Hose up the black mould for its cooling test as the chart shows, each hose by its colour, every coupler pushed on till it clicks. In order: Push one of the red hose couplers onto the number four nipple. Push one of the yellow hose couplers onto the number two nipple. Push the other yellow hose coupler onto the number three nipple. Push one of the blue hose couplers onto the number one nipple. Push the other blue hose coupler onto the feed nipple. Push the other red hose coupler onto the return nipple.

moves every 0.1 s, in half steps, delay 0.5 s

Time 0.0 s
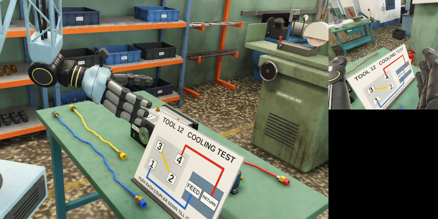C523 R490582465597523503499516401152t500408676i530590678m500590678r470590678e434460420

hold
R500496500
R500488500e500488500
R500478500e502476502
R500466500e502466504
R500458500e498458498
R500446500e494452488
R500448500e494452488
R500454498e496456496
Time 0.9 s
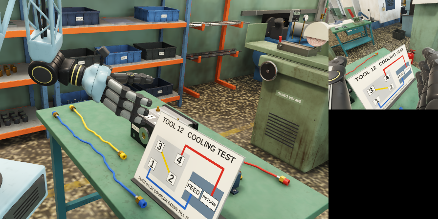C523 R490579465597523503499516401152t500408676i530590678m500590678r470590678e434457419

R500460500e500458502
R500458500e500458502
R500456500e500458500
R500458498e502458502
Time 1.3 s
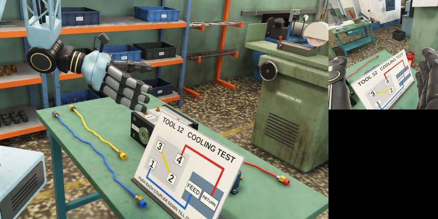C523 R490569465597523503499516401152t500408676i530590678m500590678r470590678e433448417

R500460500e502458502
R500458500e500458500
R500460500e500460502
R500460500e502460502
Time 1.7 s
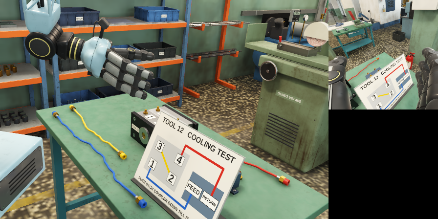C523 R490559465597523503499516401152t500408676i530590678m500590678r470590678e433439417

R500460500e502460502
R500456500e500458500
R500456498e500458500
R500458500e500458502
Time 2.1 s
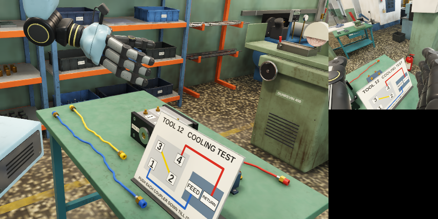C523 R489551465597523503499516401152t500408676i530590678m500590678r470590678e433430417

R500460500e502458504
R500462500e504460506
R500468500e508464514
R500480500e506476512
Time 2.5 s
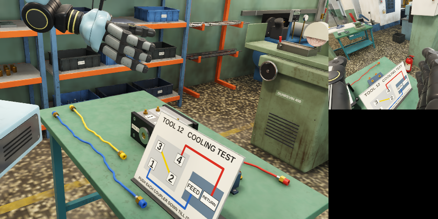C523 R489542465597523503499516401152t500408676i530590678m500590678r470590678e433421417

hold
R500498500
hold
hold
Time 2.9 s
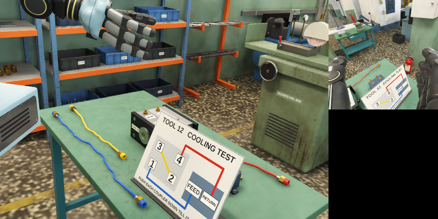C523 R489534465597523503499516401152t500408676i530590678m500590678r470590678e434412419

hold
hold
Ri500506497r500506497
Ri500517492r500517492
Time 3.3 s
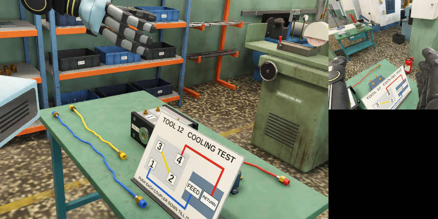C523 R489533465597523503499516401152t500408676i530590678m500590678r470590678e434411420

Ri500522488r500522488
Ri500522487r500522487
Ri500517488r500517488
Ri500513489r500513489
Ri500508493r500508493
hold
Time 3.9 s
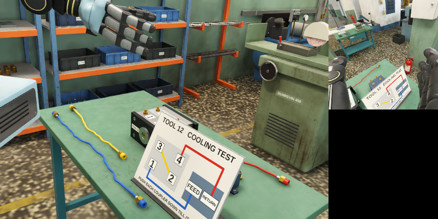C523 R489533465597523503499516401152t500408676i530601674m500590678r470601674e434411420

Rt500502500m500499500
R500500504500506502500t500505500m500495500
R498502508502514506500t500508500m500492500
R498506512502524508500t500510500m500490500
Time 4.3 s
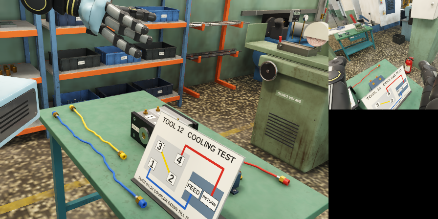C523 R489533465597523503499516401152t500407676i530621659m500590678r470621659e434411420

R496506514504530510500t500511499m500490499
R495508516506534512500t500509499m500490499
R493508516506536512500t500507500m500490500
R493508516506536512500t500506500m500490500
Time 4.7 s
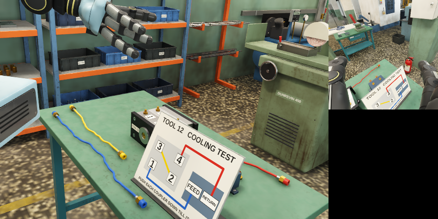C523 R489533465597524500496516401152t500411676i530625657m500587679r470625657e435411420

R495508518508536512500t500506500m500489500
R495508518510536510500t500507500m500488500
R493508516510536510500t500508500m500488500
R493508516510536510500t500508500m500488500e527520521
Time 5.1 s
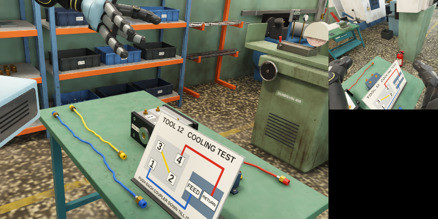C523 R488535468591533477470518407125t500424676i530625657m500572678r470625657e437414425

R493508516512536508500t500508500m500489500
R496510514512538508500t500509499m500489495
R496510514512538508500t500509500m500489490
R493510516514536506500t500510500m500489486
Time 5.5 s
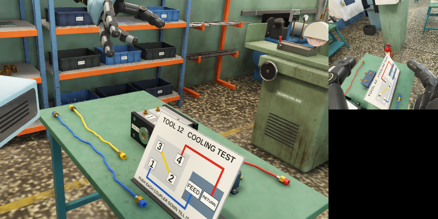C523 R486537471579543457445521419104t500431676i530625657m500558678r470625657e440418430

R492510514514536506500t500510500m500490487
R492508512514536504500t500509499m500490492
R494510510516536505500t500510494m500490496
R494512510516534503500t500510489m500490499
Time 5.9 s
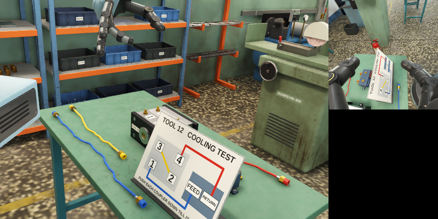C523 R485539474562552441424522439080t500440676i530625657m500543673r470625657e446422434

R492512510516534503500t500511485m500494499
R490512508518536503500t500510487m500496500
R488512504518536501500t500510492
R488512500520534499500t500508496
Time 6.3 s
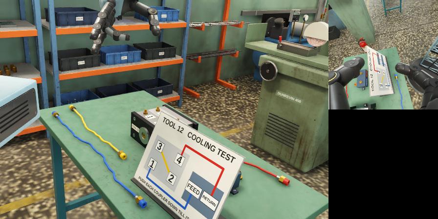C523 R482542477543561433410525464056t500451675i530625657m500530661r470625657e450425436

R484514495520534499500t500507499
R480518487522532499500t500505501
R477520475524530499500t500502501m500499500e501474456
R470524453528528497500t500504499i500497502m500493497r500497502
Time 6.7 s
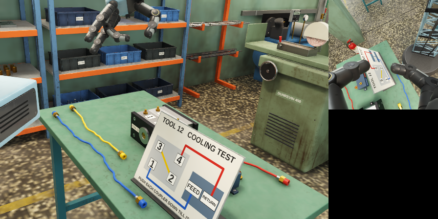C523 R480544479525569432404527492035t500465659i530625657m500524660r470625657e452426436

R464526431532524499500t500501500i500500501m500499500r500500501
R459528411534520501500t500501499m500499499
R459526403534518503500t500502500i500502499m500503501r500502499
R465522405530518505500
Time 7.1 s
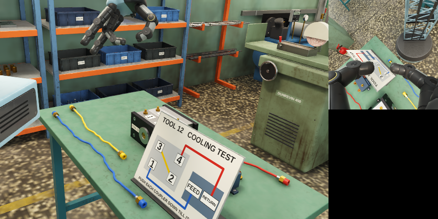C523 R475549477512579440406528519028t500472658i530625657m500523660r470625657e453422430

R471516417526516505500m500502501
R480512437520512505500
R485508455514508502500
R493504478506504502500
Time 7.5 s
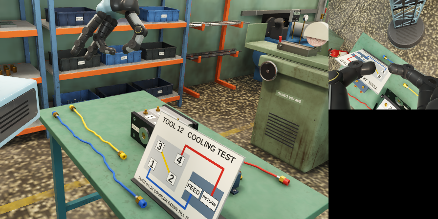C523 R468554463505589455410524537024t500473657i530624657m500521659r470624657e444410411

hold
hold
R502500500
hold
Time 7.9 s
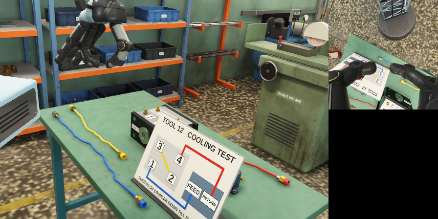C523 R462558446500596472415514550025t500475658i530625657m500523660r470625657e435404397

hold
hold
R500500498
hold
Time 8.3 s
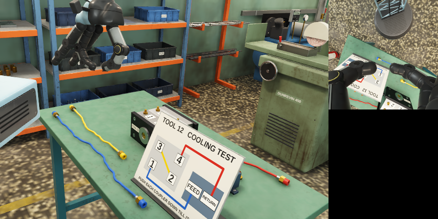C523 R461559445499596473415513551025t500475658i530625657m500523660r470625657e435404396

hold
hold
B503500503
B512500512
B526501525
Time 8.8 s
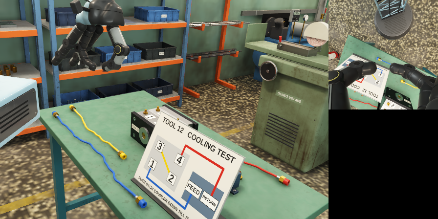C523 R461559445499596473415513551025t500475658i530625657m500523660r470625657e435404396

B539501538
R498500508 B549502547
R498500504 B557503556
B562503561
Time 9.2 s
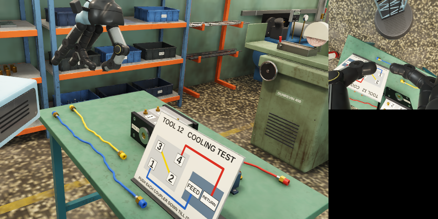C523 R460558449499596473414513549025t500475658i530625657m500523660r470625657e434404398

B564504561
B562503560
B557503554
B549502547
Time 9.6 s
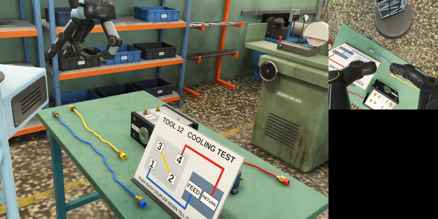C523 R450558474503596473408513538025t500475658i530625657m500523660r470625657e430404421

B538502537
B525501524
B512501510
R504498494 B504500496
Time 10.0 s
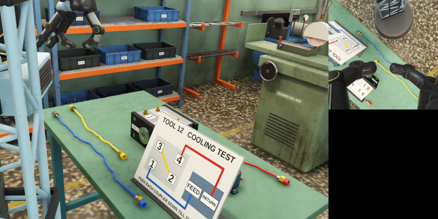C523 R428559509508596474403513519025t500475658i530625657m500523660r470625657e421404450

B503500484
R502500500 B506500471
B509500459
R502500502 B511500447
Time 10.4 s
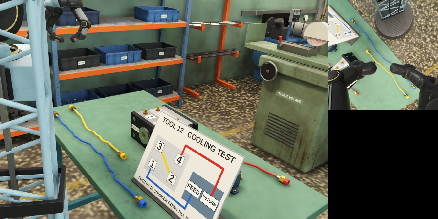C523 R420559519510596474402514513025t500475658i530625657m500523660r470625657e415404463

R504500498 B512500438
B513499431
B515499428
B516499427
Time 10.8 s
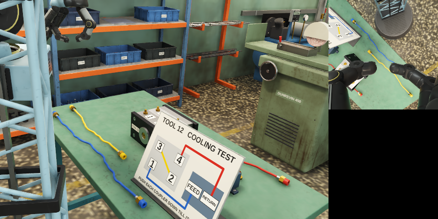C523 R428559519508596474403514521025t500475658i530625657m500523660r470625657e418404464

B516499428
B515499430
B513499436
B511500445
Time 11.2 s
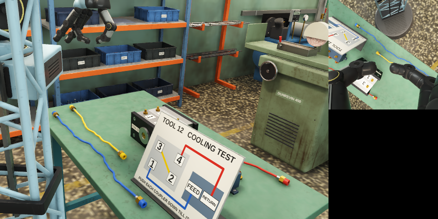C523 R448559518502596473409513539025t500475658i530625657m500523660r470625657e427404466

B510500456
B508500467
B504500480
hold
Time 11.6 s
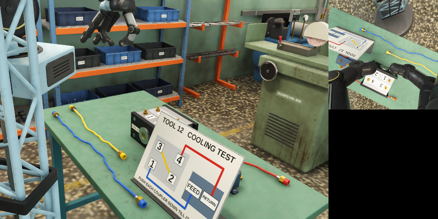C523 R469559513496596473420513559025t500475658i530625657m500523660r470625657e436404467

R496498500
hold
hold
hold
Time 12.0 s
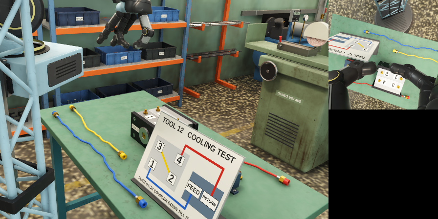C523 R477559510494596473425513565025t500475658i530625657m500523660r470625657e441404466

hold
R516510499504506498500
R536524499508512494500
R560538498514516492500
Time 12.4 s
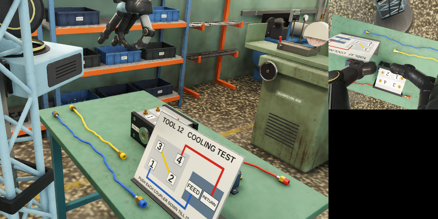C523 R476559510494596473425513565025t500475658i530625657m500523660r470625657e441404466

R574546496516520491500
R584554495518526487500
R588558497519528485500
R592560495519528483500
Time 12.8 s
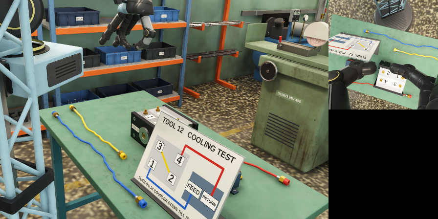C523 R479561510495597476428513568025t500475658i530625657m500523660r470625657e443404467

R594560495519530483500
R592558493517530481500
R592558493515530480500
R590560495513530480500
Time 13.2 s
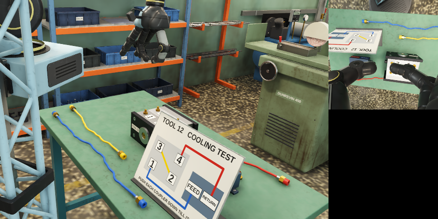C523 R497572509499599488442509581025t500475657i530625657m500523660r470625657e454408468

R592560495511530480500
R592560495509530482500
R592560495509530482500
R592560495507530482500
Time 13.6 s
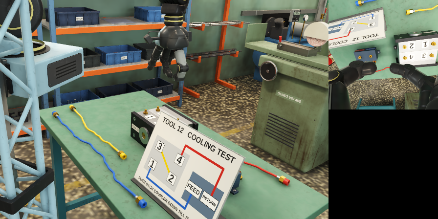C523 R517584508510600498463505593025t500475658i530625657m500523660r470625657e467415473

R592560495505532484500
R592560495504532486500
R592560495502532486500
R594560495502534488500
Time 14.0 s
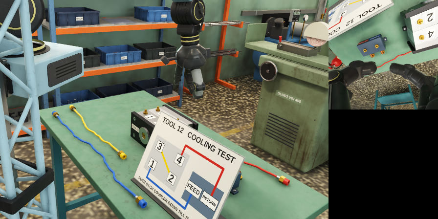C523 R536597506521598502485502599025t500475658i530625657m500523660r470625657e479425484

R592560497502534488500
R592560495502534490500
R592558497500536492500
R594560495500538492500
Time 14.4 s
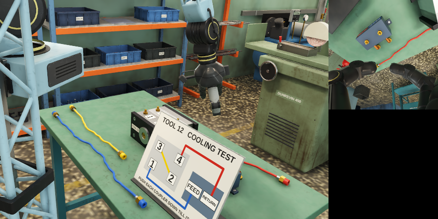C523 R556610505529596498509499600025t500475658i530625657m500523660r470625657e489440497

R594562495502536492500
R592562493502536494500
R590564495502536494500
R586568497500534494500
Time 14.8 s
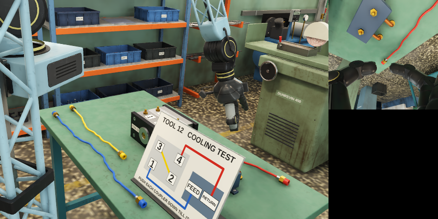C523 R576622503533594491534497594025t500475657i530625657m500523660r470625657e498457506

R580572499500532494500
R568572498500528494500
R552570498502522496500
R530556499502512496500
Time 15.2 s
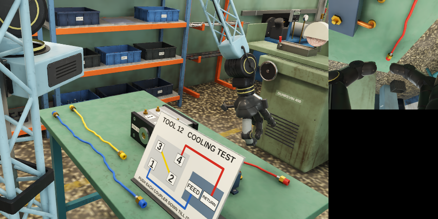C523 R596636501532593483558495581025t500475657i530625657m500523660r470625657e507477511

R514542500
R504522502500502498500
hold
hold
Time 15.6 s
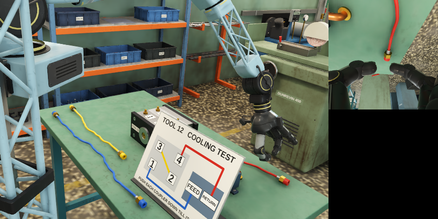C523 R610651500529593477574493567025t500475657i530625657m500523660r470625657e514500513

hold
hold
hold
R500500502
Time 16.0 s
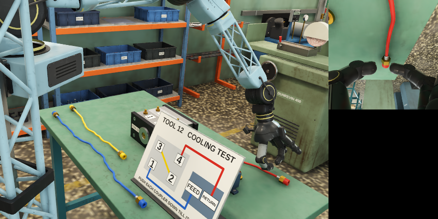C523 R612656500530592476576493565025t500475657i530625657m500523660r470625657e515507513

hold
R498500502
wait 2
R508512500
R518528501
R522542497500498500500
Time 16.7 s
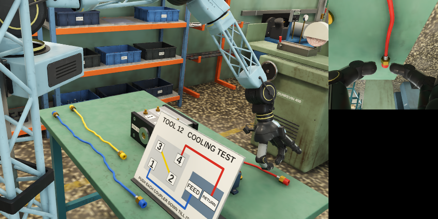C523 R612656501530592476575492565025t500475657i530625657m500523660r470625657e515507513

R522542495
R516536493
R510524494
R506512498
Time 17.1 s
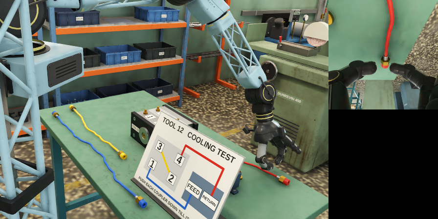C523 R613658501530592476575492565025t500475657i530625657m500523660r470625657e516510512

R502504498
hold
hold
hold
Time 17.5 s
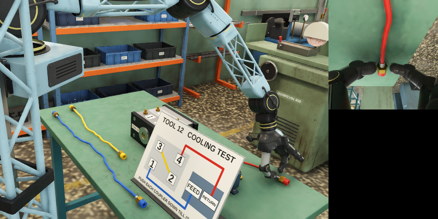C523 R618667500530592476575493566025t500475657i530625657m500523660r470625657e518519510

R500502498
R502506498
R504508496
R504508496
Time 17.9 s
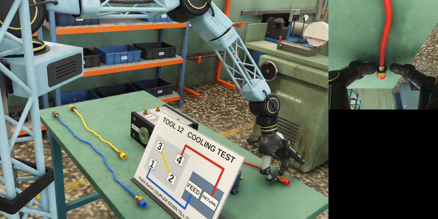C523 R618667499530592476575492566025t500475657i530625657m500523660r470625657e519520509

R504506496
R504506498
R498500502
R498498502t500499501
Rt500499502
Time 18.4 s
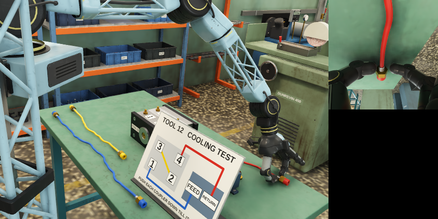C523 R619669499530592476575492566025t500475657i530625657m500523660r470625657e519521508

Rt500499501
hold
hold
Rt500503500m500497500
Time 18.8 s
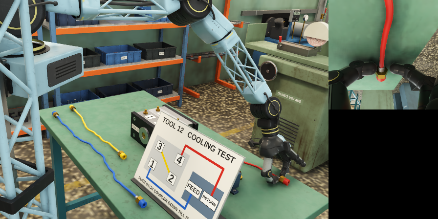C523 R619669499530592476575492566024t500475657i530625657m500523660r470625657e519521508

R500502500t500505500m500495500
Rm500495500
Rt500504500m500495500
Rt500503500m500495500
Rt500503500m500495500
Rt500500501m500495500
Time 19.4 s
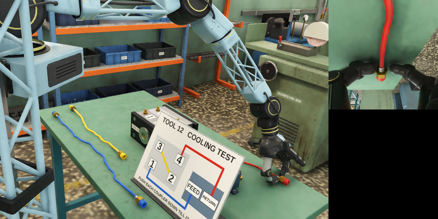C523 R619669499530592476575492566022t500476658i530625657m500522660r470625657e519522508

Rt500504497i500499501m500491495r500499501
Rt500511493i500495504m500481487r500495504
Rt500519488i500492507m500472479r500492507
Rt500520488i500492507m500472481r500492507
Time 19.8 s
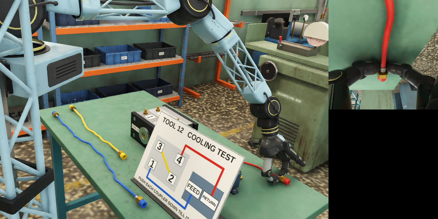C523 R619669499530592476575492566012t500480658i530625657m500515661r470625657e519522508

Rt500518489i500492506m500477486r500492506
Rt500514492i500492506m500481490r500492506
Rt500513493i500492506m500484492r500492506
Rt500511494i500492505m500487494r500492505
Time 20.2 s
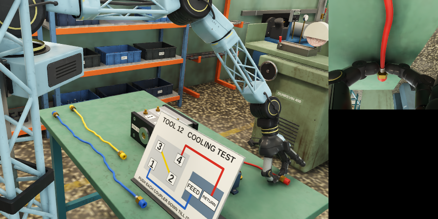C523 R619669499530592476575492566007t500480658i530622660m500511657r470622660e519522508

Rt500513493i500494504m500484492r500494504
Rt500515491i500498501m500480489r500498501
R500494500t500518490i500497502m500476486r500497502
R498474500502502500500t500520488i500498501m500474483r500498501
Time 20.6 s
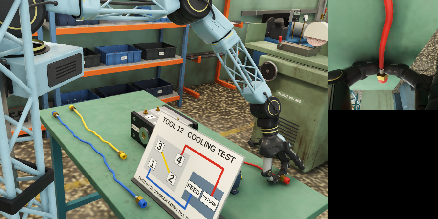C523 R619669499530592476575492566006t500481658i530612667m500510657r470612667e519522508

R498448498504508500500t500518489i500497502m500477486r500497502
R498420496506514500500t500515492i500497502m500481490r500497502
R496404494506518502500t500511494i500496502m500486494r500496502
R496392494508524504500t500512493i500500499m500484492r500500499
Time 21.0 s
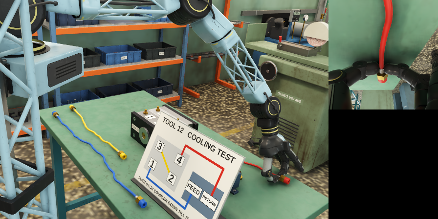C523 R619669499530592476575492566006t500481658i530606671m500510657r470606671e519521508

R494388492512528504500t500515491m500481489
R492384492514530502500t500517490i500499500m500478487r500499500
R490384492514532502500t500519488i500495502m500475484r500495502
R490384492514532502500t500520487m500473482
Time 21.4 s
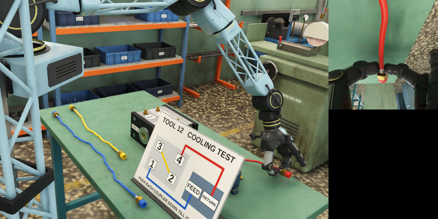C523 R618657498529593478579490560006t500481658i530603674m500511658r470603674e518507508

R490386492514532500500t500521486i500495502m500472481r500495502
R490384492514534500500
R490384492514534500500r500498501
R488384492514534498500
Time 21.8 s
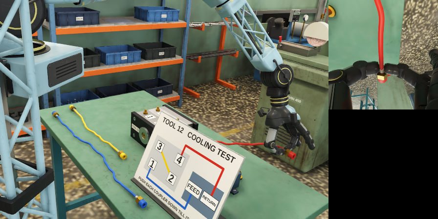C523 R616630497523596481591486540006t500482659i530600674m500510658r470600674e516487503

R488386490514534496500
R486386492516536497500
R484386491516536495500
R484384491514536492500
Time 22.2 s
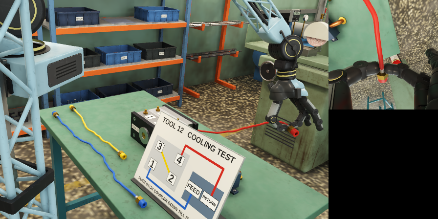C523 R614609495520597486597483519005t500482659i530596676m500510658r470596676e510468499

R482386493514534492500
R480388495514534492500
R480390493514534490500
R478392493512534488500
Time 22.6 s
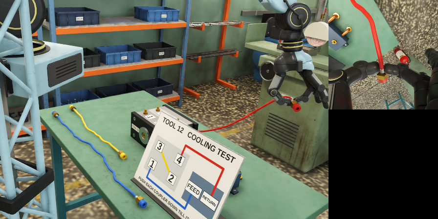C523 R611585494521598492597479491005t500482659i530595676m500510658r470595676e501451494

R474394495512534486500
R472396497512534486500
R468400499512534486500
R464406501511532484500
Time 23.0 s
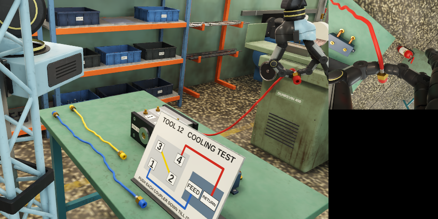C523 R607561492526597497590475465005t500482659i530595676m500510658r470595676e488436492

R458414503511532482500
R452424506511532480500
R446440510511530478500e410456485
R441464516511524478500e417458473
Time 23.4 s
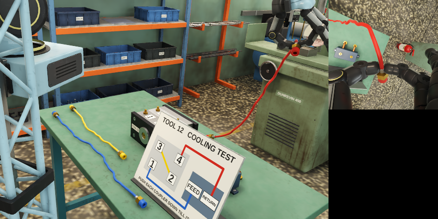C523 R602539491535594499575471441005t500482659i530595676m500510658r470595676e472424491

R439482520511520480500e425466477
R443500522511516482500e438478488
R451514524508512486500e452486494
R455524523508508488500e462496509
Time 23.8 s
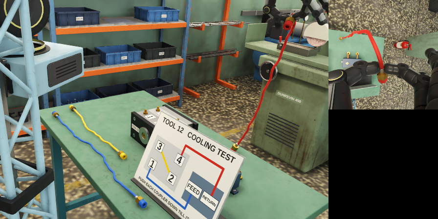C523 R591521492549587497552468421005t500482658i530595676m500510658r470595676e453414489

R457526523508508488500e459500523
R453536528508508486500e459506539
R447550534511508484500
R443564538511506484500
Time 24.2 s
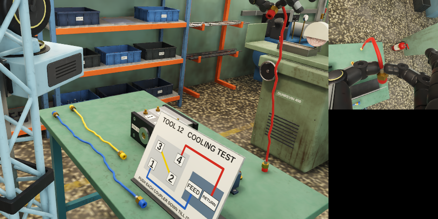C523 R580520497559580497538469413005t500482658i530595676m500510658r470595676e439408486

R441574542513504484500
R440582544513504484500
R440588544515504484500
R444592546515504484500
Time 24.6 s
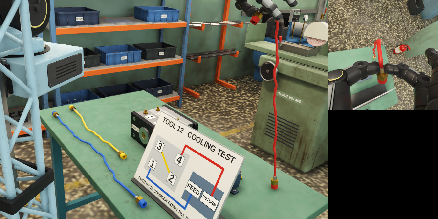C523 R571526502566576498531471409005t500482658i530595676m500510658r470595676e431409494

R446592544513504484500
R448592544512504486500e479580603
R448594546512504486500
R450596544512502486500
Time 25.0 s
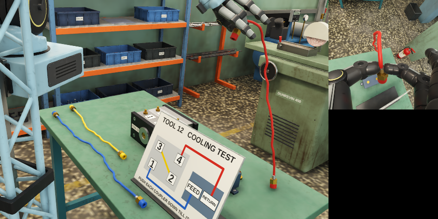C523 R558545512575567502523477405005t500482658i530595676m500510658r470595676e425418511

R450596544512502486500e502584574
R453596542512502486500t500519488i500498501m500474484r500499500e524570555
R455598541512502486500t500517489m500476486e538568549
R457598543512502488500t500516491i500497501m500479488r500498501e549570544
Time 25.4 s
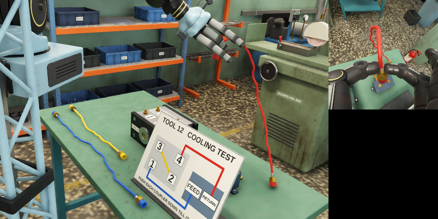C523 R547564522581558505518484403005t500482658i530595676m500510658r470595676e420434533

R457598543512502488500t500512493m500484492r500498501e549576544
R461594539512502490500m500485492r500499501e522590551
R465586533510502490500i500501500e496598552
R471576529508502492500r500501499e484592546
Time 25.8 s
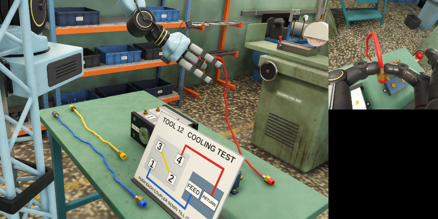C523 R539582531587549508515490402005t500482658i530595676m500510658r470594676e424451547

R479560519t500511494m500486493
R490540510502500498500t500512493i500501500m500484492
R496520504r500501500
R498506502t500511493m500486493
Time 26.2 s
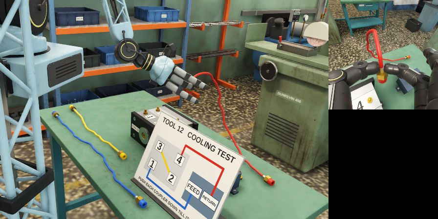C523 R529604540591540509511498401006t500481659i530592677m500511659r470593677e428470557

Rt500512493m500484492r500501500
Rm500486493
hold
hold
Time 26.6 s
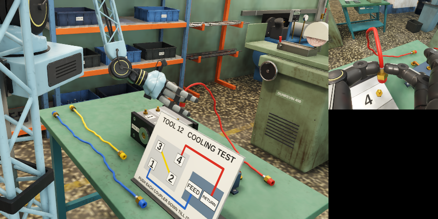C523 R527613543592537509510500401006t500481659i530594677m500511659r470593676e427481562

R500502500502500500500
R496512500504500498500
R492526500508500496500
R490540500510500496500
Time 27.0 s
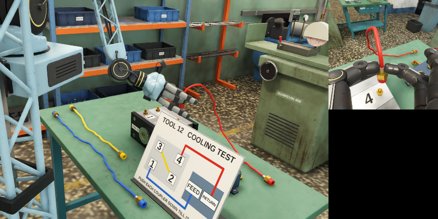C523 R526613543592538510511500401006t500481659i530594677m500511659r470594676e427481562

R488548498510500498500
R492544498506498498500
R496534500504498498500
R498526500
R498518500e494518506
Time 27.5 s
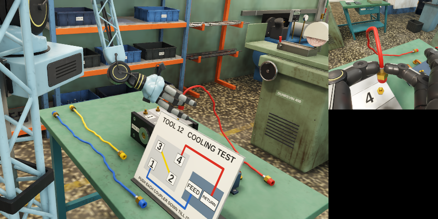C523 R525617543593536511510503401006t500481659i530594677m500511659r470594676e428487564

R500514498
R500514500
R500520502t500513492m500483491
R500524502t500515490i500500499m500480488
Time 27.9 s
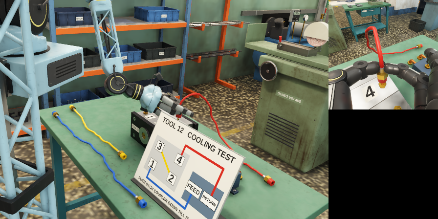C523 R524625543593534513511508401006t500481659i530594677m500511659r470594676e429496566

R498526500t500517489m500477486
R500528500t500519488m500475484
R500524500t500520487i500501500m500472482
Rt500521486m500471481
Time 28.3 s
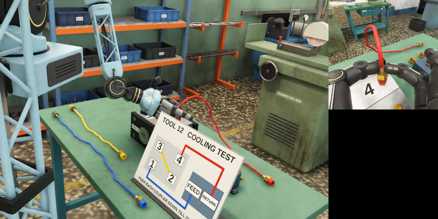C523 R524628543593534513511508401006t500481659i530594677m500511659r470594676e428500567

Rt500521487
hold
hold
R500514500t500519488i500502499m500475484r500503499
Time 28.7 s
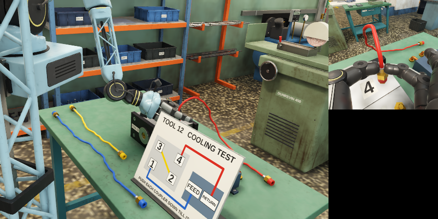C523 R524630543593533513511508401006t500482658i530594676m500510657r470594676e429501567

R500504500t500509494i500514492m500489494r500515492
R500502500t500497499i500517491m500506501r500521488
R498498500t500493501i500522487m500512503r500520487
R486486498t500492501i500518487m500514503r500516489
R472470495t500494500i500513490m500512502r500511491
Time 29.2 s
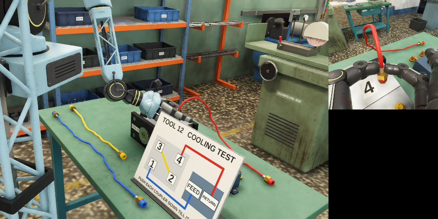C523 R524630543593534513511508401006t500482658i530596676m500510657r470596676e429501567

R458458493t500498499m500504500r500507494
R450452494500502500500
R440454502500504506500m500498500e452430484
R430458514500506514500
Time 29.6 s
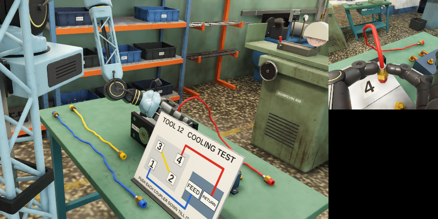C523 R523629543593534513511508401020t500477658i530618663m500520660r470618663e428499567

R421470529499510522500
R421482543499514530500
R424496555499516536500
R428504558501518538500
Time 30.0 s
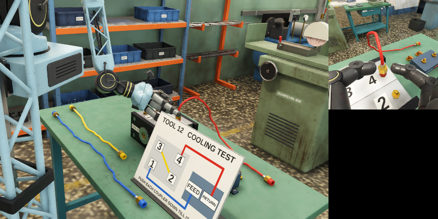C523 R510618543592537512510508401026t500475657i530625657m500524660r470624657e420487565

R432510558501518538500
R434512560503516538500
R434516560505516538500
R434516560505516538500
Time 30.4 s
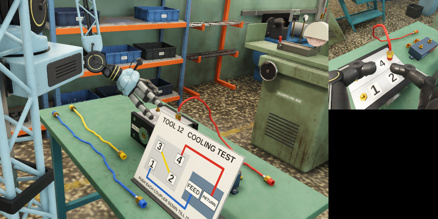C523 R496615551584553505500509400025t500475657i530625657m500523660r470625657e415466557

R432518562507516538500
R430520562507516538500
R428520560509518536500
R426522560509518536500
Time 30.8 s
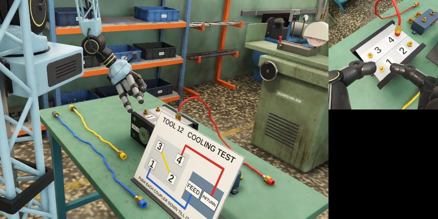C523 R481618563568573497485510402025t500475657i530625657m500523660r470625657e419455550

R422524559509520536500
R420526559511520536500
R418526557511520534500
R416528553511520534500
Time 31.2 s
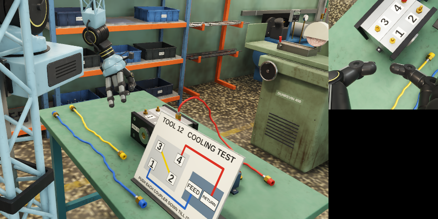C523 R466622575547588494471509405025t500475657i530625657m500523660r470625657e429451546

R416530553511522534500
R418530551513524534500
R418532549513524532500
R418534547513522532500
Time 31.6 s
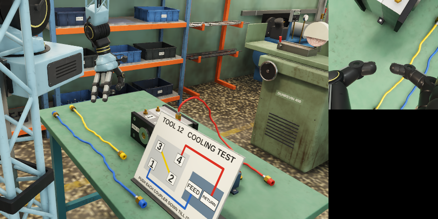C523 R448627588524597496456507411025t500475657i530625657m500523660r470625657e442455546

R418536545515522531500
R420538545517524531500
R419544541517526531500
R423552539515524529500
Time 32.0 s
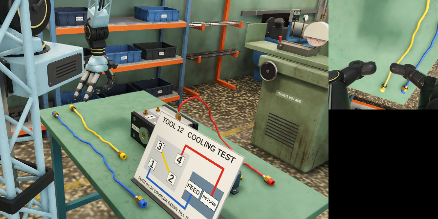C523 R428634600500600503439502421025t500475657i530625657m500523660r470625657e451463548

R433558536515520525500
R447560528513518518500
R467552517510512512500
R484542507
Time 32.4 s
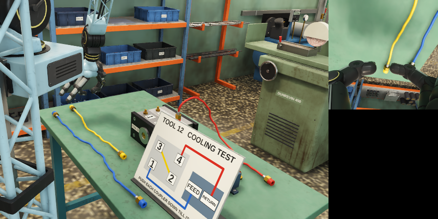C523 R413641609483598513427497432025t500475657i530625657m500523660r470625657e455474552

R498524502504502502500
R502508500
R500500500
hold
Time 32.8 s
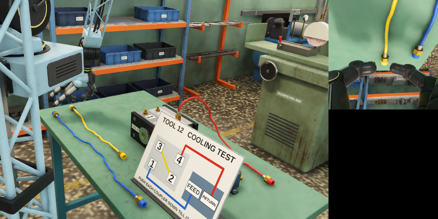C523 R401653615473593524420492441025t500475657i530625657m500523660r470625657e451485558

R500502500
R494510502
R488520504
R484532507
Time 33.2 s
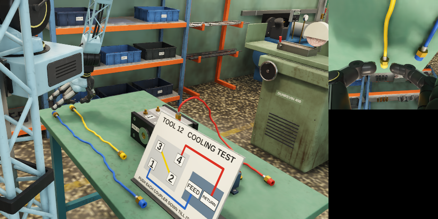C523 R401656615472593526420492441025t500475657i530625657m500523660r470625657e449488559

R482538509
R482536509
R486532508
R490524506
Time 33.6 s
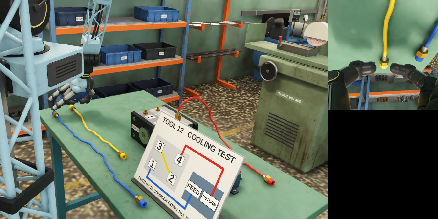C523 R399658616472593526420492441025t500475657i530625657m500523660r470625657e448489560

R494518504
R496510504
R498506502
R498504502
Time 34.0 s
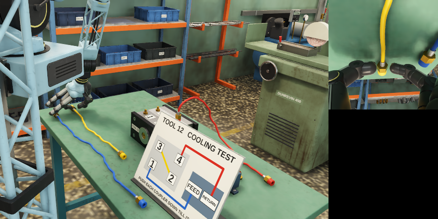C523 R396665618472593525420492441025t500475657i530625657m500523660r470625657e444497563

hold
R500500500t500500501
Rm500498500
Rt500504501m500495500
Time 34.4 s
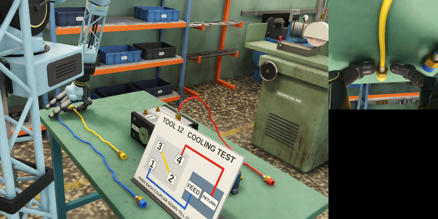C523 R395668619472593526419492441025t500475657i530625657m500523660r470625657e443499564

R500502500t500504500
Rt500504500m500495500
Rt500504500m500495500
Rm500495500
Rt500503500m500495500
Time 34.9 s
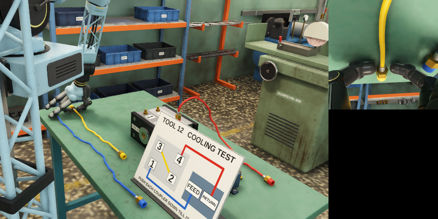C523 R395668619472593526419492441023t500475658i530625657m500521660r470625657e442499564

Rt500502499m500494497r500499501
Rt500509494i500497503m500483489r500494505
Rt500516490i500493506m500474482r500493506
Rt500518488i500492506m500474482r500492506
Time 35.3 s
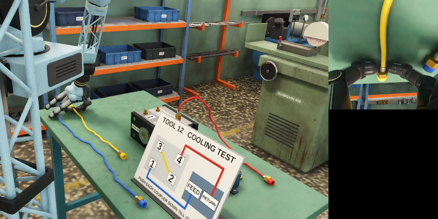C523 R395668619472593526419492441014t500479658i530625657m500517660r470625657e442499564

Rt500518489i500492506m500476485r500492506
Rt500517491i500492506m500478488r500492506
Rt500517490i500492506m500478487r500492505
Rt500520488m500474484r500492505
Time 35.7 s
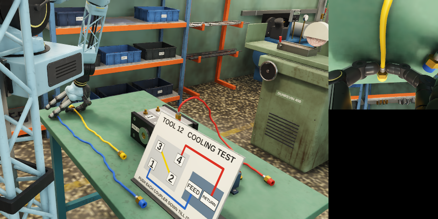C523 R395669619472593526419492441008t500480658i530623658m500511657r470622659e442499564

Rt500521487i500492506m500473482r500492505
Rr500492505
R500500502m500472482r500492505
R502482502i500492506r500492504
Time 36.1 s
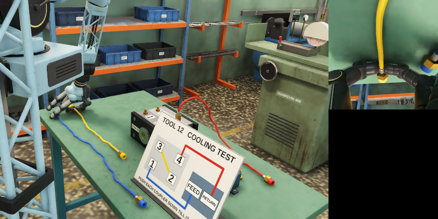C523 R395668619472593525420492441006t500481658i530617663m500510657r470612667e443500564

R504460504500500500500
R508432510496498500500i500493505
R512414514492496502500i500498501r500498501
R517400523488494504500e589464459
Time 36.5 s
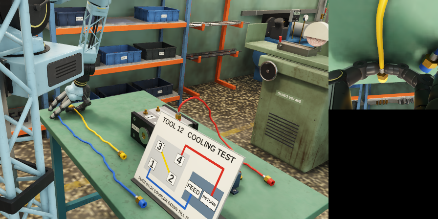C523 R394668619472593525420491441006t500482658i530616665m500511657r470602673e444500564

R523396527486492504500e594474455
R529392529484490503500e585480457
R535394527482490501500e571486462
R537396525480490501500e563494466
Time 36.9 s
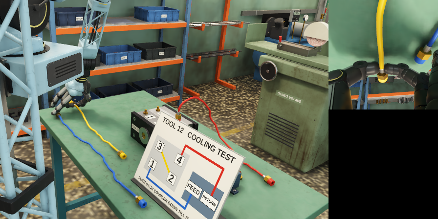C523 R396656620471593522420489440006t500481658i530607671m500510658r470596676e452492560

R541398521478492499500e551498472
R552400516480494495500e531484477
R560406508480496491500
R568416492482500487500
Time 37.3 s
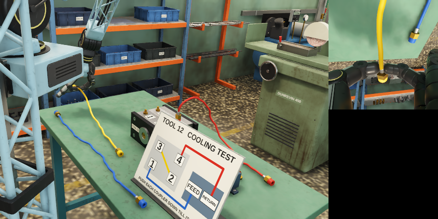C523 R402634625469594510424482437006t500481658i530603674m500510658r470595676e467486551

R575428474483506483500
R581442457483510477500
R584458445485512473500
R584474435483516473500
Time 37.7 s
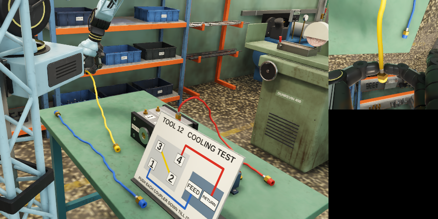C523 R411615628471596497427476436006t500481658i530603674m500510658r470595676e474482545

R584486429483518473500
R583494425481518475500
R579498423479518475500
R577500423475518477500
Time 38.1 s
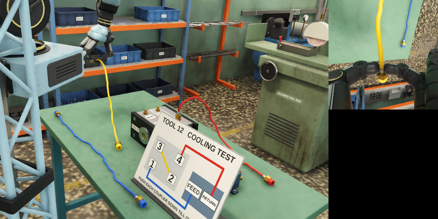C523 R427602621483598487421479443006t500482658i530603674m500510658r470595676e473469539

R577504423475518479500
R577506421473518481500
R577508419471518481500
R575510418471518483500
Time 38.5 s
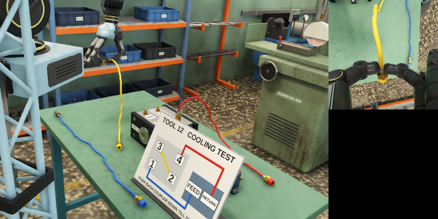C523 R444599605497597477411487456006t500482658i530603674m500510658r470595676e472460534

R575510418468520485500
R575510416468520489500
R575512416468518489500
R577514417466518491500
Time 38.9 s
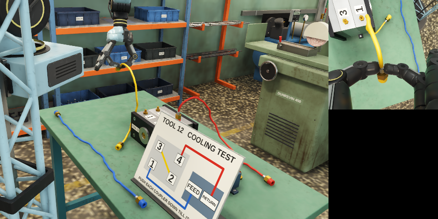C523 R459600588506591459405493470005t500482658i530603674m500510658r470595676e472459533

R575516418466518493500
R575516418466518495500
R573518416466518495500
R573520416464518497500
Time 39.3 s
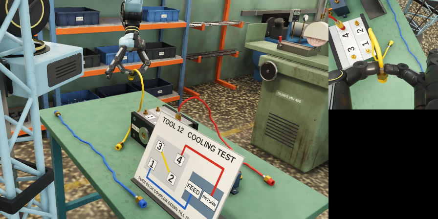C523 R475602570506580440401496485005t500482658i530603674m500510658r470595676e477463533

R573522418466518497500
R565524426470516499500
R554524436474512501500
R538526455480508501500
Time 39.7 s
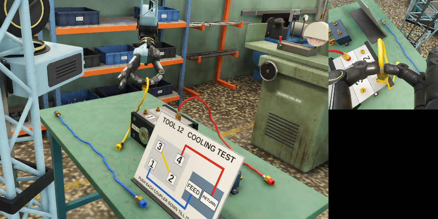C523 R490605552500564423400498499005t500482658i530603674m500510658r470595676e485473533

R523524473488506500500
R510516486494502500500
hold
hold
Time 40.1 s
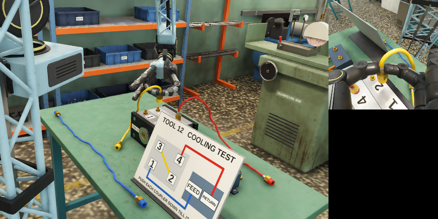C523 R505610534488543410401499513005t500482658i530603674m500510658r470595676e493486532

hold
hold
hold
hold
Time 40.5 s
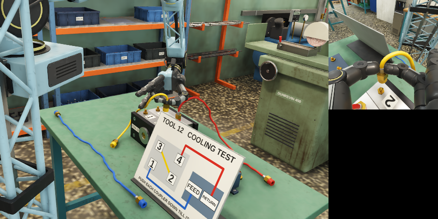C523 R508613530485537408401500516005t500482658i530603674m500510658r470595676e495493533

hold
hold
hold
hold
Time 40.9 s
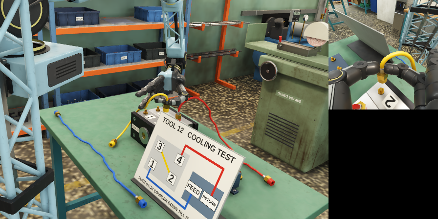C523 R508613530486537408401500515005t500482658i530603674m500510658r470595676e495492533

hold
hold
hold
hold
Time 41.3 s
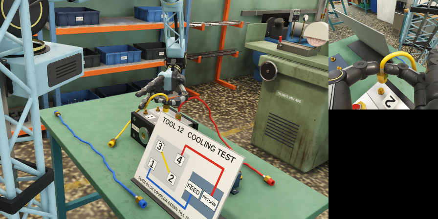C523 R508613530486537408401500515005t500482658i530603674m500510658r470595676e495492533

hold
hold
hold
hold
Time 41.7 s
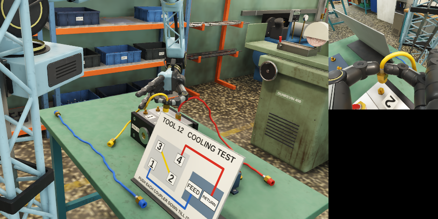C523 R508613530486537408401500515005t500482658i530603674m500510658r470595676e495492533

hold
R500512502498500496500
R500526506494500494500
R500542508494500492500
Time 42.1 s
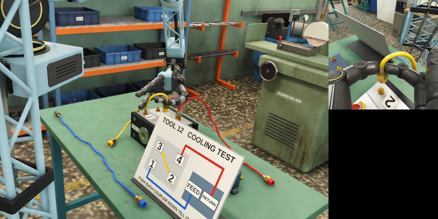C523 R508613530486537408401500515005t500482658i530603674m500510658r470595676e495492533

R500548510494498492500
R498544504496498494500
R498534502
R500524500
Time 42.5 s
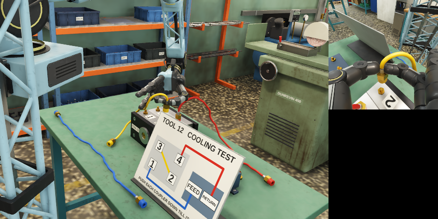C523 R508615530486537408401502516005t500482658i530603674m500510658r470595676e495496534

R498520498
R496520498498500502500
R496520496
R498524496
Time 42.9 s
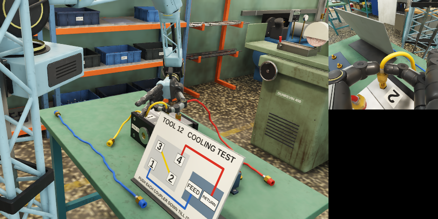C523 R508624532488534407401507515005t500482658i530603674m500510658r470595676e493505538

R498528496
R496530496
R496536494
R498532494
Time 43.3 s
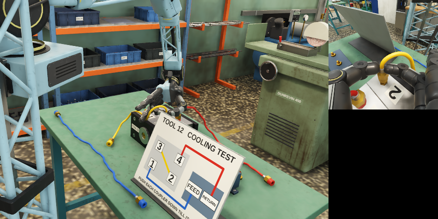C523 R508627533488535407402508515005t500482658i530603674m500510658r470595676e493507538

hold
hold
R498516496t500519488i500504498m500475483r500503498
R498502496t500509494i500513491m500488493r500515492
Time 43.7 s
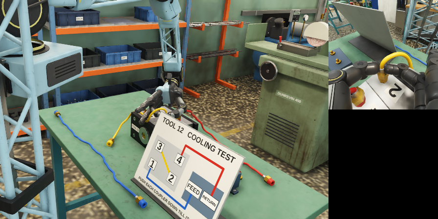C523 R508629533488536407402508515006t500482658i530603674m500510658r470594677e493508538

R498498496t500498498i500519486m500506500r500524486
R498496498t500493500i500514489m500512502r500522486
R498486510t500493500i500508493m500513502r500519486
R501476526t500494501i500506494m500510502r500515486
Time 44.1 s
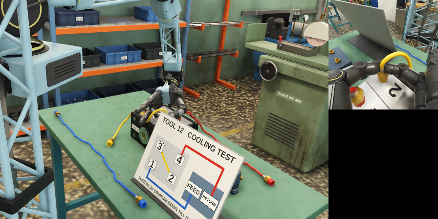C523 R508629532488537408402508516006t500482658i530603674m500510658r470594677e494507538

R503464540t500496501m500504501r500513488
R502454550498500502500t500497500i500504497m500500501
R496452554506496504500m500499500
R490456550516494507500t500499500r500496504
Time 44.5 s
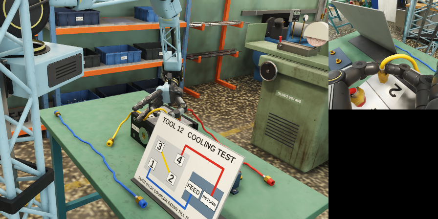C523 R508627533488536407402508515021t500476658i530620661m500520659r470619662e493506538

R485468538526492507500t500502500r500494506
R477478527532490509500r500494506
R473486521536490511500
R471490517538492511500
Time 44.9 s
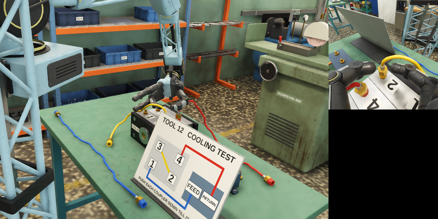C523 R509618543488537408401506515028t500473658i530626656m500524661r470632650e491503540

R472494513538494513500r500499501
R472498511536494513500
R470500511536494515500
R468502509538494515500
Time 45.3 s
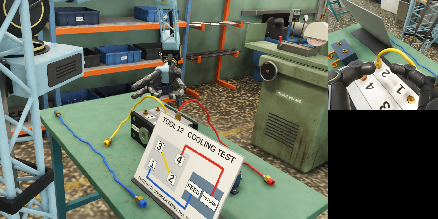C523 R505614549492552415400499509026t500474658i530625657m500523660r470626656e490488536

R470502507538496515500
R468502507536496515500
R468506509535496517500
R466508507537498519500
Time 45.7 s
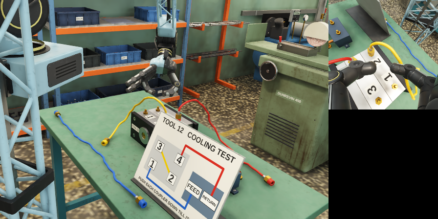C523 R498613553491574433401488500026t500475658i530625657m500523660r470625657e492474527

R464508505537498519500
R462510507535498519500e548494430
R458514511535498519500e565518420
R456518511535498521500e569530418
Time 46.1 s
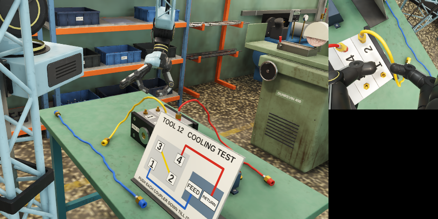C523 R491615555485587453403479492026t500475658i530625657m500523660r470625657e497465515

R452522512535496521500e558534432
R445526516535494519500e550540446
R441532520532492515500
R447532518528492511500
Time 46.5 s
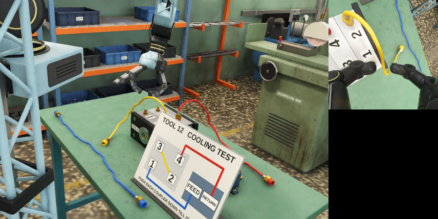C523 R483617558475594476406471483026t500475658i530625657m500523660r470625657e506463501

R457528517522492507500
R468522513516494505500
R482514507
R494506502
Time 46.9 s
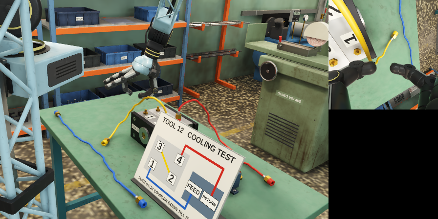C523 R473621561465594495410465472026t500475658i530625657m500523660r470625657e515471491

hold
hold
hold
hold
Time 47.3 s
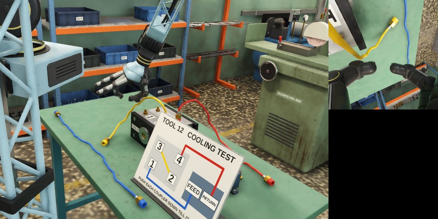C523 R465627565461592506414466463026t500475658i530625657m500523660r470625657e518476490

R500500498
hold
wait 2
R484504487502492498500
R467510475504484498500
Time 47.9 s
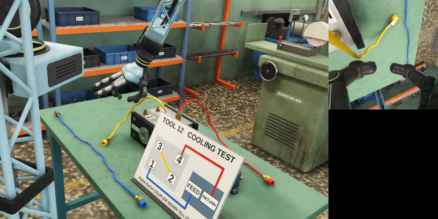C523 R465627565461592506414466463026t500475658i530625657m500523660r470625657e518476490

R451514462506478498500
R446514454508472496500
R442516452508468496500
R442516454508464498500
R449516460508464500500
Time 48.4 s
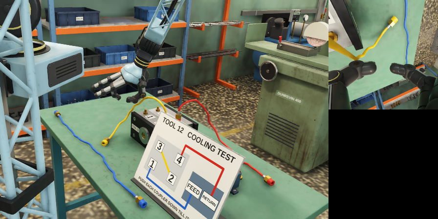C523 R461628563462592505416467457026t500475658i530625657m500523660r470625657e517475491

R457516467506464500500
R467516475504464500500
R473514483504462500500
R480512487504462502500
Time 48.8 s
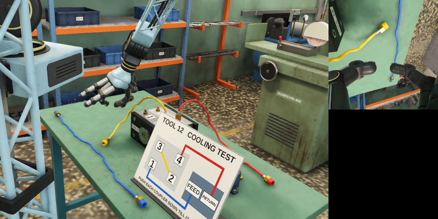C523 R449632553463593502427472438026t500475658i530625657m500523660r470625657e514474496

R486512492504462502500
R492510498504464502500
R496510502504464500500
R498510504504464500500
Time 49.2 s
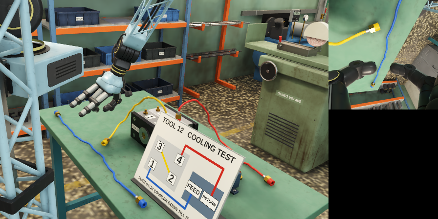C523 R442635547463593496447475419026t500475658i530625657m500523660r470625657e513477501

R500510504504462502500
R504510506502462502500
R504510508502464502500
R504508510504464500500
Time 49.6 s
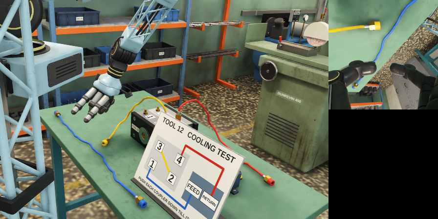C523 R440637546464593489471478407026t500475658i530625657m500523660r470625657e516484502

R506508510504464502500
R508508510504464502500
R508510510504464502500
R506512510504462502500
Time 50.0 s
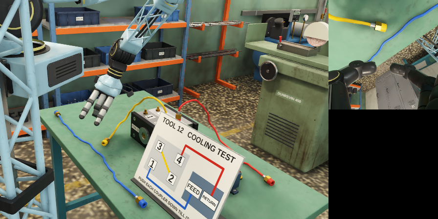C523 R440640548467592481502480402026t500475658i530625657m500523660r470625657e517490504

R508512512504462502500
R510512512504464504500
R510512512504464504500
R510514512504464504500
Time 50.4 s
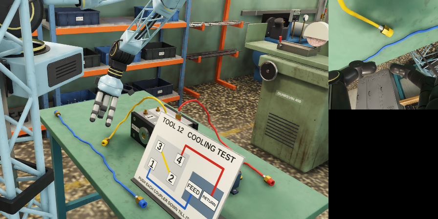C523 R442641550472593475529483406026t500475658i530625657m500523660r470625657e517495506

R508518512502462504500
R510522512502462504500
R510526514502464502500
R510530512502468502500
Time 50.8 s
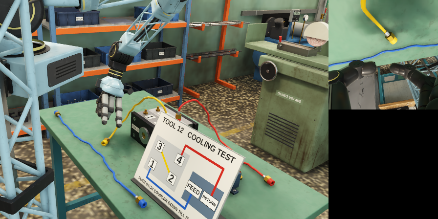C523 R444644552477593470554487417026t500475658i530625657m500523660r470625657e516500509

R508534510502472502500
R506536506502480502500
R502534502502490502500
R502522502500496500500
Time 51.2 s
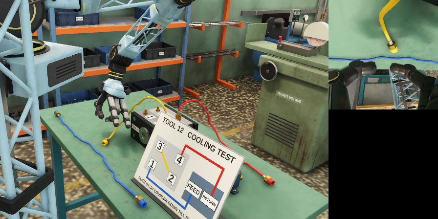C523 R446648555482592467573490432026t500475658i530625657m500523660r470625657e515506514

hold
hold
hold
R502506494502502500500
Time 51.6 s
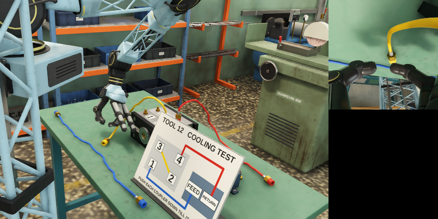C523 R448656556485592465583492444026t500475658i530625657m500523660r470625657e513513517

R506514488500506500500
R511522480500508500500
R511526478500510500500
R511530478500508500500
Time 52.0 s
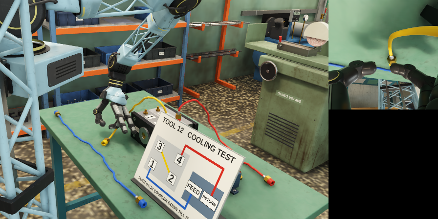C523 R448656556485592465583492444026t500475658i530625657m500523660r470625657e513513518

R509530480500508500500
R505528482
R502524486500504500500
R500518490
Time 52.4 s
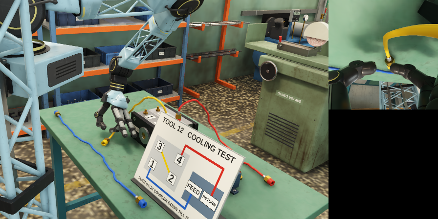C523 R449661553484592465580492440026t500475658i530625657m500523660r470625657e515516515

R500512492
R500508494
R500506498
hold
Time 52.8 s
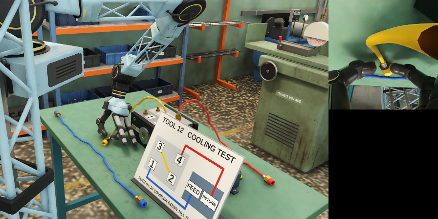C523 R451667549482592466577492437026t500475658i530625657m500523660r470625657e516519513

R500502500t500501501m500498500
Rt500504501m500495500
Rm500495500
R500504498t500504501m500495500
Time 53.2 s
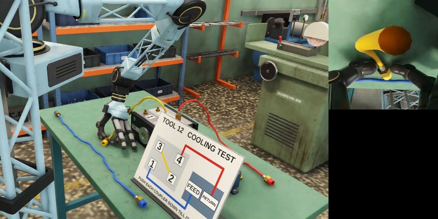C523 R451669548482592466577492437025t500475657i530625657m500523660r470625657e516521513

Rt500501499m500495497r500499501
Rt500508495i500496503m500483490r500496504
Rt500515491i500493506m500473482r500493506
R500502500t500518490i500492506m500473482r500491507
Rt500514494i500492506m500481490r500490508
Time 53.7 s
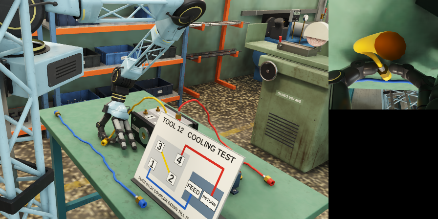C523 R450669548482592466577492437019t500478658i530625657m500520661r470625657e516521513

Rt500512495i500492506m500483492r500493505
Rt500515493i500492506m500479488r500496502
Rt500517490i500492506m500475484r500498501
Rt500519489m500473482r500496502
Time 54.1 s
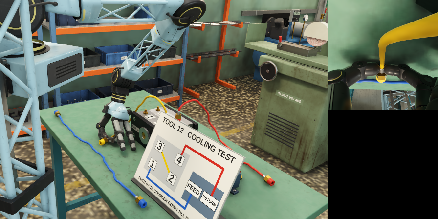C523 R451669548482592466577492437006t500482655i530620661m500511656r470614666e516521513

Ri500492506r500493504
hold
R500498500502500502500m500472482r500494503
R500482500502502500500
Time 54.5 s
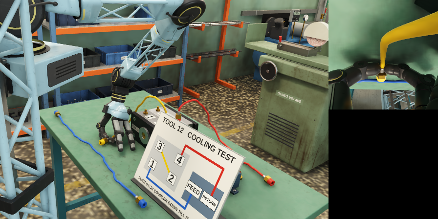C523 R451669548483592466577491437005t500483656i530617663m500512657r470608670e516521514

R502462502502506498500t500519489i500492505m500472481r500496502
R508442506502512492500i500492505m500471480r500496502
R514430508503518484500t500518490i500492505m500474483r500496502
R516434511503524480500t500519488i500492505m500471480
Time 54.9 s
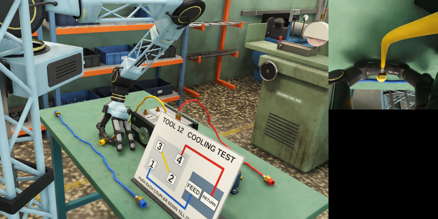C523 R451668548483592466577491436005t500484657i530615665m500512658r470600674e516520514

R516444513503528478500i500493504
R520454515501528476500t500520487r500499500
R522458515499528474500e469446521
R520462515499528474500
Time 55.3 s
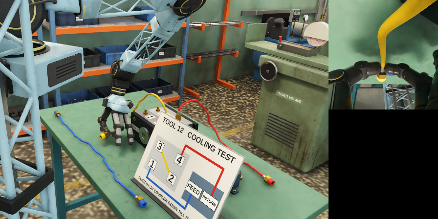C523 R453656549488594469569486429005t500484657i530604672m500512659r470596676e515508513

R520464515497528474500i500498501m500470479
R522466513497526474500
R522468515495526474500
R524470515495526474500
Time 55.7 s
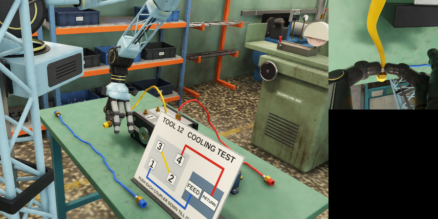C523 R457647552497596471551477417004t500484657i530599675m500512659r470595676e510494516

R525470517493526474500
R525470517493526474500
R526470515493526474500
R528468515495526474500
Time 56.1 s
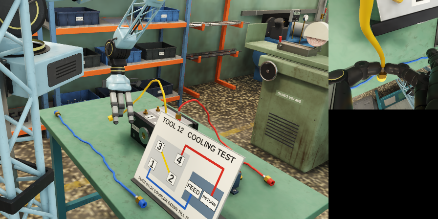C523 R461640555509595469528467410004t500484657i530598675m500512659r470595676e502485522

R527468517495526472500
R531470517495526472500
R531470517495526472500
R534472515497524472500
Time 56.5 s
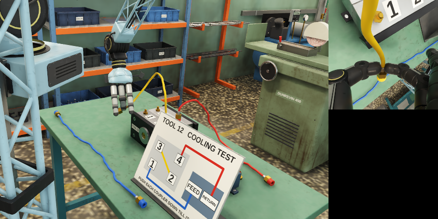C523 R467634558519590461503460408004t500484657i530598676m500512659r470595676e495480527

R534472513497524470500
R534474513497524470500
R534474513497524470500
R534476511497522470500
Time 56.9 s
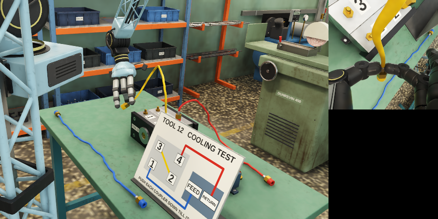C523 R474626561529583453474459412004t500484657i530598676m500512659r470595676e488477532

R534476509497522470500
R534478509495522470500
R534478511495524470500t500518489i500499500m500473482r500499500
R534480509493524470500t500516490m500475484
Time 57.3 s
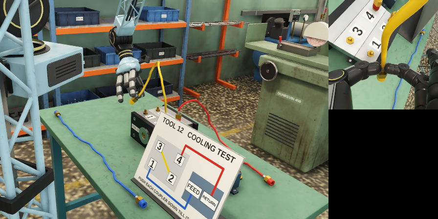C523 R481621563536576446453464419004t500484657i530598676m500512659r470595676e482476537

R532482507493524470500t500513493i500497501m500479488r500497501
R532484507493524472500t500510494i500496502m500483491r500497501
R532486507491522472500m500484492r500498501
R532488507489524472500t500510495i500498500m500485492r500501500
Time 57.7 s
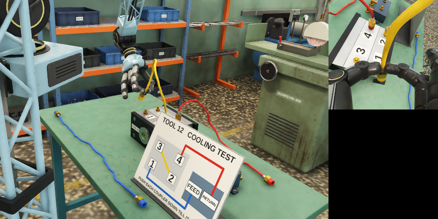C523 R489615565541565436431476432004t500484658i530597676m500512659r470594676e477478542

R530490507489524474500t500511494i500500499m500483491
R528496507489522476500t500513492m500480488r500502499
R526502503491518480500i500501500m500481489r500501500
R518512503492514486500i500501500m500480488
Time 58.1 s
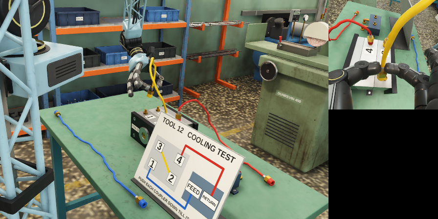C523 R495612566541554426418486445005t500484658i530593677m500512660r470592677e473485547

R512516500494508490500t500510495i500499501m500485492r500499501
R504512500i500499500r500499500
R500504500t500510494i500501500
Rr500501499
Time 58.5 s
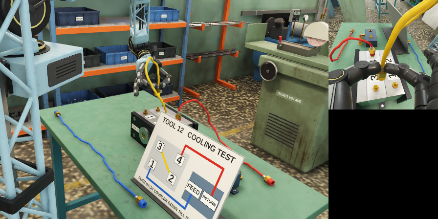C523 R501611567534540415408498461005t500484658i530594677m500512660r470594676e472495551

R500500498500500500500
hold
R500502500
R498512504
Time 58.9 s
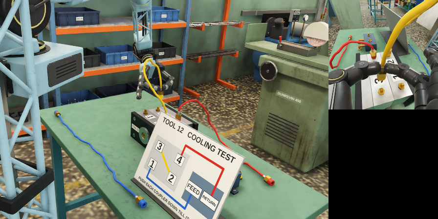C523 R502613568534537414407500464005t500484658i530594677m500512660r470593677e471500553

R496522510502500502500
R494534514502500504500
R494540514502500504500
R494542508502500504500
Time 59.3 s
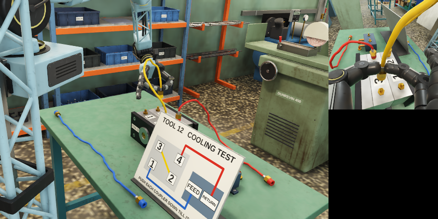C523 R502613568534537414407500464005t500484658i530595677m500512660r470594676e471500553

R498534504
R500524500
R500516500
R500514500
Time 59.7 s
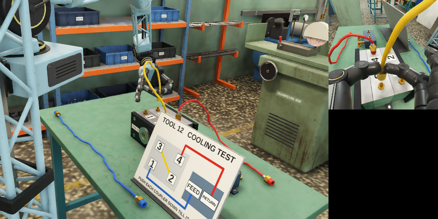C523 R501621570532539414407498464005t500484658i530595677m500512660r470594676e471507554

R500516498
R500520498t500512493m500482489
R500522500t500514492m500479487
R498524500t500516491m500476485
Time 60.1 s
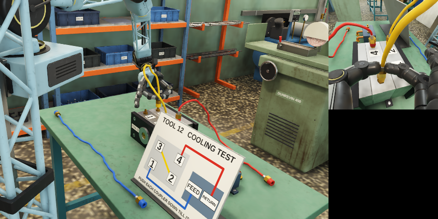C523 R501625571532540414407498464005t500484658i530595677m500512660r470594676e471512555

R498528498t500517489m500473482
R500524498t500519488m500471480
Rt500520487m500470478
R498526498
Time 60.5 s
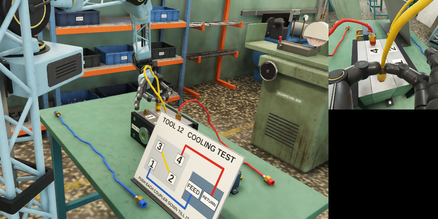C523 R501628571532540414407498464005t500484658i530595677m500512660r470594676e471514555

hold
hold
R498514498t500517489i500503498m500473481r500503499
R498502498t500507495i500514492m500486491r500514493
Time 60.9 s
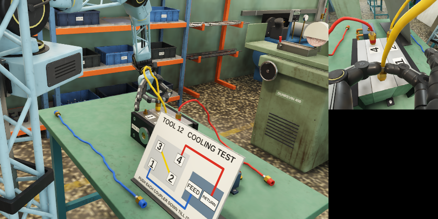C523 R501629571532540414407499464005t500484657i530595677m500512659r470594676e471515555

R500500498t500495499i500520489m500504499r500519489
R498496502t500491501i500521487m500511501r500521487
R494482514t500490501i500516489m500513501r500518487
R489468528i500510491r500512491
R485456538t500497500i500505496m500503500r500507494
R479452543i500504496
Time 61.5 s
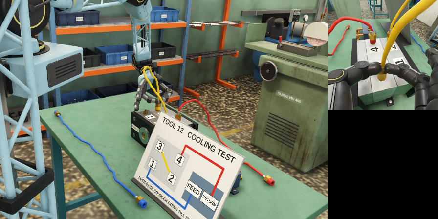C523 R501629571532540414407498464005t500484657i530602673m500512659r470602673e471514555

R468452547506500504500m500499500
R454458545512502510500
R437470534519502517500
R425490524523504521500
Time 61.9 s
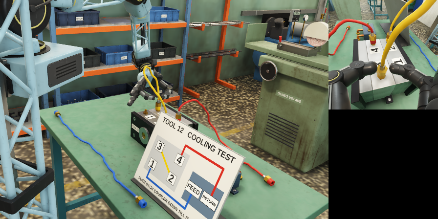C523 R499623576532540414407498464027t500474658i530622659m500524660r470624658e469512556

R423502515527504525500
R426508510529506525500
R426512506529506525500e535452469
R424516503529508527500
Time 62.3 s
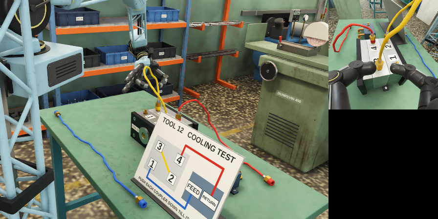C523 R491615584529547417407495464026t500474657i530624657m500523660r470625657e466504556

R424518501529508527500
R426520500529508527500
R422520499529508527500
R420522499529510527500
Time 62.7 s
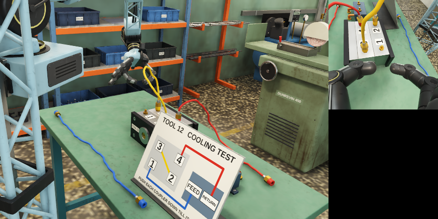C523 R473616588517568429408487464026t500474658i530624657m500523660r470625657e470493551

R420522501529510525500
R416522501531510525500
R412524501531508525500
R408524501531508525500
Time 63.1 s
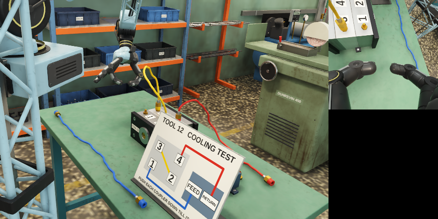C523 R456620589501583444409478465026t500474658i530624657m500523660r470625657e477486545

R404528501533506521500
R400530503535504517500
R398532503536500513500
R400534503536498511500
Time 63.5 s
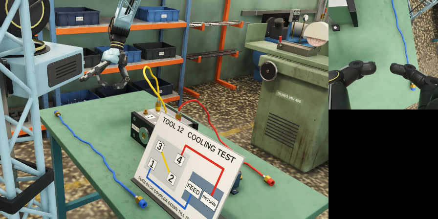C523 R441624590486591461411472465026t500474658i530624657m500523660r470625657e483482539

R414534503534496507500
R426532502532494503500
R436530500528494501500e415472537
R452524498520494501500e417476533
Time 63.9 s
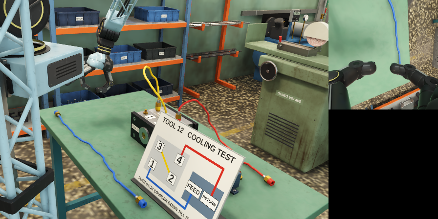C523 R417632592474595486414470459026t500474658i530624657m500523660r470625657e482481539

R466522499514496500500e417478529
R474520499514496500500
R472520499514496498500
R472518499512496498500
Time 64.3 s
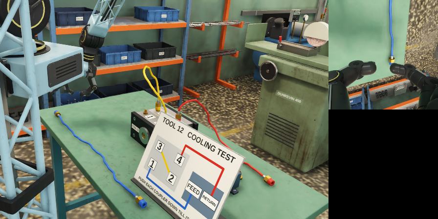C523 R401638594472596506416478450026t500474658i530624657m500523660r470625657e468477546

R472522499512496498500
R474530501512494498500e377504526
R472538501514494498500e389518524
R476542501512496498500e405530523
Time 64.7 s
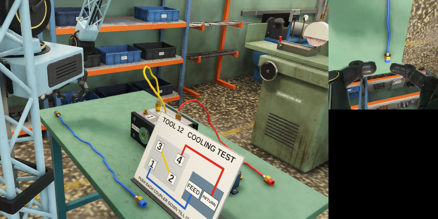C523 R394643594471595515418483446026t500474658i530624657m500523660r470625657e449472553

R486540502510498498500e429530518
R494534500506498498500e455528515
R500520500e476516507
hold
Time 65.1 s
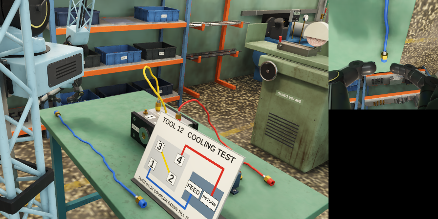C523 R388649594471593521420488442026t500474658i530624657m500523660r470625657e427473559

hold
hold
R494510502500502500500
R490522506500504500500
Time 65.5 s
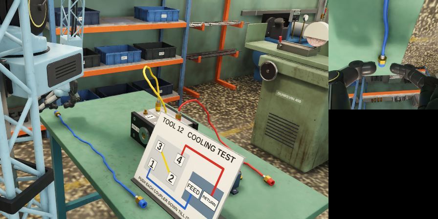C523 R386656595471592525420492440026t500474658i530624657m500523660r470625657e417479562

R486534510500506500500
R484538513
R486538512500504500500
R488532510
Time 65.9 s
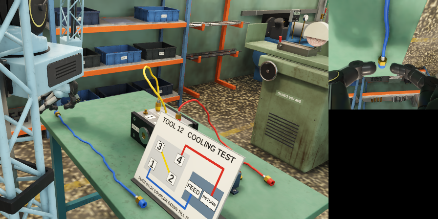C523 R386657595471592526420492440026t500474658i530624657m500523660r470625657e416480562

R490524508500502500500
R494516506
R498512504
R498508502
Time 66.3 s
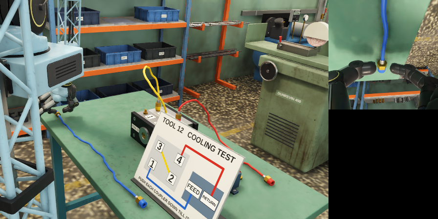C523 R383663597472592526418492443026t500474658i530624657m500523660r470625657e412487565

hold
Rt500500501
hold
R500502500500500500500t500501501m500499500
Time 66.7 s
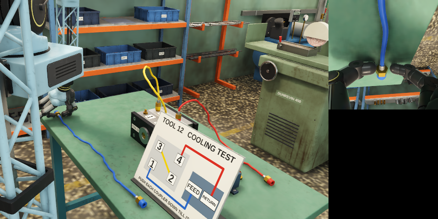C523 R381669599472592526418491444026t500474658i530624657m500523660r470625657e410491566

Rt500504501m500495500
hold
Rt500504501m500495501
R498502498m500495500
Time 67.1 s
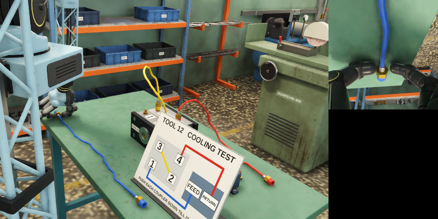C523 R381669599473592527418492444025t500475657i530624657m500523660r470625657e409491566

Rt500503500m500495500
Rt500501499i500499501m500495497r500499501
Ri500497503r500496503
Rt500503499i500495504m500493497r500494505
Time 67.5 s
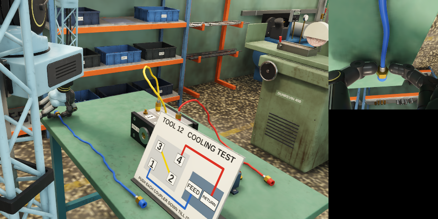C523 R381669599473592527417492444018t500478657i530624657m500519660r470625657e409491566

Rt500504499i500494505m500493497r500494505
Ri500494505m500492497r500495504
Rt500505498i500495504m500491496r500495504
Rt500506498i500496503m500490495r500496503
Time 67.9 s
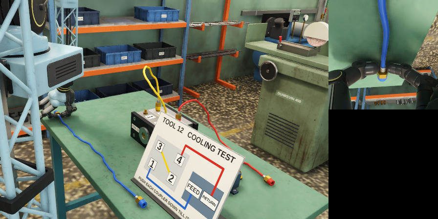C523 R381669599473592527417492444013t500479657i530624657m500516660r470625657e409491566

Ri500497502m500489495r500497503
Rt500507497i500497502m500489494r500497502
R500500500t500508497m500488494
R500482502i500497502m500487493r500500499
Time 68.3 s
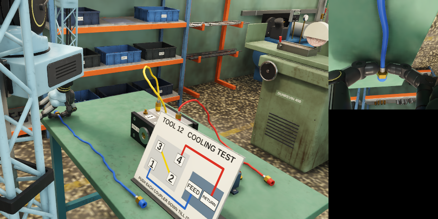C523 R381669599473592527417492444013t500479657i530617663m500516660r470617663e409491566

R500460508t500509496m500486492r500498501
R501436522498502498500t500508496i500497502m500488494r500497502
R503420534496502494500t500509496i500496503m500487494r500495504
R502410548494502492500i500492505m500487493r500492505
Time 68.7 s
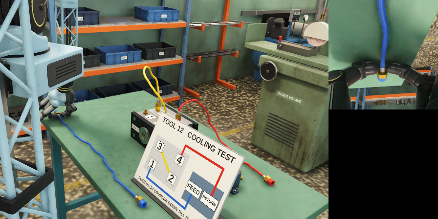C523 R381669599473593527417492444013t500480658i530613666m500516660r470613667e409491566

R502406556494502492500t500510495i500492505m500486493r500492505
R506404562492502492500t500511495i500492504m500485492r500493504
R508406564492502490500t500511494m500484491r500495503
R510408568492502488500t500512494m500483491r500497501
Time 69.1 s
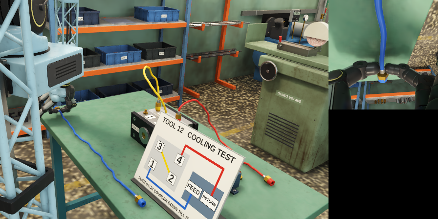C523 R381657603475593526417493445007t500482657i530610668m500512659r470610668e412481563

R508410568490502488500t500512493i500501500m500482490r500499500
R510410568490502488500i500503499m500481490r500502499
R514410568488500488500t500513493m500481489r500503498e516484489
R514408566488500486500i500502499m500480488e502488494
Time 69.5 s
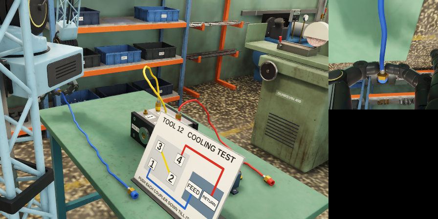C523 R382639614481596522416496446007t500482658i530602673m500512659r470603673e424468557

R516410565487500484500t500514492m500479488e494494498
R522410561487498482500e484500503
R528412557485496479500t500515492i500499500m500478487e476504505
R536412547481492477500e468508509
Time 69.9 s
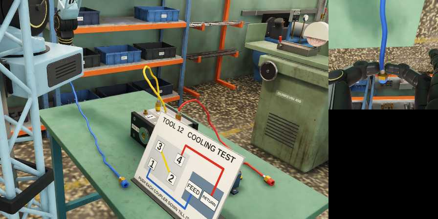C523 R385620628490598516415500447006t500482658i530603673m500512659r470602673e431464553

R545418534479490473500t500516491m500477486r500499501e464512511
R554430514479488471500i500499501m500476485r500498501
R560446496479486469500
R569462476479484469500t500517490i500498501m500474484r500498501
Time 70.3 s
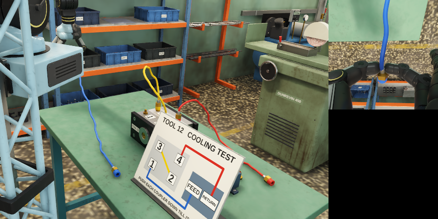C523 R391598642503600505416505445006t500483658i530603672m500512659r470603672e429463553

R573476460477482469500
R580490447479482471500t500518489i500497501m500473482r500498501
R582500437479482471500
R582508429481482473500i500498501m500472481r500497502
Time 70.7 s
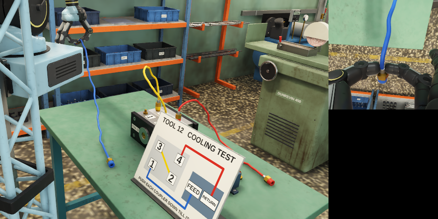C523 R402583645521597491423511437006t500483658i530602673m500512659r470601673e424464555

R580514427481482475500t500519488i500498501
R581520425483482477500m500471480r500497502
R581524425483484479500
R579526425485486479500t500520487i500498501m500470479r500498501
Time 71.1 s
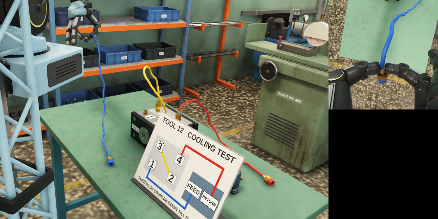C523 R419580634542589481435514426005t500483658i530599674m500512659r470600673e423461553

R579530423485486479500
R577530423485484481500
R577532423485484481500
R577534423487486482500
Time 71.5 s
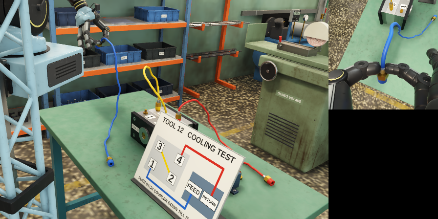C523 R434582620556580477446514417005t500483658i530598675m500512659r470597675e424456550

R575536422489486484500
R575536422489486484500i500498501r500498500
R575536422489486482500
R573538424489488484500
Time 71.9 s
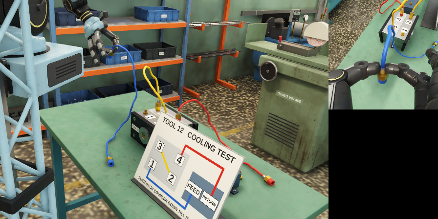C523 R452589602570567476458511410005t500483658i530596675m500512659r470596676e426454549

R573540424489488484500
R573542422489486484500
R571544426489486484500
R562544434490488486500
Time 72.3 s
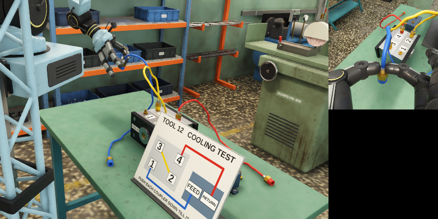C523 R466595588579557478468508406005t500483658i530595676m500512659r470595676e426456549

R554542444494490488500
R537538459496492492500
R521532473496496496500
R510518488
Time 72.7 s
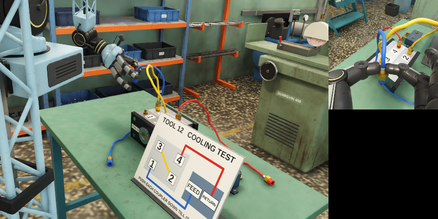C523 R483604570588544482479503402005t500483658i530594676m500512659r470594676e427463554

R504506496500500498500t500517489i500498501m500474483r500499501
Rt500514492i500494502m500478487r500495503
R498500500500500500500t500511494m500483491r500494503
Rt500510495i500498501m500485492r500497501
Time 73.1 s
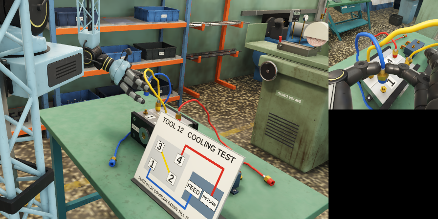C523 R491611562591538486484500401005t500483658i530594676m500512659r470594676e428472558

Ri500502499r500502499
hold
Ri500503499r500504499
hold
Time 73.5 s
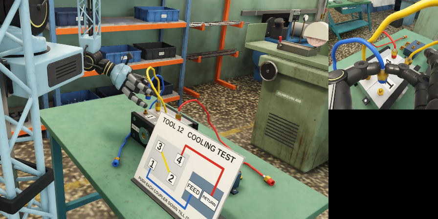C523 R492613561592537486485500401006t500483658i530591678m500512659r470592677e428473559

hold
hold
hold
R498510500502500500500
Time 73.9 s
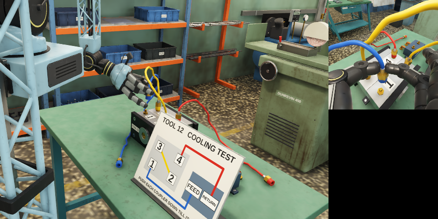C523 R492613561592537486485500401006t500483658i530592677m500512660r470592677e428473559

R494524500504500498500
R490538500506500496500i500501499r500500499
R488546502
R492542500504500498500
R496532500
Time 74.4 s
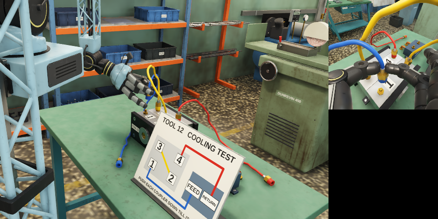C523 R492614561592537486485501401006t500483658i530593677m500512660r470594677e428474559

R500522498
R500516500
R500516500
R500516500
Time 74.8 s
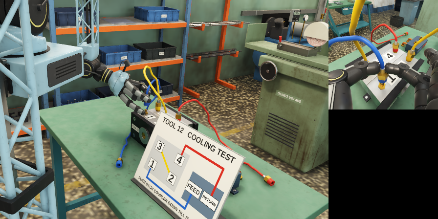C523 R490622561592536487484504401006t500483658i530594676m500512660r470594676e426483563

R500518498t500511494m500483491r500501500
R500520498t500513492m500480488
R498524498t500515491m500477486
R498528498t500517490m500475484
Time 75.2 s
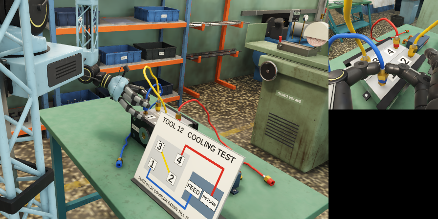C523 R490626561593535487484504401006t500483658i530594676m500512660r470594676e426487564

R498524498t500519488m500472481
R498524498t500520487m500470479
hold
R498524498
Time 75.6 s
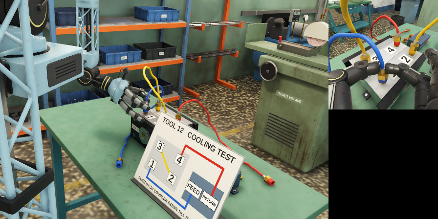C523 R490629561593535487484505401006t500483658i530594676m500512659r470595676e426490565

hold
hold
R498512498t500517489i500503499m500473482r500503499
R498502498t500508495i500515493m500487492r500513493
R498498498t500496500i500519490m500504500r500517491
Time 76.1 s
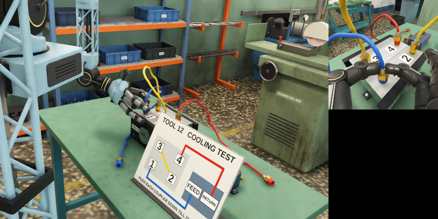C523 R490629561593535488484506401005t500483657i530594676m500512659r470595676e426490565

R496496498t500492501i500521487m500511501r500521487
R484482501t500491501i500516489m500512501r500518487
R470468503t500493500i500512490m500510501r500513490
R458458505t500497500m500503501
R452454504500498500500i500504496
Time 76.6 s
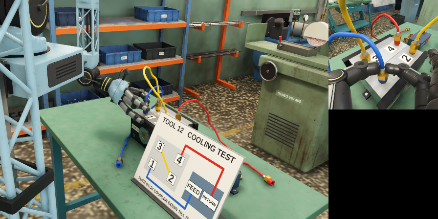C523 R490629561592536487484505401010t500481658i530610669m500514659r470609669e426490565

R444462496496494504500t500501500i500503497m500499500
R438476486494488510500t500501500
R443504470491482516500
R455528460487476520500i500503497
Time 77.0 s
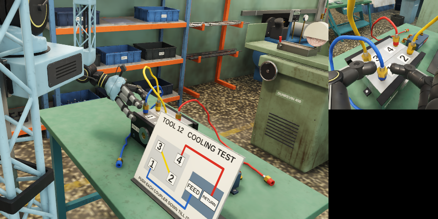C523 R483622562592536488485505401027t500474658i530621660m500524660r470624657e423484564

R467546455485474520500
R476552453485474520500i500503497
R480554453483474521500i500503497
R481554455483474521500i500503497
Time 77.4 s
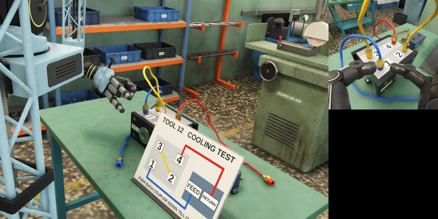C523 R472619559591542494493500400025t500475658i530620661m500523660r470625657e418475561

R485552455481472521500i500507494
R487550458481472521500
R487546460481474521500i500508493
R489540460481474519500i500503497
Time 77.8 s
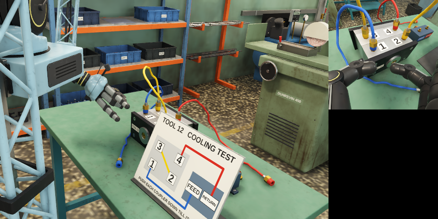C523 R465631549583556507516489402025t500475658i530618663m500523660r470625657e417478562

R491534464481474519500
R493530466479476521500
R495524468479476521500
R497518472479476521500
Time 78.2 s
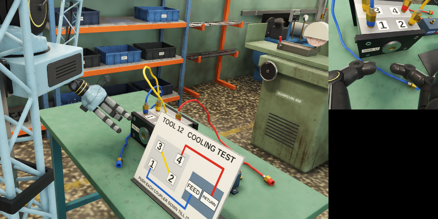C523 R462641541571569514537480409025t500475658i530625657m500523660r470625657e422484564

R499514474479476523500
R501510476479478523500
R503504478479480523500
R503502480477480523500
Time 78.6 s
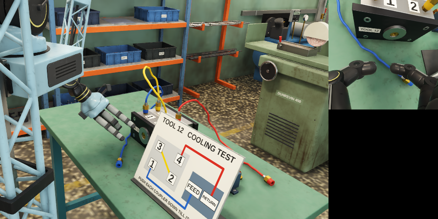C523 R460647535560579516554475420025t500475658i530625657m500523660r470625657e429486563

R505498482477480525500
R507496484477480525500
R507496484477480523500
R506496486475480521500
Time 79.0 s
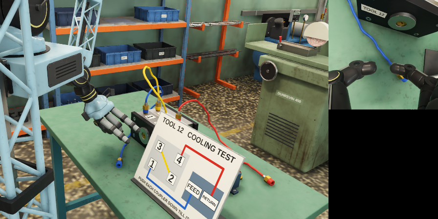C523 R459650529542590511573474436025t500475658i530625657m500523660r470625657e440481559

R506496488473482521500
R506496488473482521500
R508496488473482519500
R508498490471480517500
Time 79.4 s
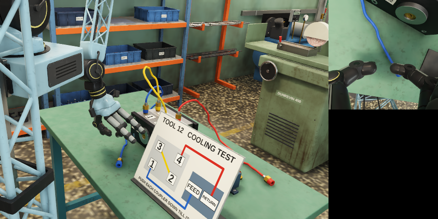C523 R460650525527596503584478450025t500475658i530625657m500523660r470625657e448472554

R506502492471480517500
R506508490471482515500
R508516490474484513500
R508522492478484509500
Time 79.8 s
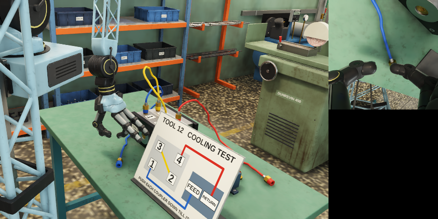C523 R461649522513598487593483467025t500475658i530625657m500523660r470625657e448468552

R504530496484488505500
R502532498490494504500
R502522498
hold
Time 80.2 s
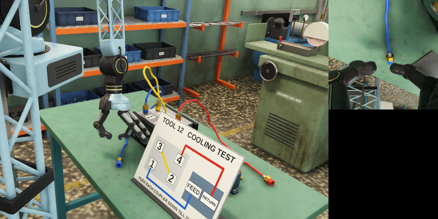C523 R462651519504595468598490484025t500475658i530625657m500523660r470625657e441472556

R498500500500500500500
hold
R500500500
hold
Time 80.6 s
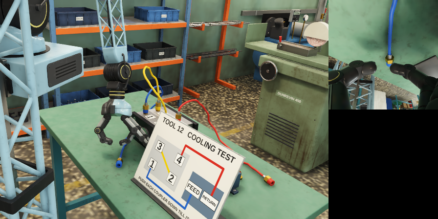C523 R463656519503593462599492489025t500475658i530625657m500523660r470625657e439481560

hold
hold
R500498500
hold
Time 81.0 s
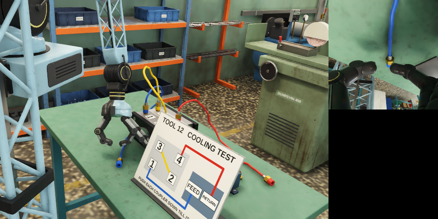C523 R462656519503592462599492489025t500475658i530625657m500523660r470625657e439481560

hold
hold
R506508496500496500500
R510516490500492500500
R515524484500490500500
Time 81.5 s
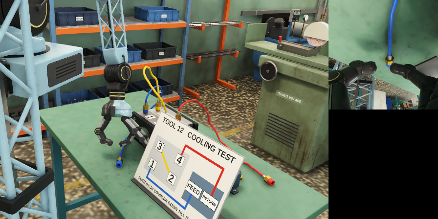C523 R462656519503593462599492489025t500475658i530625657m500523660r470625657e439480560

R517528485500490500500
R517532483500490500500
R515532482500490500500
R511528484500492500500
R506524488
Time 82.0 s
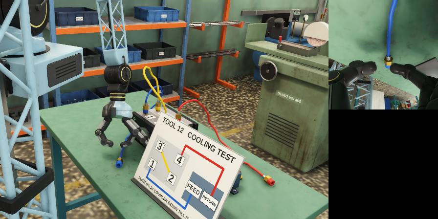C523 R464658517505592462599492493025t500475658i530625657m500523660r470625657e440484561

R504520490502498498500
R504514492
R502510494
R500506498
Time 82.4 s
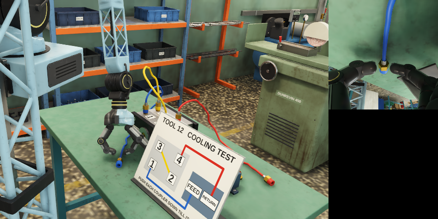C523 R467666513507592462600492501025t500475658i530625657m500523660r470625657e443491562

hold
Rt500501500m500498500
R500502500t500504500m500495500
hold
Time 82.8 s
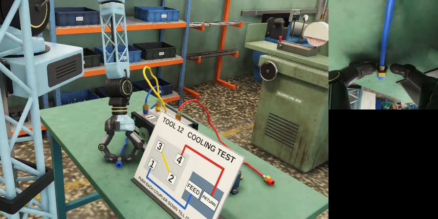C523 R468669512508593463600492501025t500475658i530625657m500523660r470625657e444495563

Rt500504500m500495500
Rt500503501m500495500
Rt500503501m500495500
Rt500501499i500499501m500495498r500499501
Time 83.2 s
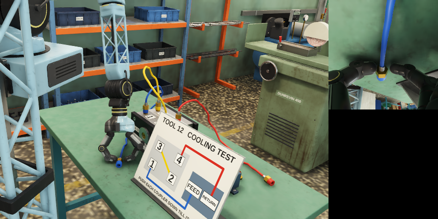C523 R468669512508593463600492501022t500476657i530625657m500522660r470625657e444495563

Rt500508495i500494505m500484490r500496503
Rt500515490i500493506m500474482r500493506
Rt500516490i500492506m500474481r500493506
Rt500516491i500492506m500477485r500492506
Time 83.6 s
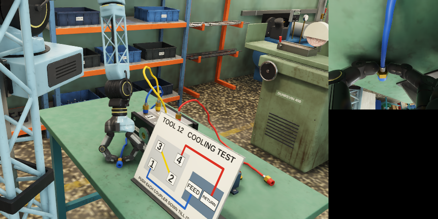C523 R468669512508593463600492501014t500480658i530625657m500517661r470625657e444495563

Rt500512495i500492506m500482491r500492506
Rt500514494i500492506m500479489r500492506
Rt500516492i500492506m500476485r500492505
Rt500519489m500472481r500492505
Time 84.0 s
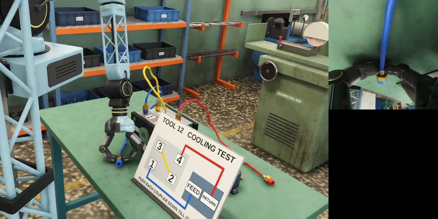C523 R468670512508593463600492501006t500482655i530619662m500511657r470619662e444495563

Ri500492505
Ri500492505r500494504
R500498498i500492505r500494503
R498482498498500504500
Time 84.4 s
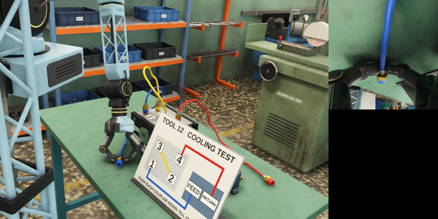C523 R468669512509593463600491501006t500483656i530616664m500512658r470610669e443495563

R494458500i500492505r500499500
R488432500498498504500t500517490i500492505m500473483r500497501
R482412497496498504500t500514493i500492505m500478487r500495502
R474400497494498506500t500511495i500492505m500482491r500493503
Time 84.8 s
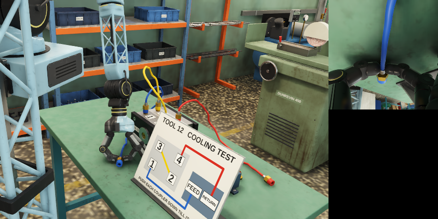C523 R468669512509593463600491501005t500483656i530613666m500512658r470600674e443495563

R470394495494498508500i500491504r500494502
R468390495494496508500t500514492m500479487r500497501e468390453
R468390495494496508500t500516491i500496502m500476485r500500499
R470390497496496508500t500518489i500498501m500473482r500502499
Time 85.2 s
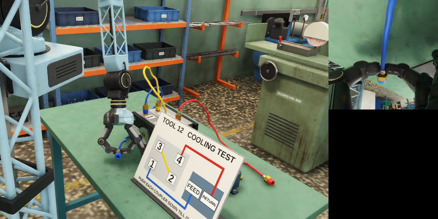C523 R465654511507592462600493503006t500483657i530602673m500512658r470596676e440482560

R474390497496496510500t500519488m500471480
R480390497498496512500t500519488i500499500
R486394500500498512500r500501500e485402413
R500402502506498512500
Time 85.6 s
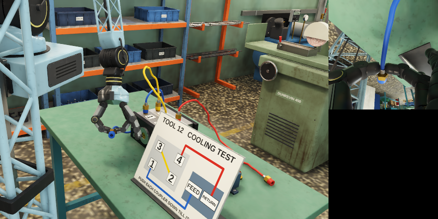C523 R459633510504591460600498505006t500483657i530595676m500512659r470592677e433458550

R514408506510498512500
R532412507514498514500e527422397
R554416512521498517500e529434397
R572430514529500517500e533448409
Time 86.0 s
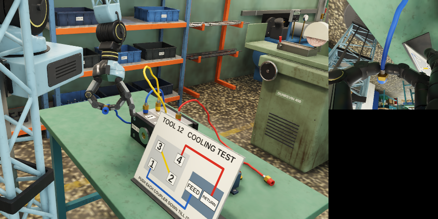C523 R455610510499592460600505508005t500483657i530594677m500512659r470594676e428436533

R584452513534500515500e540468431
R588472509536500513500e548486454
R588488507534500511500e555500472
R584498505534500509500e561508484
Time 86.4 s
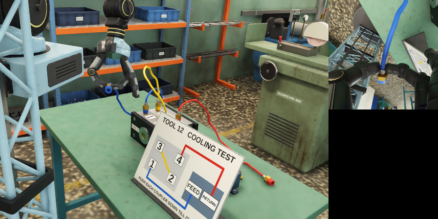C523 R460592512491595471598513511005t500483657i530594676m500512659r470594676e431419511

R580508501534498507500e566516494
R578514499534498505500e572524502
R576522495534498505500e578536511
R578528493536496505500e585548521
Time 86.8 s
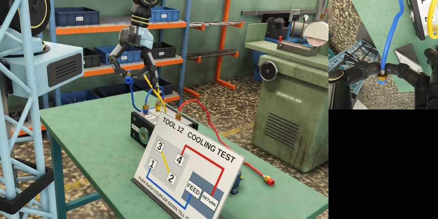C523 R478584514481598495597519516005t500483657i530594676m500512659r470594676e441415500

R576532491536496505500e593558521
R570532490534496505500e600556503
R562534490530494505500
R560536488530494505500
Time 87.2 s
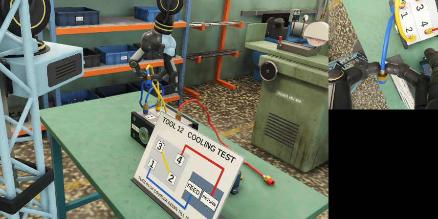C523 R495587514477596518596519522005t500483657i530594676m500512659r470594676e455420500

R564542488532494507500
R568546486536492509500
R573552482538490509500
R573556480538490509500e620610450
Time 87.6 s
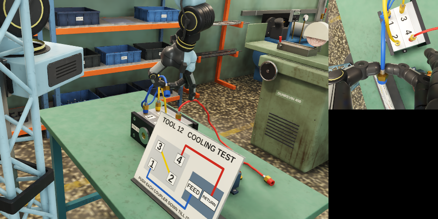C523 R510593513473588539594516531005t500483657i530594676m500512659r470594676e475431501

R569558482538490509500
R565560484536488511500
R563562482534488511500
R559562482532488511500
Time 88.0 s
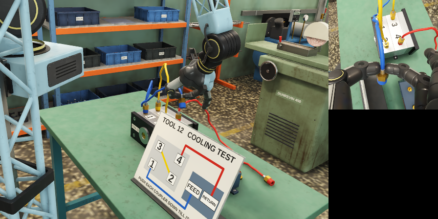C523 R527603510464573558590511542005t500483657i530594676m500512659r470594676e499448492

R555562484530488511500e566632446
R549562486526490511500e554630452
R534554489520494509500e537606461
R522542493514496504500
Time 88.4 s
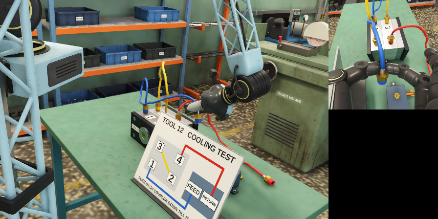C523 R541614506454554570585505552005t500483657i530594676m500512659r470594676e520473480

R508524498t500518489m500472481
Rt500515491i500497501m500476485r500497501
Rt500513493m500480488
Rt500515492i500499501m500477486r500498501
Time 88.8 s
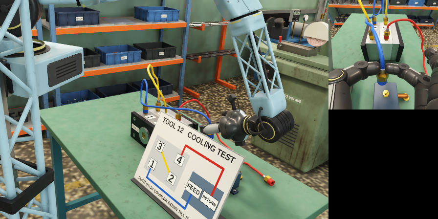C523 R550626503446539574581501559005t500483657i530594676m500512659r470594676e531498470

Rt500517490i500501500m500474483r500501500
Rt500519488i500502499m500471480
Rm500470479
Rt500519488
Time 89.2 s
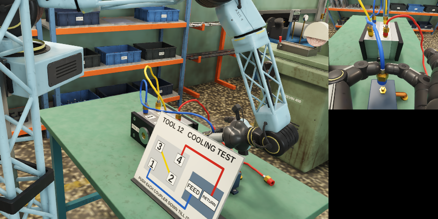C523 R551628503445537575581500559006t500483657i530592677m500512659r470592677e533503468

Ri500501500r500501500
hold
R498500502
hold
R502506500502500502500
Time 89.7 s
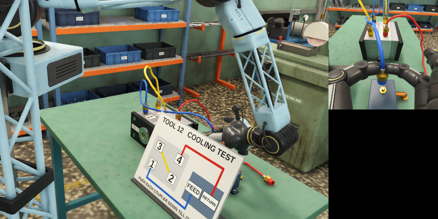C523 R551628503445538575581500559005t500483657i530594676m500512659r470595677e533503468

R506518498506500506500
R506530498508500508500
R508542498510500510500
R506544500508500508500
R504538500506502506500
R502528500m500472481
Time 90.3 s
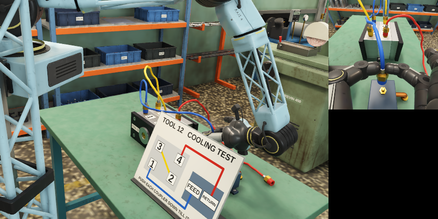C523 R551629503445536575581500559005t500483657i530594677m500512659r470595677e533506467

R500520498t500515491i500497501m500476485r500498500
R500516500t500512493i500494502m500481489r500496501
R500514500t500509495i500495502m500485492e500516504
R498516500t500510495i500499500m500484492r500499500
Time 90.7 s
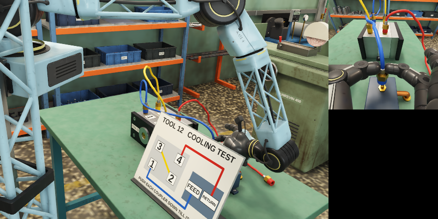C523 R553638503443528577580502560005t500483657i530594677m500512659r470595677e535520463

R498520502t500513493i500503499m500481489r500501500
R500524500t500515492i500504498m500478487r500502499
R500528498t500517490i500504499m500475484r500503499
R500526500t500518489m500473482
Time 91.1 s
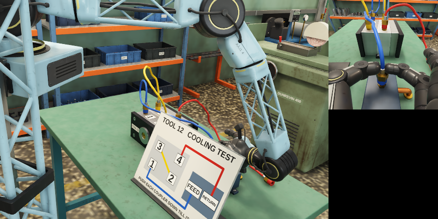C523 R553641503443527577581501559006t500483658i530590678m500512659r470592677e535524462

R498524502t500520488m500471480
hold
hold
R500514500t500518489i500502499m500473482r500502499
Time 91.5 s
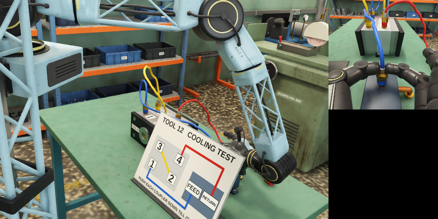C523 R553644503443528577581501559006t500483657i530592677m500512659r470592677e535527462

R500504500t500509494i500513493m500486491r500513493
R500500502t500497499i500523486m500503499r500521487
R500496500t500492501i500519488m500511501r500526483
R508486488t500492502i500516489m500513502r500519487
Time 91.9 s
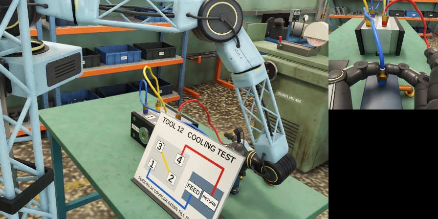C523 R553644503443528577581502559005t500483657i530594677m500512658r470594676e535526462

R519472477t500492502i500511491m500511502r500511491
R527462465t500497500i500508493m500504501
R531456459e503480482
R538448455498500500500t500501500i500502498m500499500r500505496e501470482
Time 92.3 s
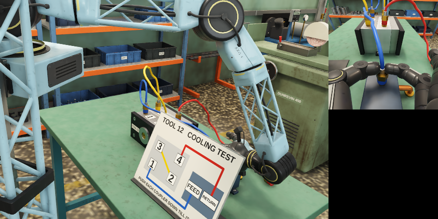C523 R553644503443528577581502559012t500480657i530613666m500515658r470613665e535525462

R543442457494500498500m500499500r500505496e500462486
R549438462484500495500
R557438472474502491500
R552448488468502491500
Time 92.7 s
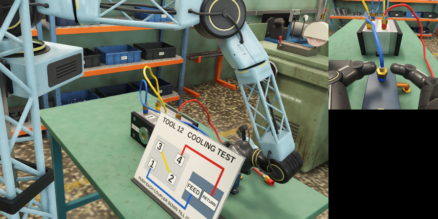C523 R558636496443528578581502559027t500474658i530624657m500524660r470620661e536522458

R544460501464502491500
R536474511462500489500
R531480519464500489500
R529486523464498489500
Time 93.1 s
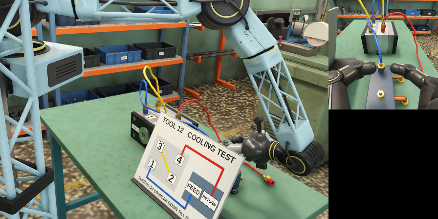C523 R567625488445535575581504558025t500475658i530624657m500523660r470624657e535510458

R527490525462498489500e473470577
R525492529462498489500
R523494531462496489500
R525498529462496489500
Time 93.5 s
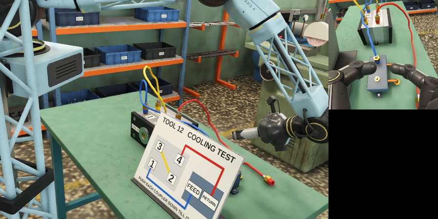C523 R577618489449559562583515554025t500475658i530624657m500523660r470625657e532498468

R523502531462496489500
R523504531462494489500
R523504531464492489500
R523508529464492489500
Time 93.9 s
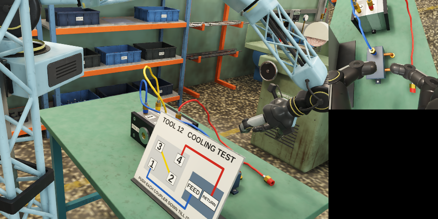C523 R583616494453577543584523550025t500475658i530624657m500523660r470625657e526493483

R523512527464492487500
R523518525464492485500
R523522523467492481500e466542571
R521532517469490479500e460540569
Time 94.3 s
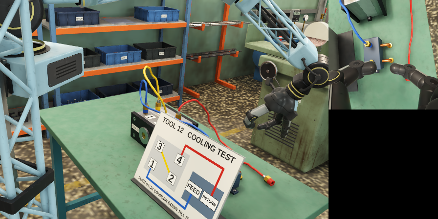C523 R587617498457587523584529546025t500475658i530624657m500523660r470625657e521494498

R520536515473488475500
R518542507477488471500
R516548499481488467500
R512554494485488463500
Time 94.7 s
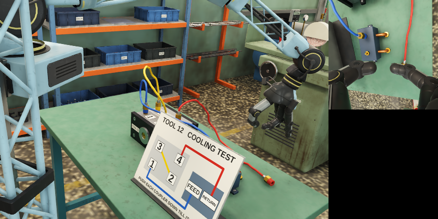C523 R593620503466594495585533541025t500475658i530624657m500523660r470625657e515502511

R508556492489488462500
R506562488493488462500
R505568484495490464500e458526545
R502576486499492468500e467534535
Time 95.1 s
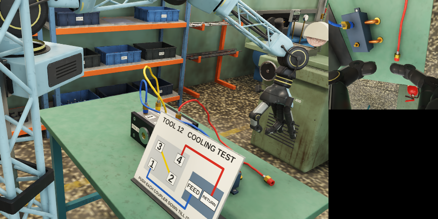C523 R598629505485596477587524542025t500475658i530624657m500523660r470625657e508507523

R500578488501492474500
R498564490501494484500
R498548494500498492500
R500526498
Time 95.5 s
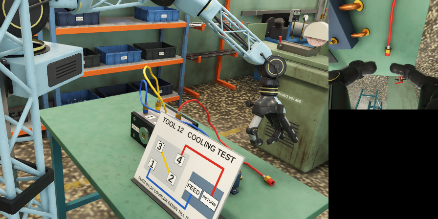C523 R601640503509595472588506547025t500475658i530624657m500523660r470625657e499511534

hold
R498500500500498498500
R498500498
hold
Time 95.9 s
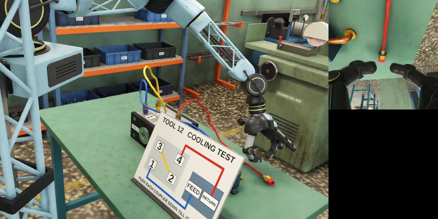C523 R602654501525593472586492550025t500475658i530624657m500523660r470625657e497518536

R500502498
R502508498
R504518496500496500500
R508526494500494500500
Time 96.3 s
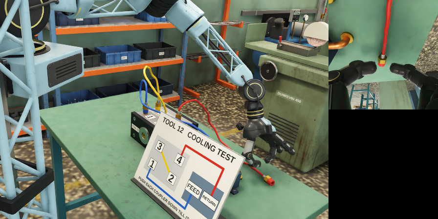C523 R601656501526592472586491551025t500475658i530624657m500523660r470625657e497518536

R512530494500494500500
R512532492500494500500
R510534490
R508530492500496500500
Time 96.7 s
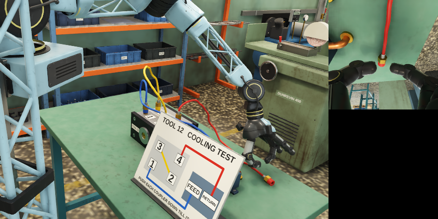C523 R602657501526592472586491551025t500475658i530624657m500523660r470625657e498519536

R506524494
R504518494
R504514494
R502508496
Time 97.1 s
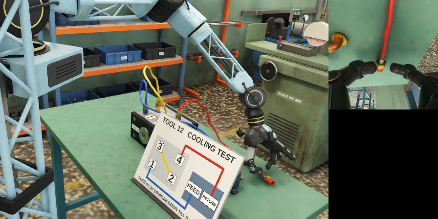C523 R604664499527592473583492555025t500475658i530624657m500523660r470625657e501525533

R500506498
hold
hold
Rt500501500m500498500
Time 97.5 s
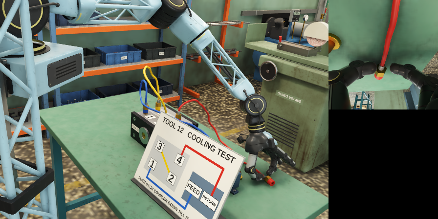C523 R606669498527592473583492556025t500475658i530624657m500523660r470625657e502528531

Rt500504500m500495500
R500504500
Rt500504500m500495500
Rm500495500
Rt500503500m500495500
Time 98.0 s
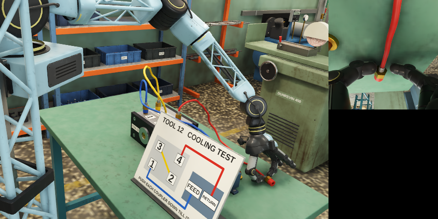C523 R606669497527592473583492556024t500475658i530624657m500523660r470625657e503529530

Rt500498501m500499500
Rt500506497i500498502m500489494r500498502
Rt500513493i500495504m500478486r500494505
R500502500t500519489i500493506m500471480r500492506
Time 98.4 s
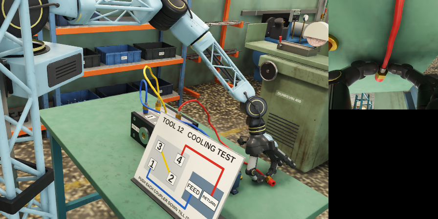C523 R606669497527592473583492556014t500479657i530624657m500517660r470625657e503529530

Rt500515492i500492506m500477486r500492506
Rt500512495i500492506m500482490r500492506
Rt500509497i500492506m500486494r500492505
Ri500492505m500486493r500492505
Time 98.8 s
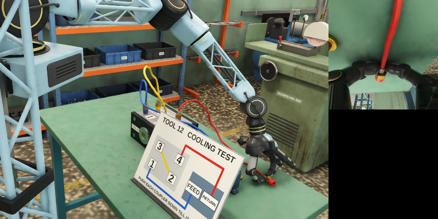C523 R606670497527592473583492556007t500481656i530623658m500511658r470623659e503529530

Rt500512494i500492505m500482490r500492505
Rt500514493i500492505m500479487r500492505
Rt500516491i500492505m500476484r500492505
R498498498t500519489m500472481r500492504
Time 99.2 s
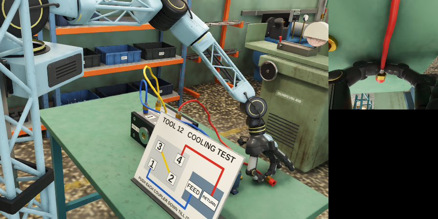C523 R606669498527592473583492556006t500482657i530616664m500511658r470612666e503529530

R496482498502500502500m500471480r500492504e498482502
R494460496504500504500i500492505e502458500
R488438492512500508500t500519488i500492505e519422481
R480432489522502513500t500518490i500493504m500473482r500498501e533394457
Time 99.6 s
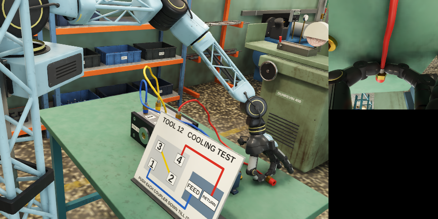C523 R606669498527592473583492556005t500483657i530614665m500511659r470602673e503529530

R476442485529502517500t500519488i500494504m500470479
R471456483533502521500i500494503
R471468483535504523500i500494503
R470476485535504521500i500494503
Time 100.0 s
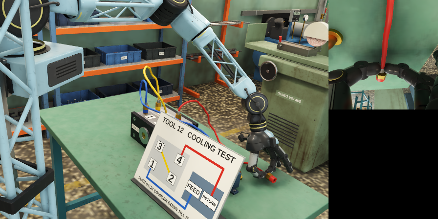C523 R604662497525594477583492556005t500483657i530607669m500511659r470595676e504520529

R468480485537502521500
R469480483537502521500
R471480481537504521500
R469480483537504523500e537490403
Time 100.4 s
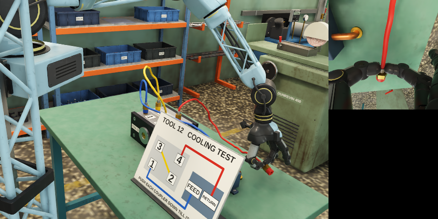C523 R598652494511599501585490552005t500483657i530598674m500511659r470595676e514498511

R466476485537504523500
R466474485537502521500
R466470485537502521500
R464468485535504523500
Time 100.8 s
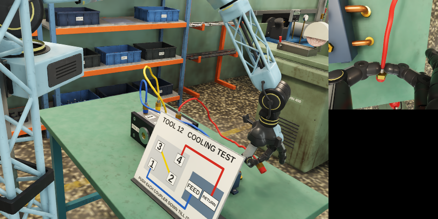C523 R591648492499596526587488547005t500483657i530595676m500511659r470595676e523490489

R462466489535504523500
R460464491535502523500
R458462493535502523500
R458462495535502525500
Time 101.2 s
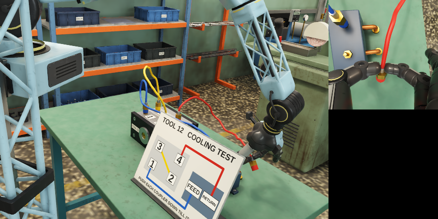C523 R584642490486586550590489543005t500483657i530595676m500511659r470595676e528488471

R458462497535502525500
R458466499535502523500
R460472499533502521500
R464482499529502519500e509538460
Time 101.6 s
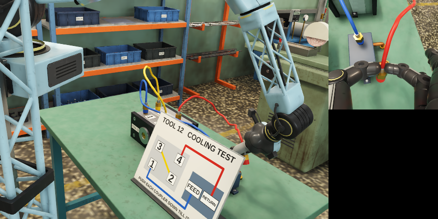C523 R575634489476568569592493539005t500483657i530595676m500511659r470595676e531489456

R474500499522500515500
R484512501514500510500
R492512500t500518489i500499501m500472480
Rt500515492i500495502m500476485r500496501
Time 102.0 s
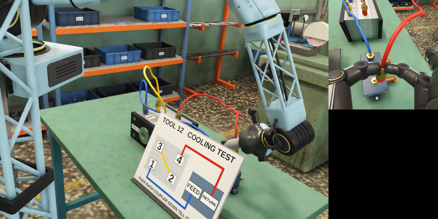C523 R567626489469547583593498537005t500483657i530595676m500511659r470595676e533494444

R498500500502500500500t500512494i500492503m500481489r500494502
Rt500509495i500495502m500485492r500496502
R500500500i500500501r500501500
Rt500510495i500503499
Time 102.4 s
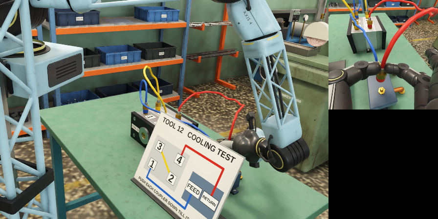C523 R564628489466538586593500536005t500483657i530595676m500511659r470594676e534500440

R500502500i500504499r500503499
R502510498502500498500
R506522494502500496500
R508534490504500494500
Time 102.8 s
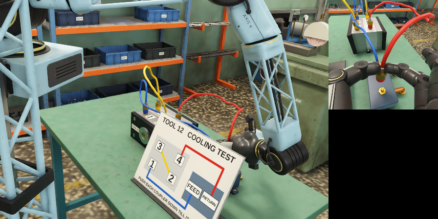C523 R564628489466537587593500536006t500483658i530590678m500512660r470590678e534501439

R508540490504500494500
R504540492504500496500
R502532496502502496500
R500522498i500500499r500501499
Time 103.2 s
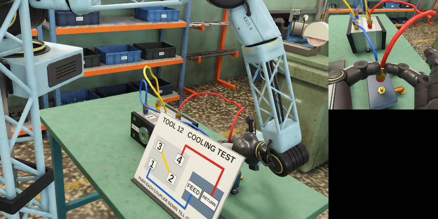C523 R564631488467537587593498536006t500483658i530594677m500512660r470593677e534503438

R500514500t500511494m500483490
R500516500t500510494i500501499m500484491
R498516502
R498518500t500511494m500483490
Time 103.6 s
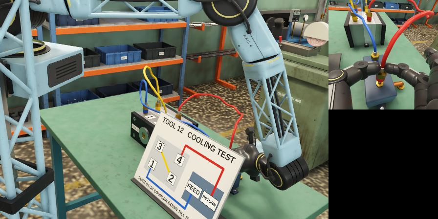C523 R566639487468535588593494536006t500483658i530594677m500512660r470593677e535512436

R498522500t500513493m500480488
R500524500t500515491m500477485
R498528502t500517490m500475483
R500522502t500518489m500472481
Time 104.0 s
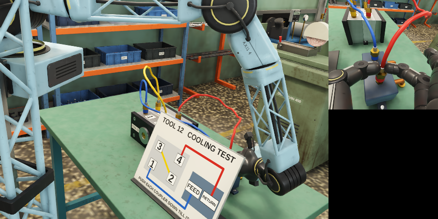C523 R566641487468536588593494536006t500483658i530594676m500512660r470594676e536515435

R500522502t500520488m500470479
hold
hold
R500512500t500516490i500503499m500474482r500503499
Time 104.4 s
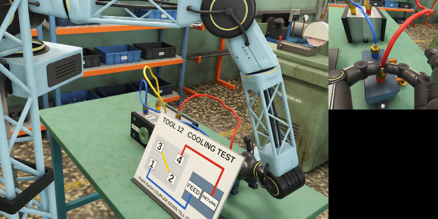C523 R565643487468536588593494536005t500483657i530594676m500511659r470594676e536517435

R500504500t500502498i500514493m500492493r500514493
R500502502t500487501i500519489m500515500r500519489
R500498498t500480502i500521487m500523501r500521487
R504486486t500478503i500518487m500526502r500518487e500494502
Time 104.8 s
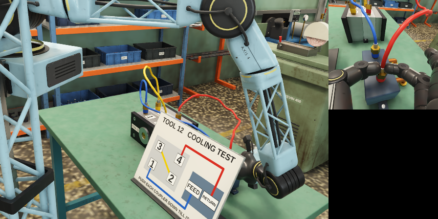C523 R565644487469536588593494536005t500483657i530594676m500511659r470594676e536517435

R511470472i500512490m500514501r500512490e500486494
R515458462t500494501r500507494
R518450455500498500500t500499500m500499500
R524442449498496500500t500502499
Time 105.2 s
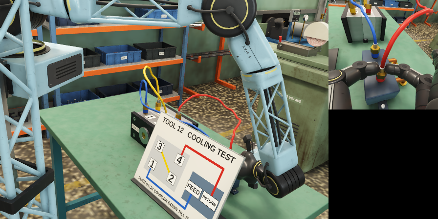C523 R566643487469536588593494536023t500475657i530613666m500522659r470612667e536516435

R528436447496492498500
R534430453492484494500
R535428465488474490500
R533438485486466488500
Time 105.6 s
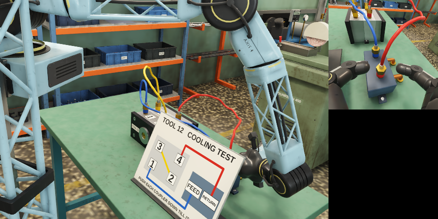C523 R569634478468536588593494536051t500461659i530624657m500535660r470625657e535511432

R528450499486464488500
R520454507486464488500
R514448510486464486500e494466558
R500440510488464488500e488454560
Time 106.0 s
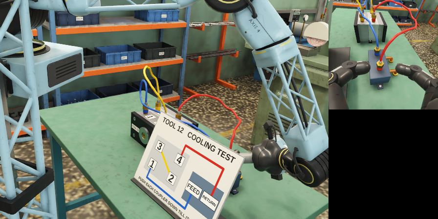C523 R575619468459544580587491549048t500463658i530625656m500534660r470625657e534501432

R486438508488464490500
R474442501488466492500
R470450499488470494500
R472462499490478496500
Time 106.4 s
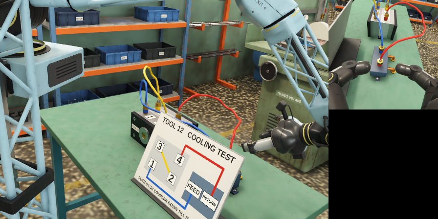C523 R579611469447555565573490568048t500463658i530625656m500534660r470625657e533495442

R478476497494484498500
R486488498
hold
hold
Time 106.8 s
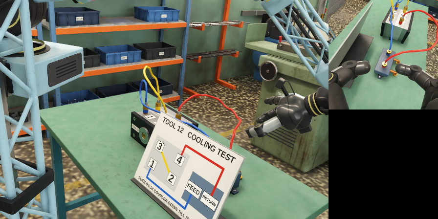C523 R574599469438564546554492584048t500463658i530625656m500534660r470625657e529482452

hold
hold
hold
hold
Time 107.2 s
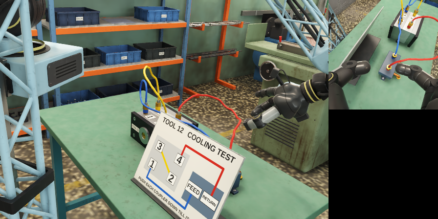C523 R571595468436565540548493587048t500463658i530625656m500534660r470625657e527478455

hold
R500500500
hold
hold
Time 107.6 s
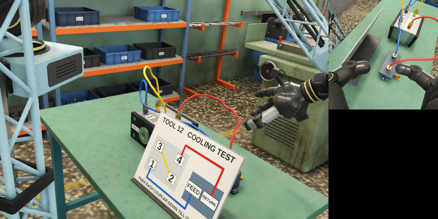C523 R571596468436565540548493587048t500463658i530625656m500534660r470625657e527478455

hold
hold
hold
hold
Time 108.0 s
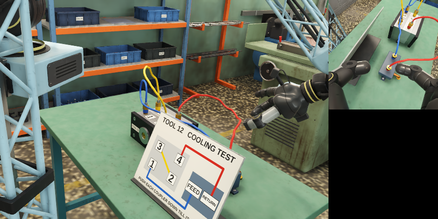C523 R571596468436565540548493587048t500463658i530625656m500534660r470625657e527478455

hold
hold
hold
hold
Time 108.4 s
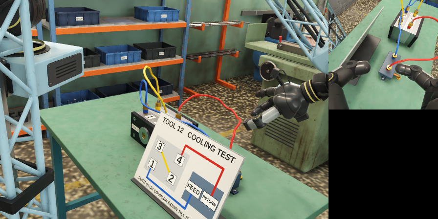C523 R571596468436565540548493587048t500463658i530625656m500534660r470625657e527478455

done
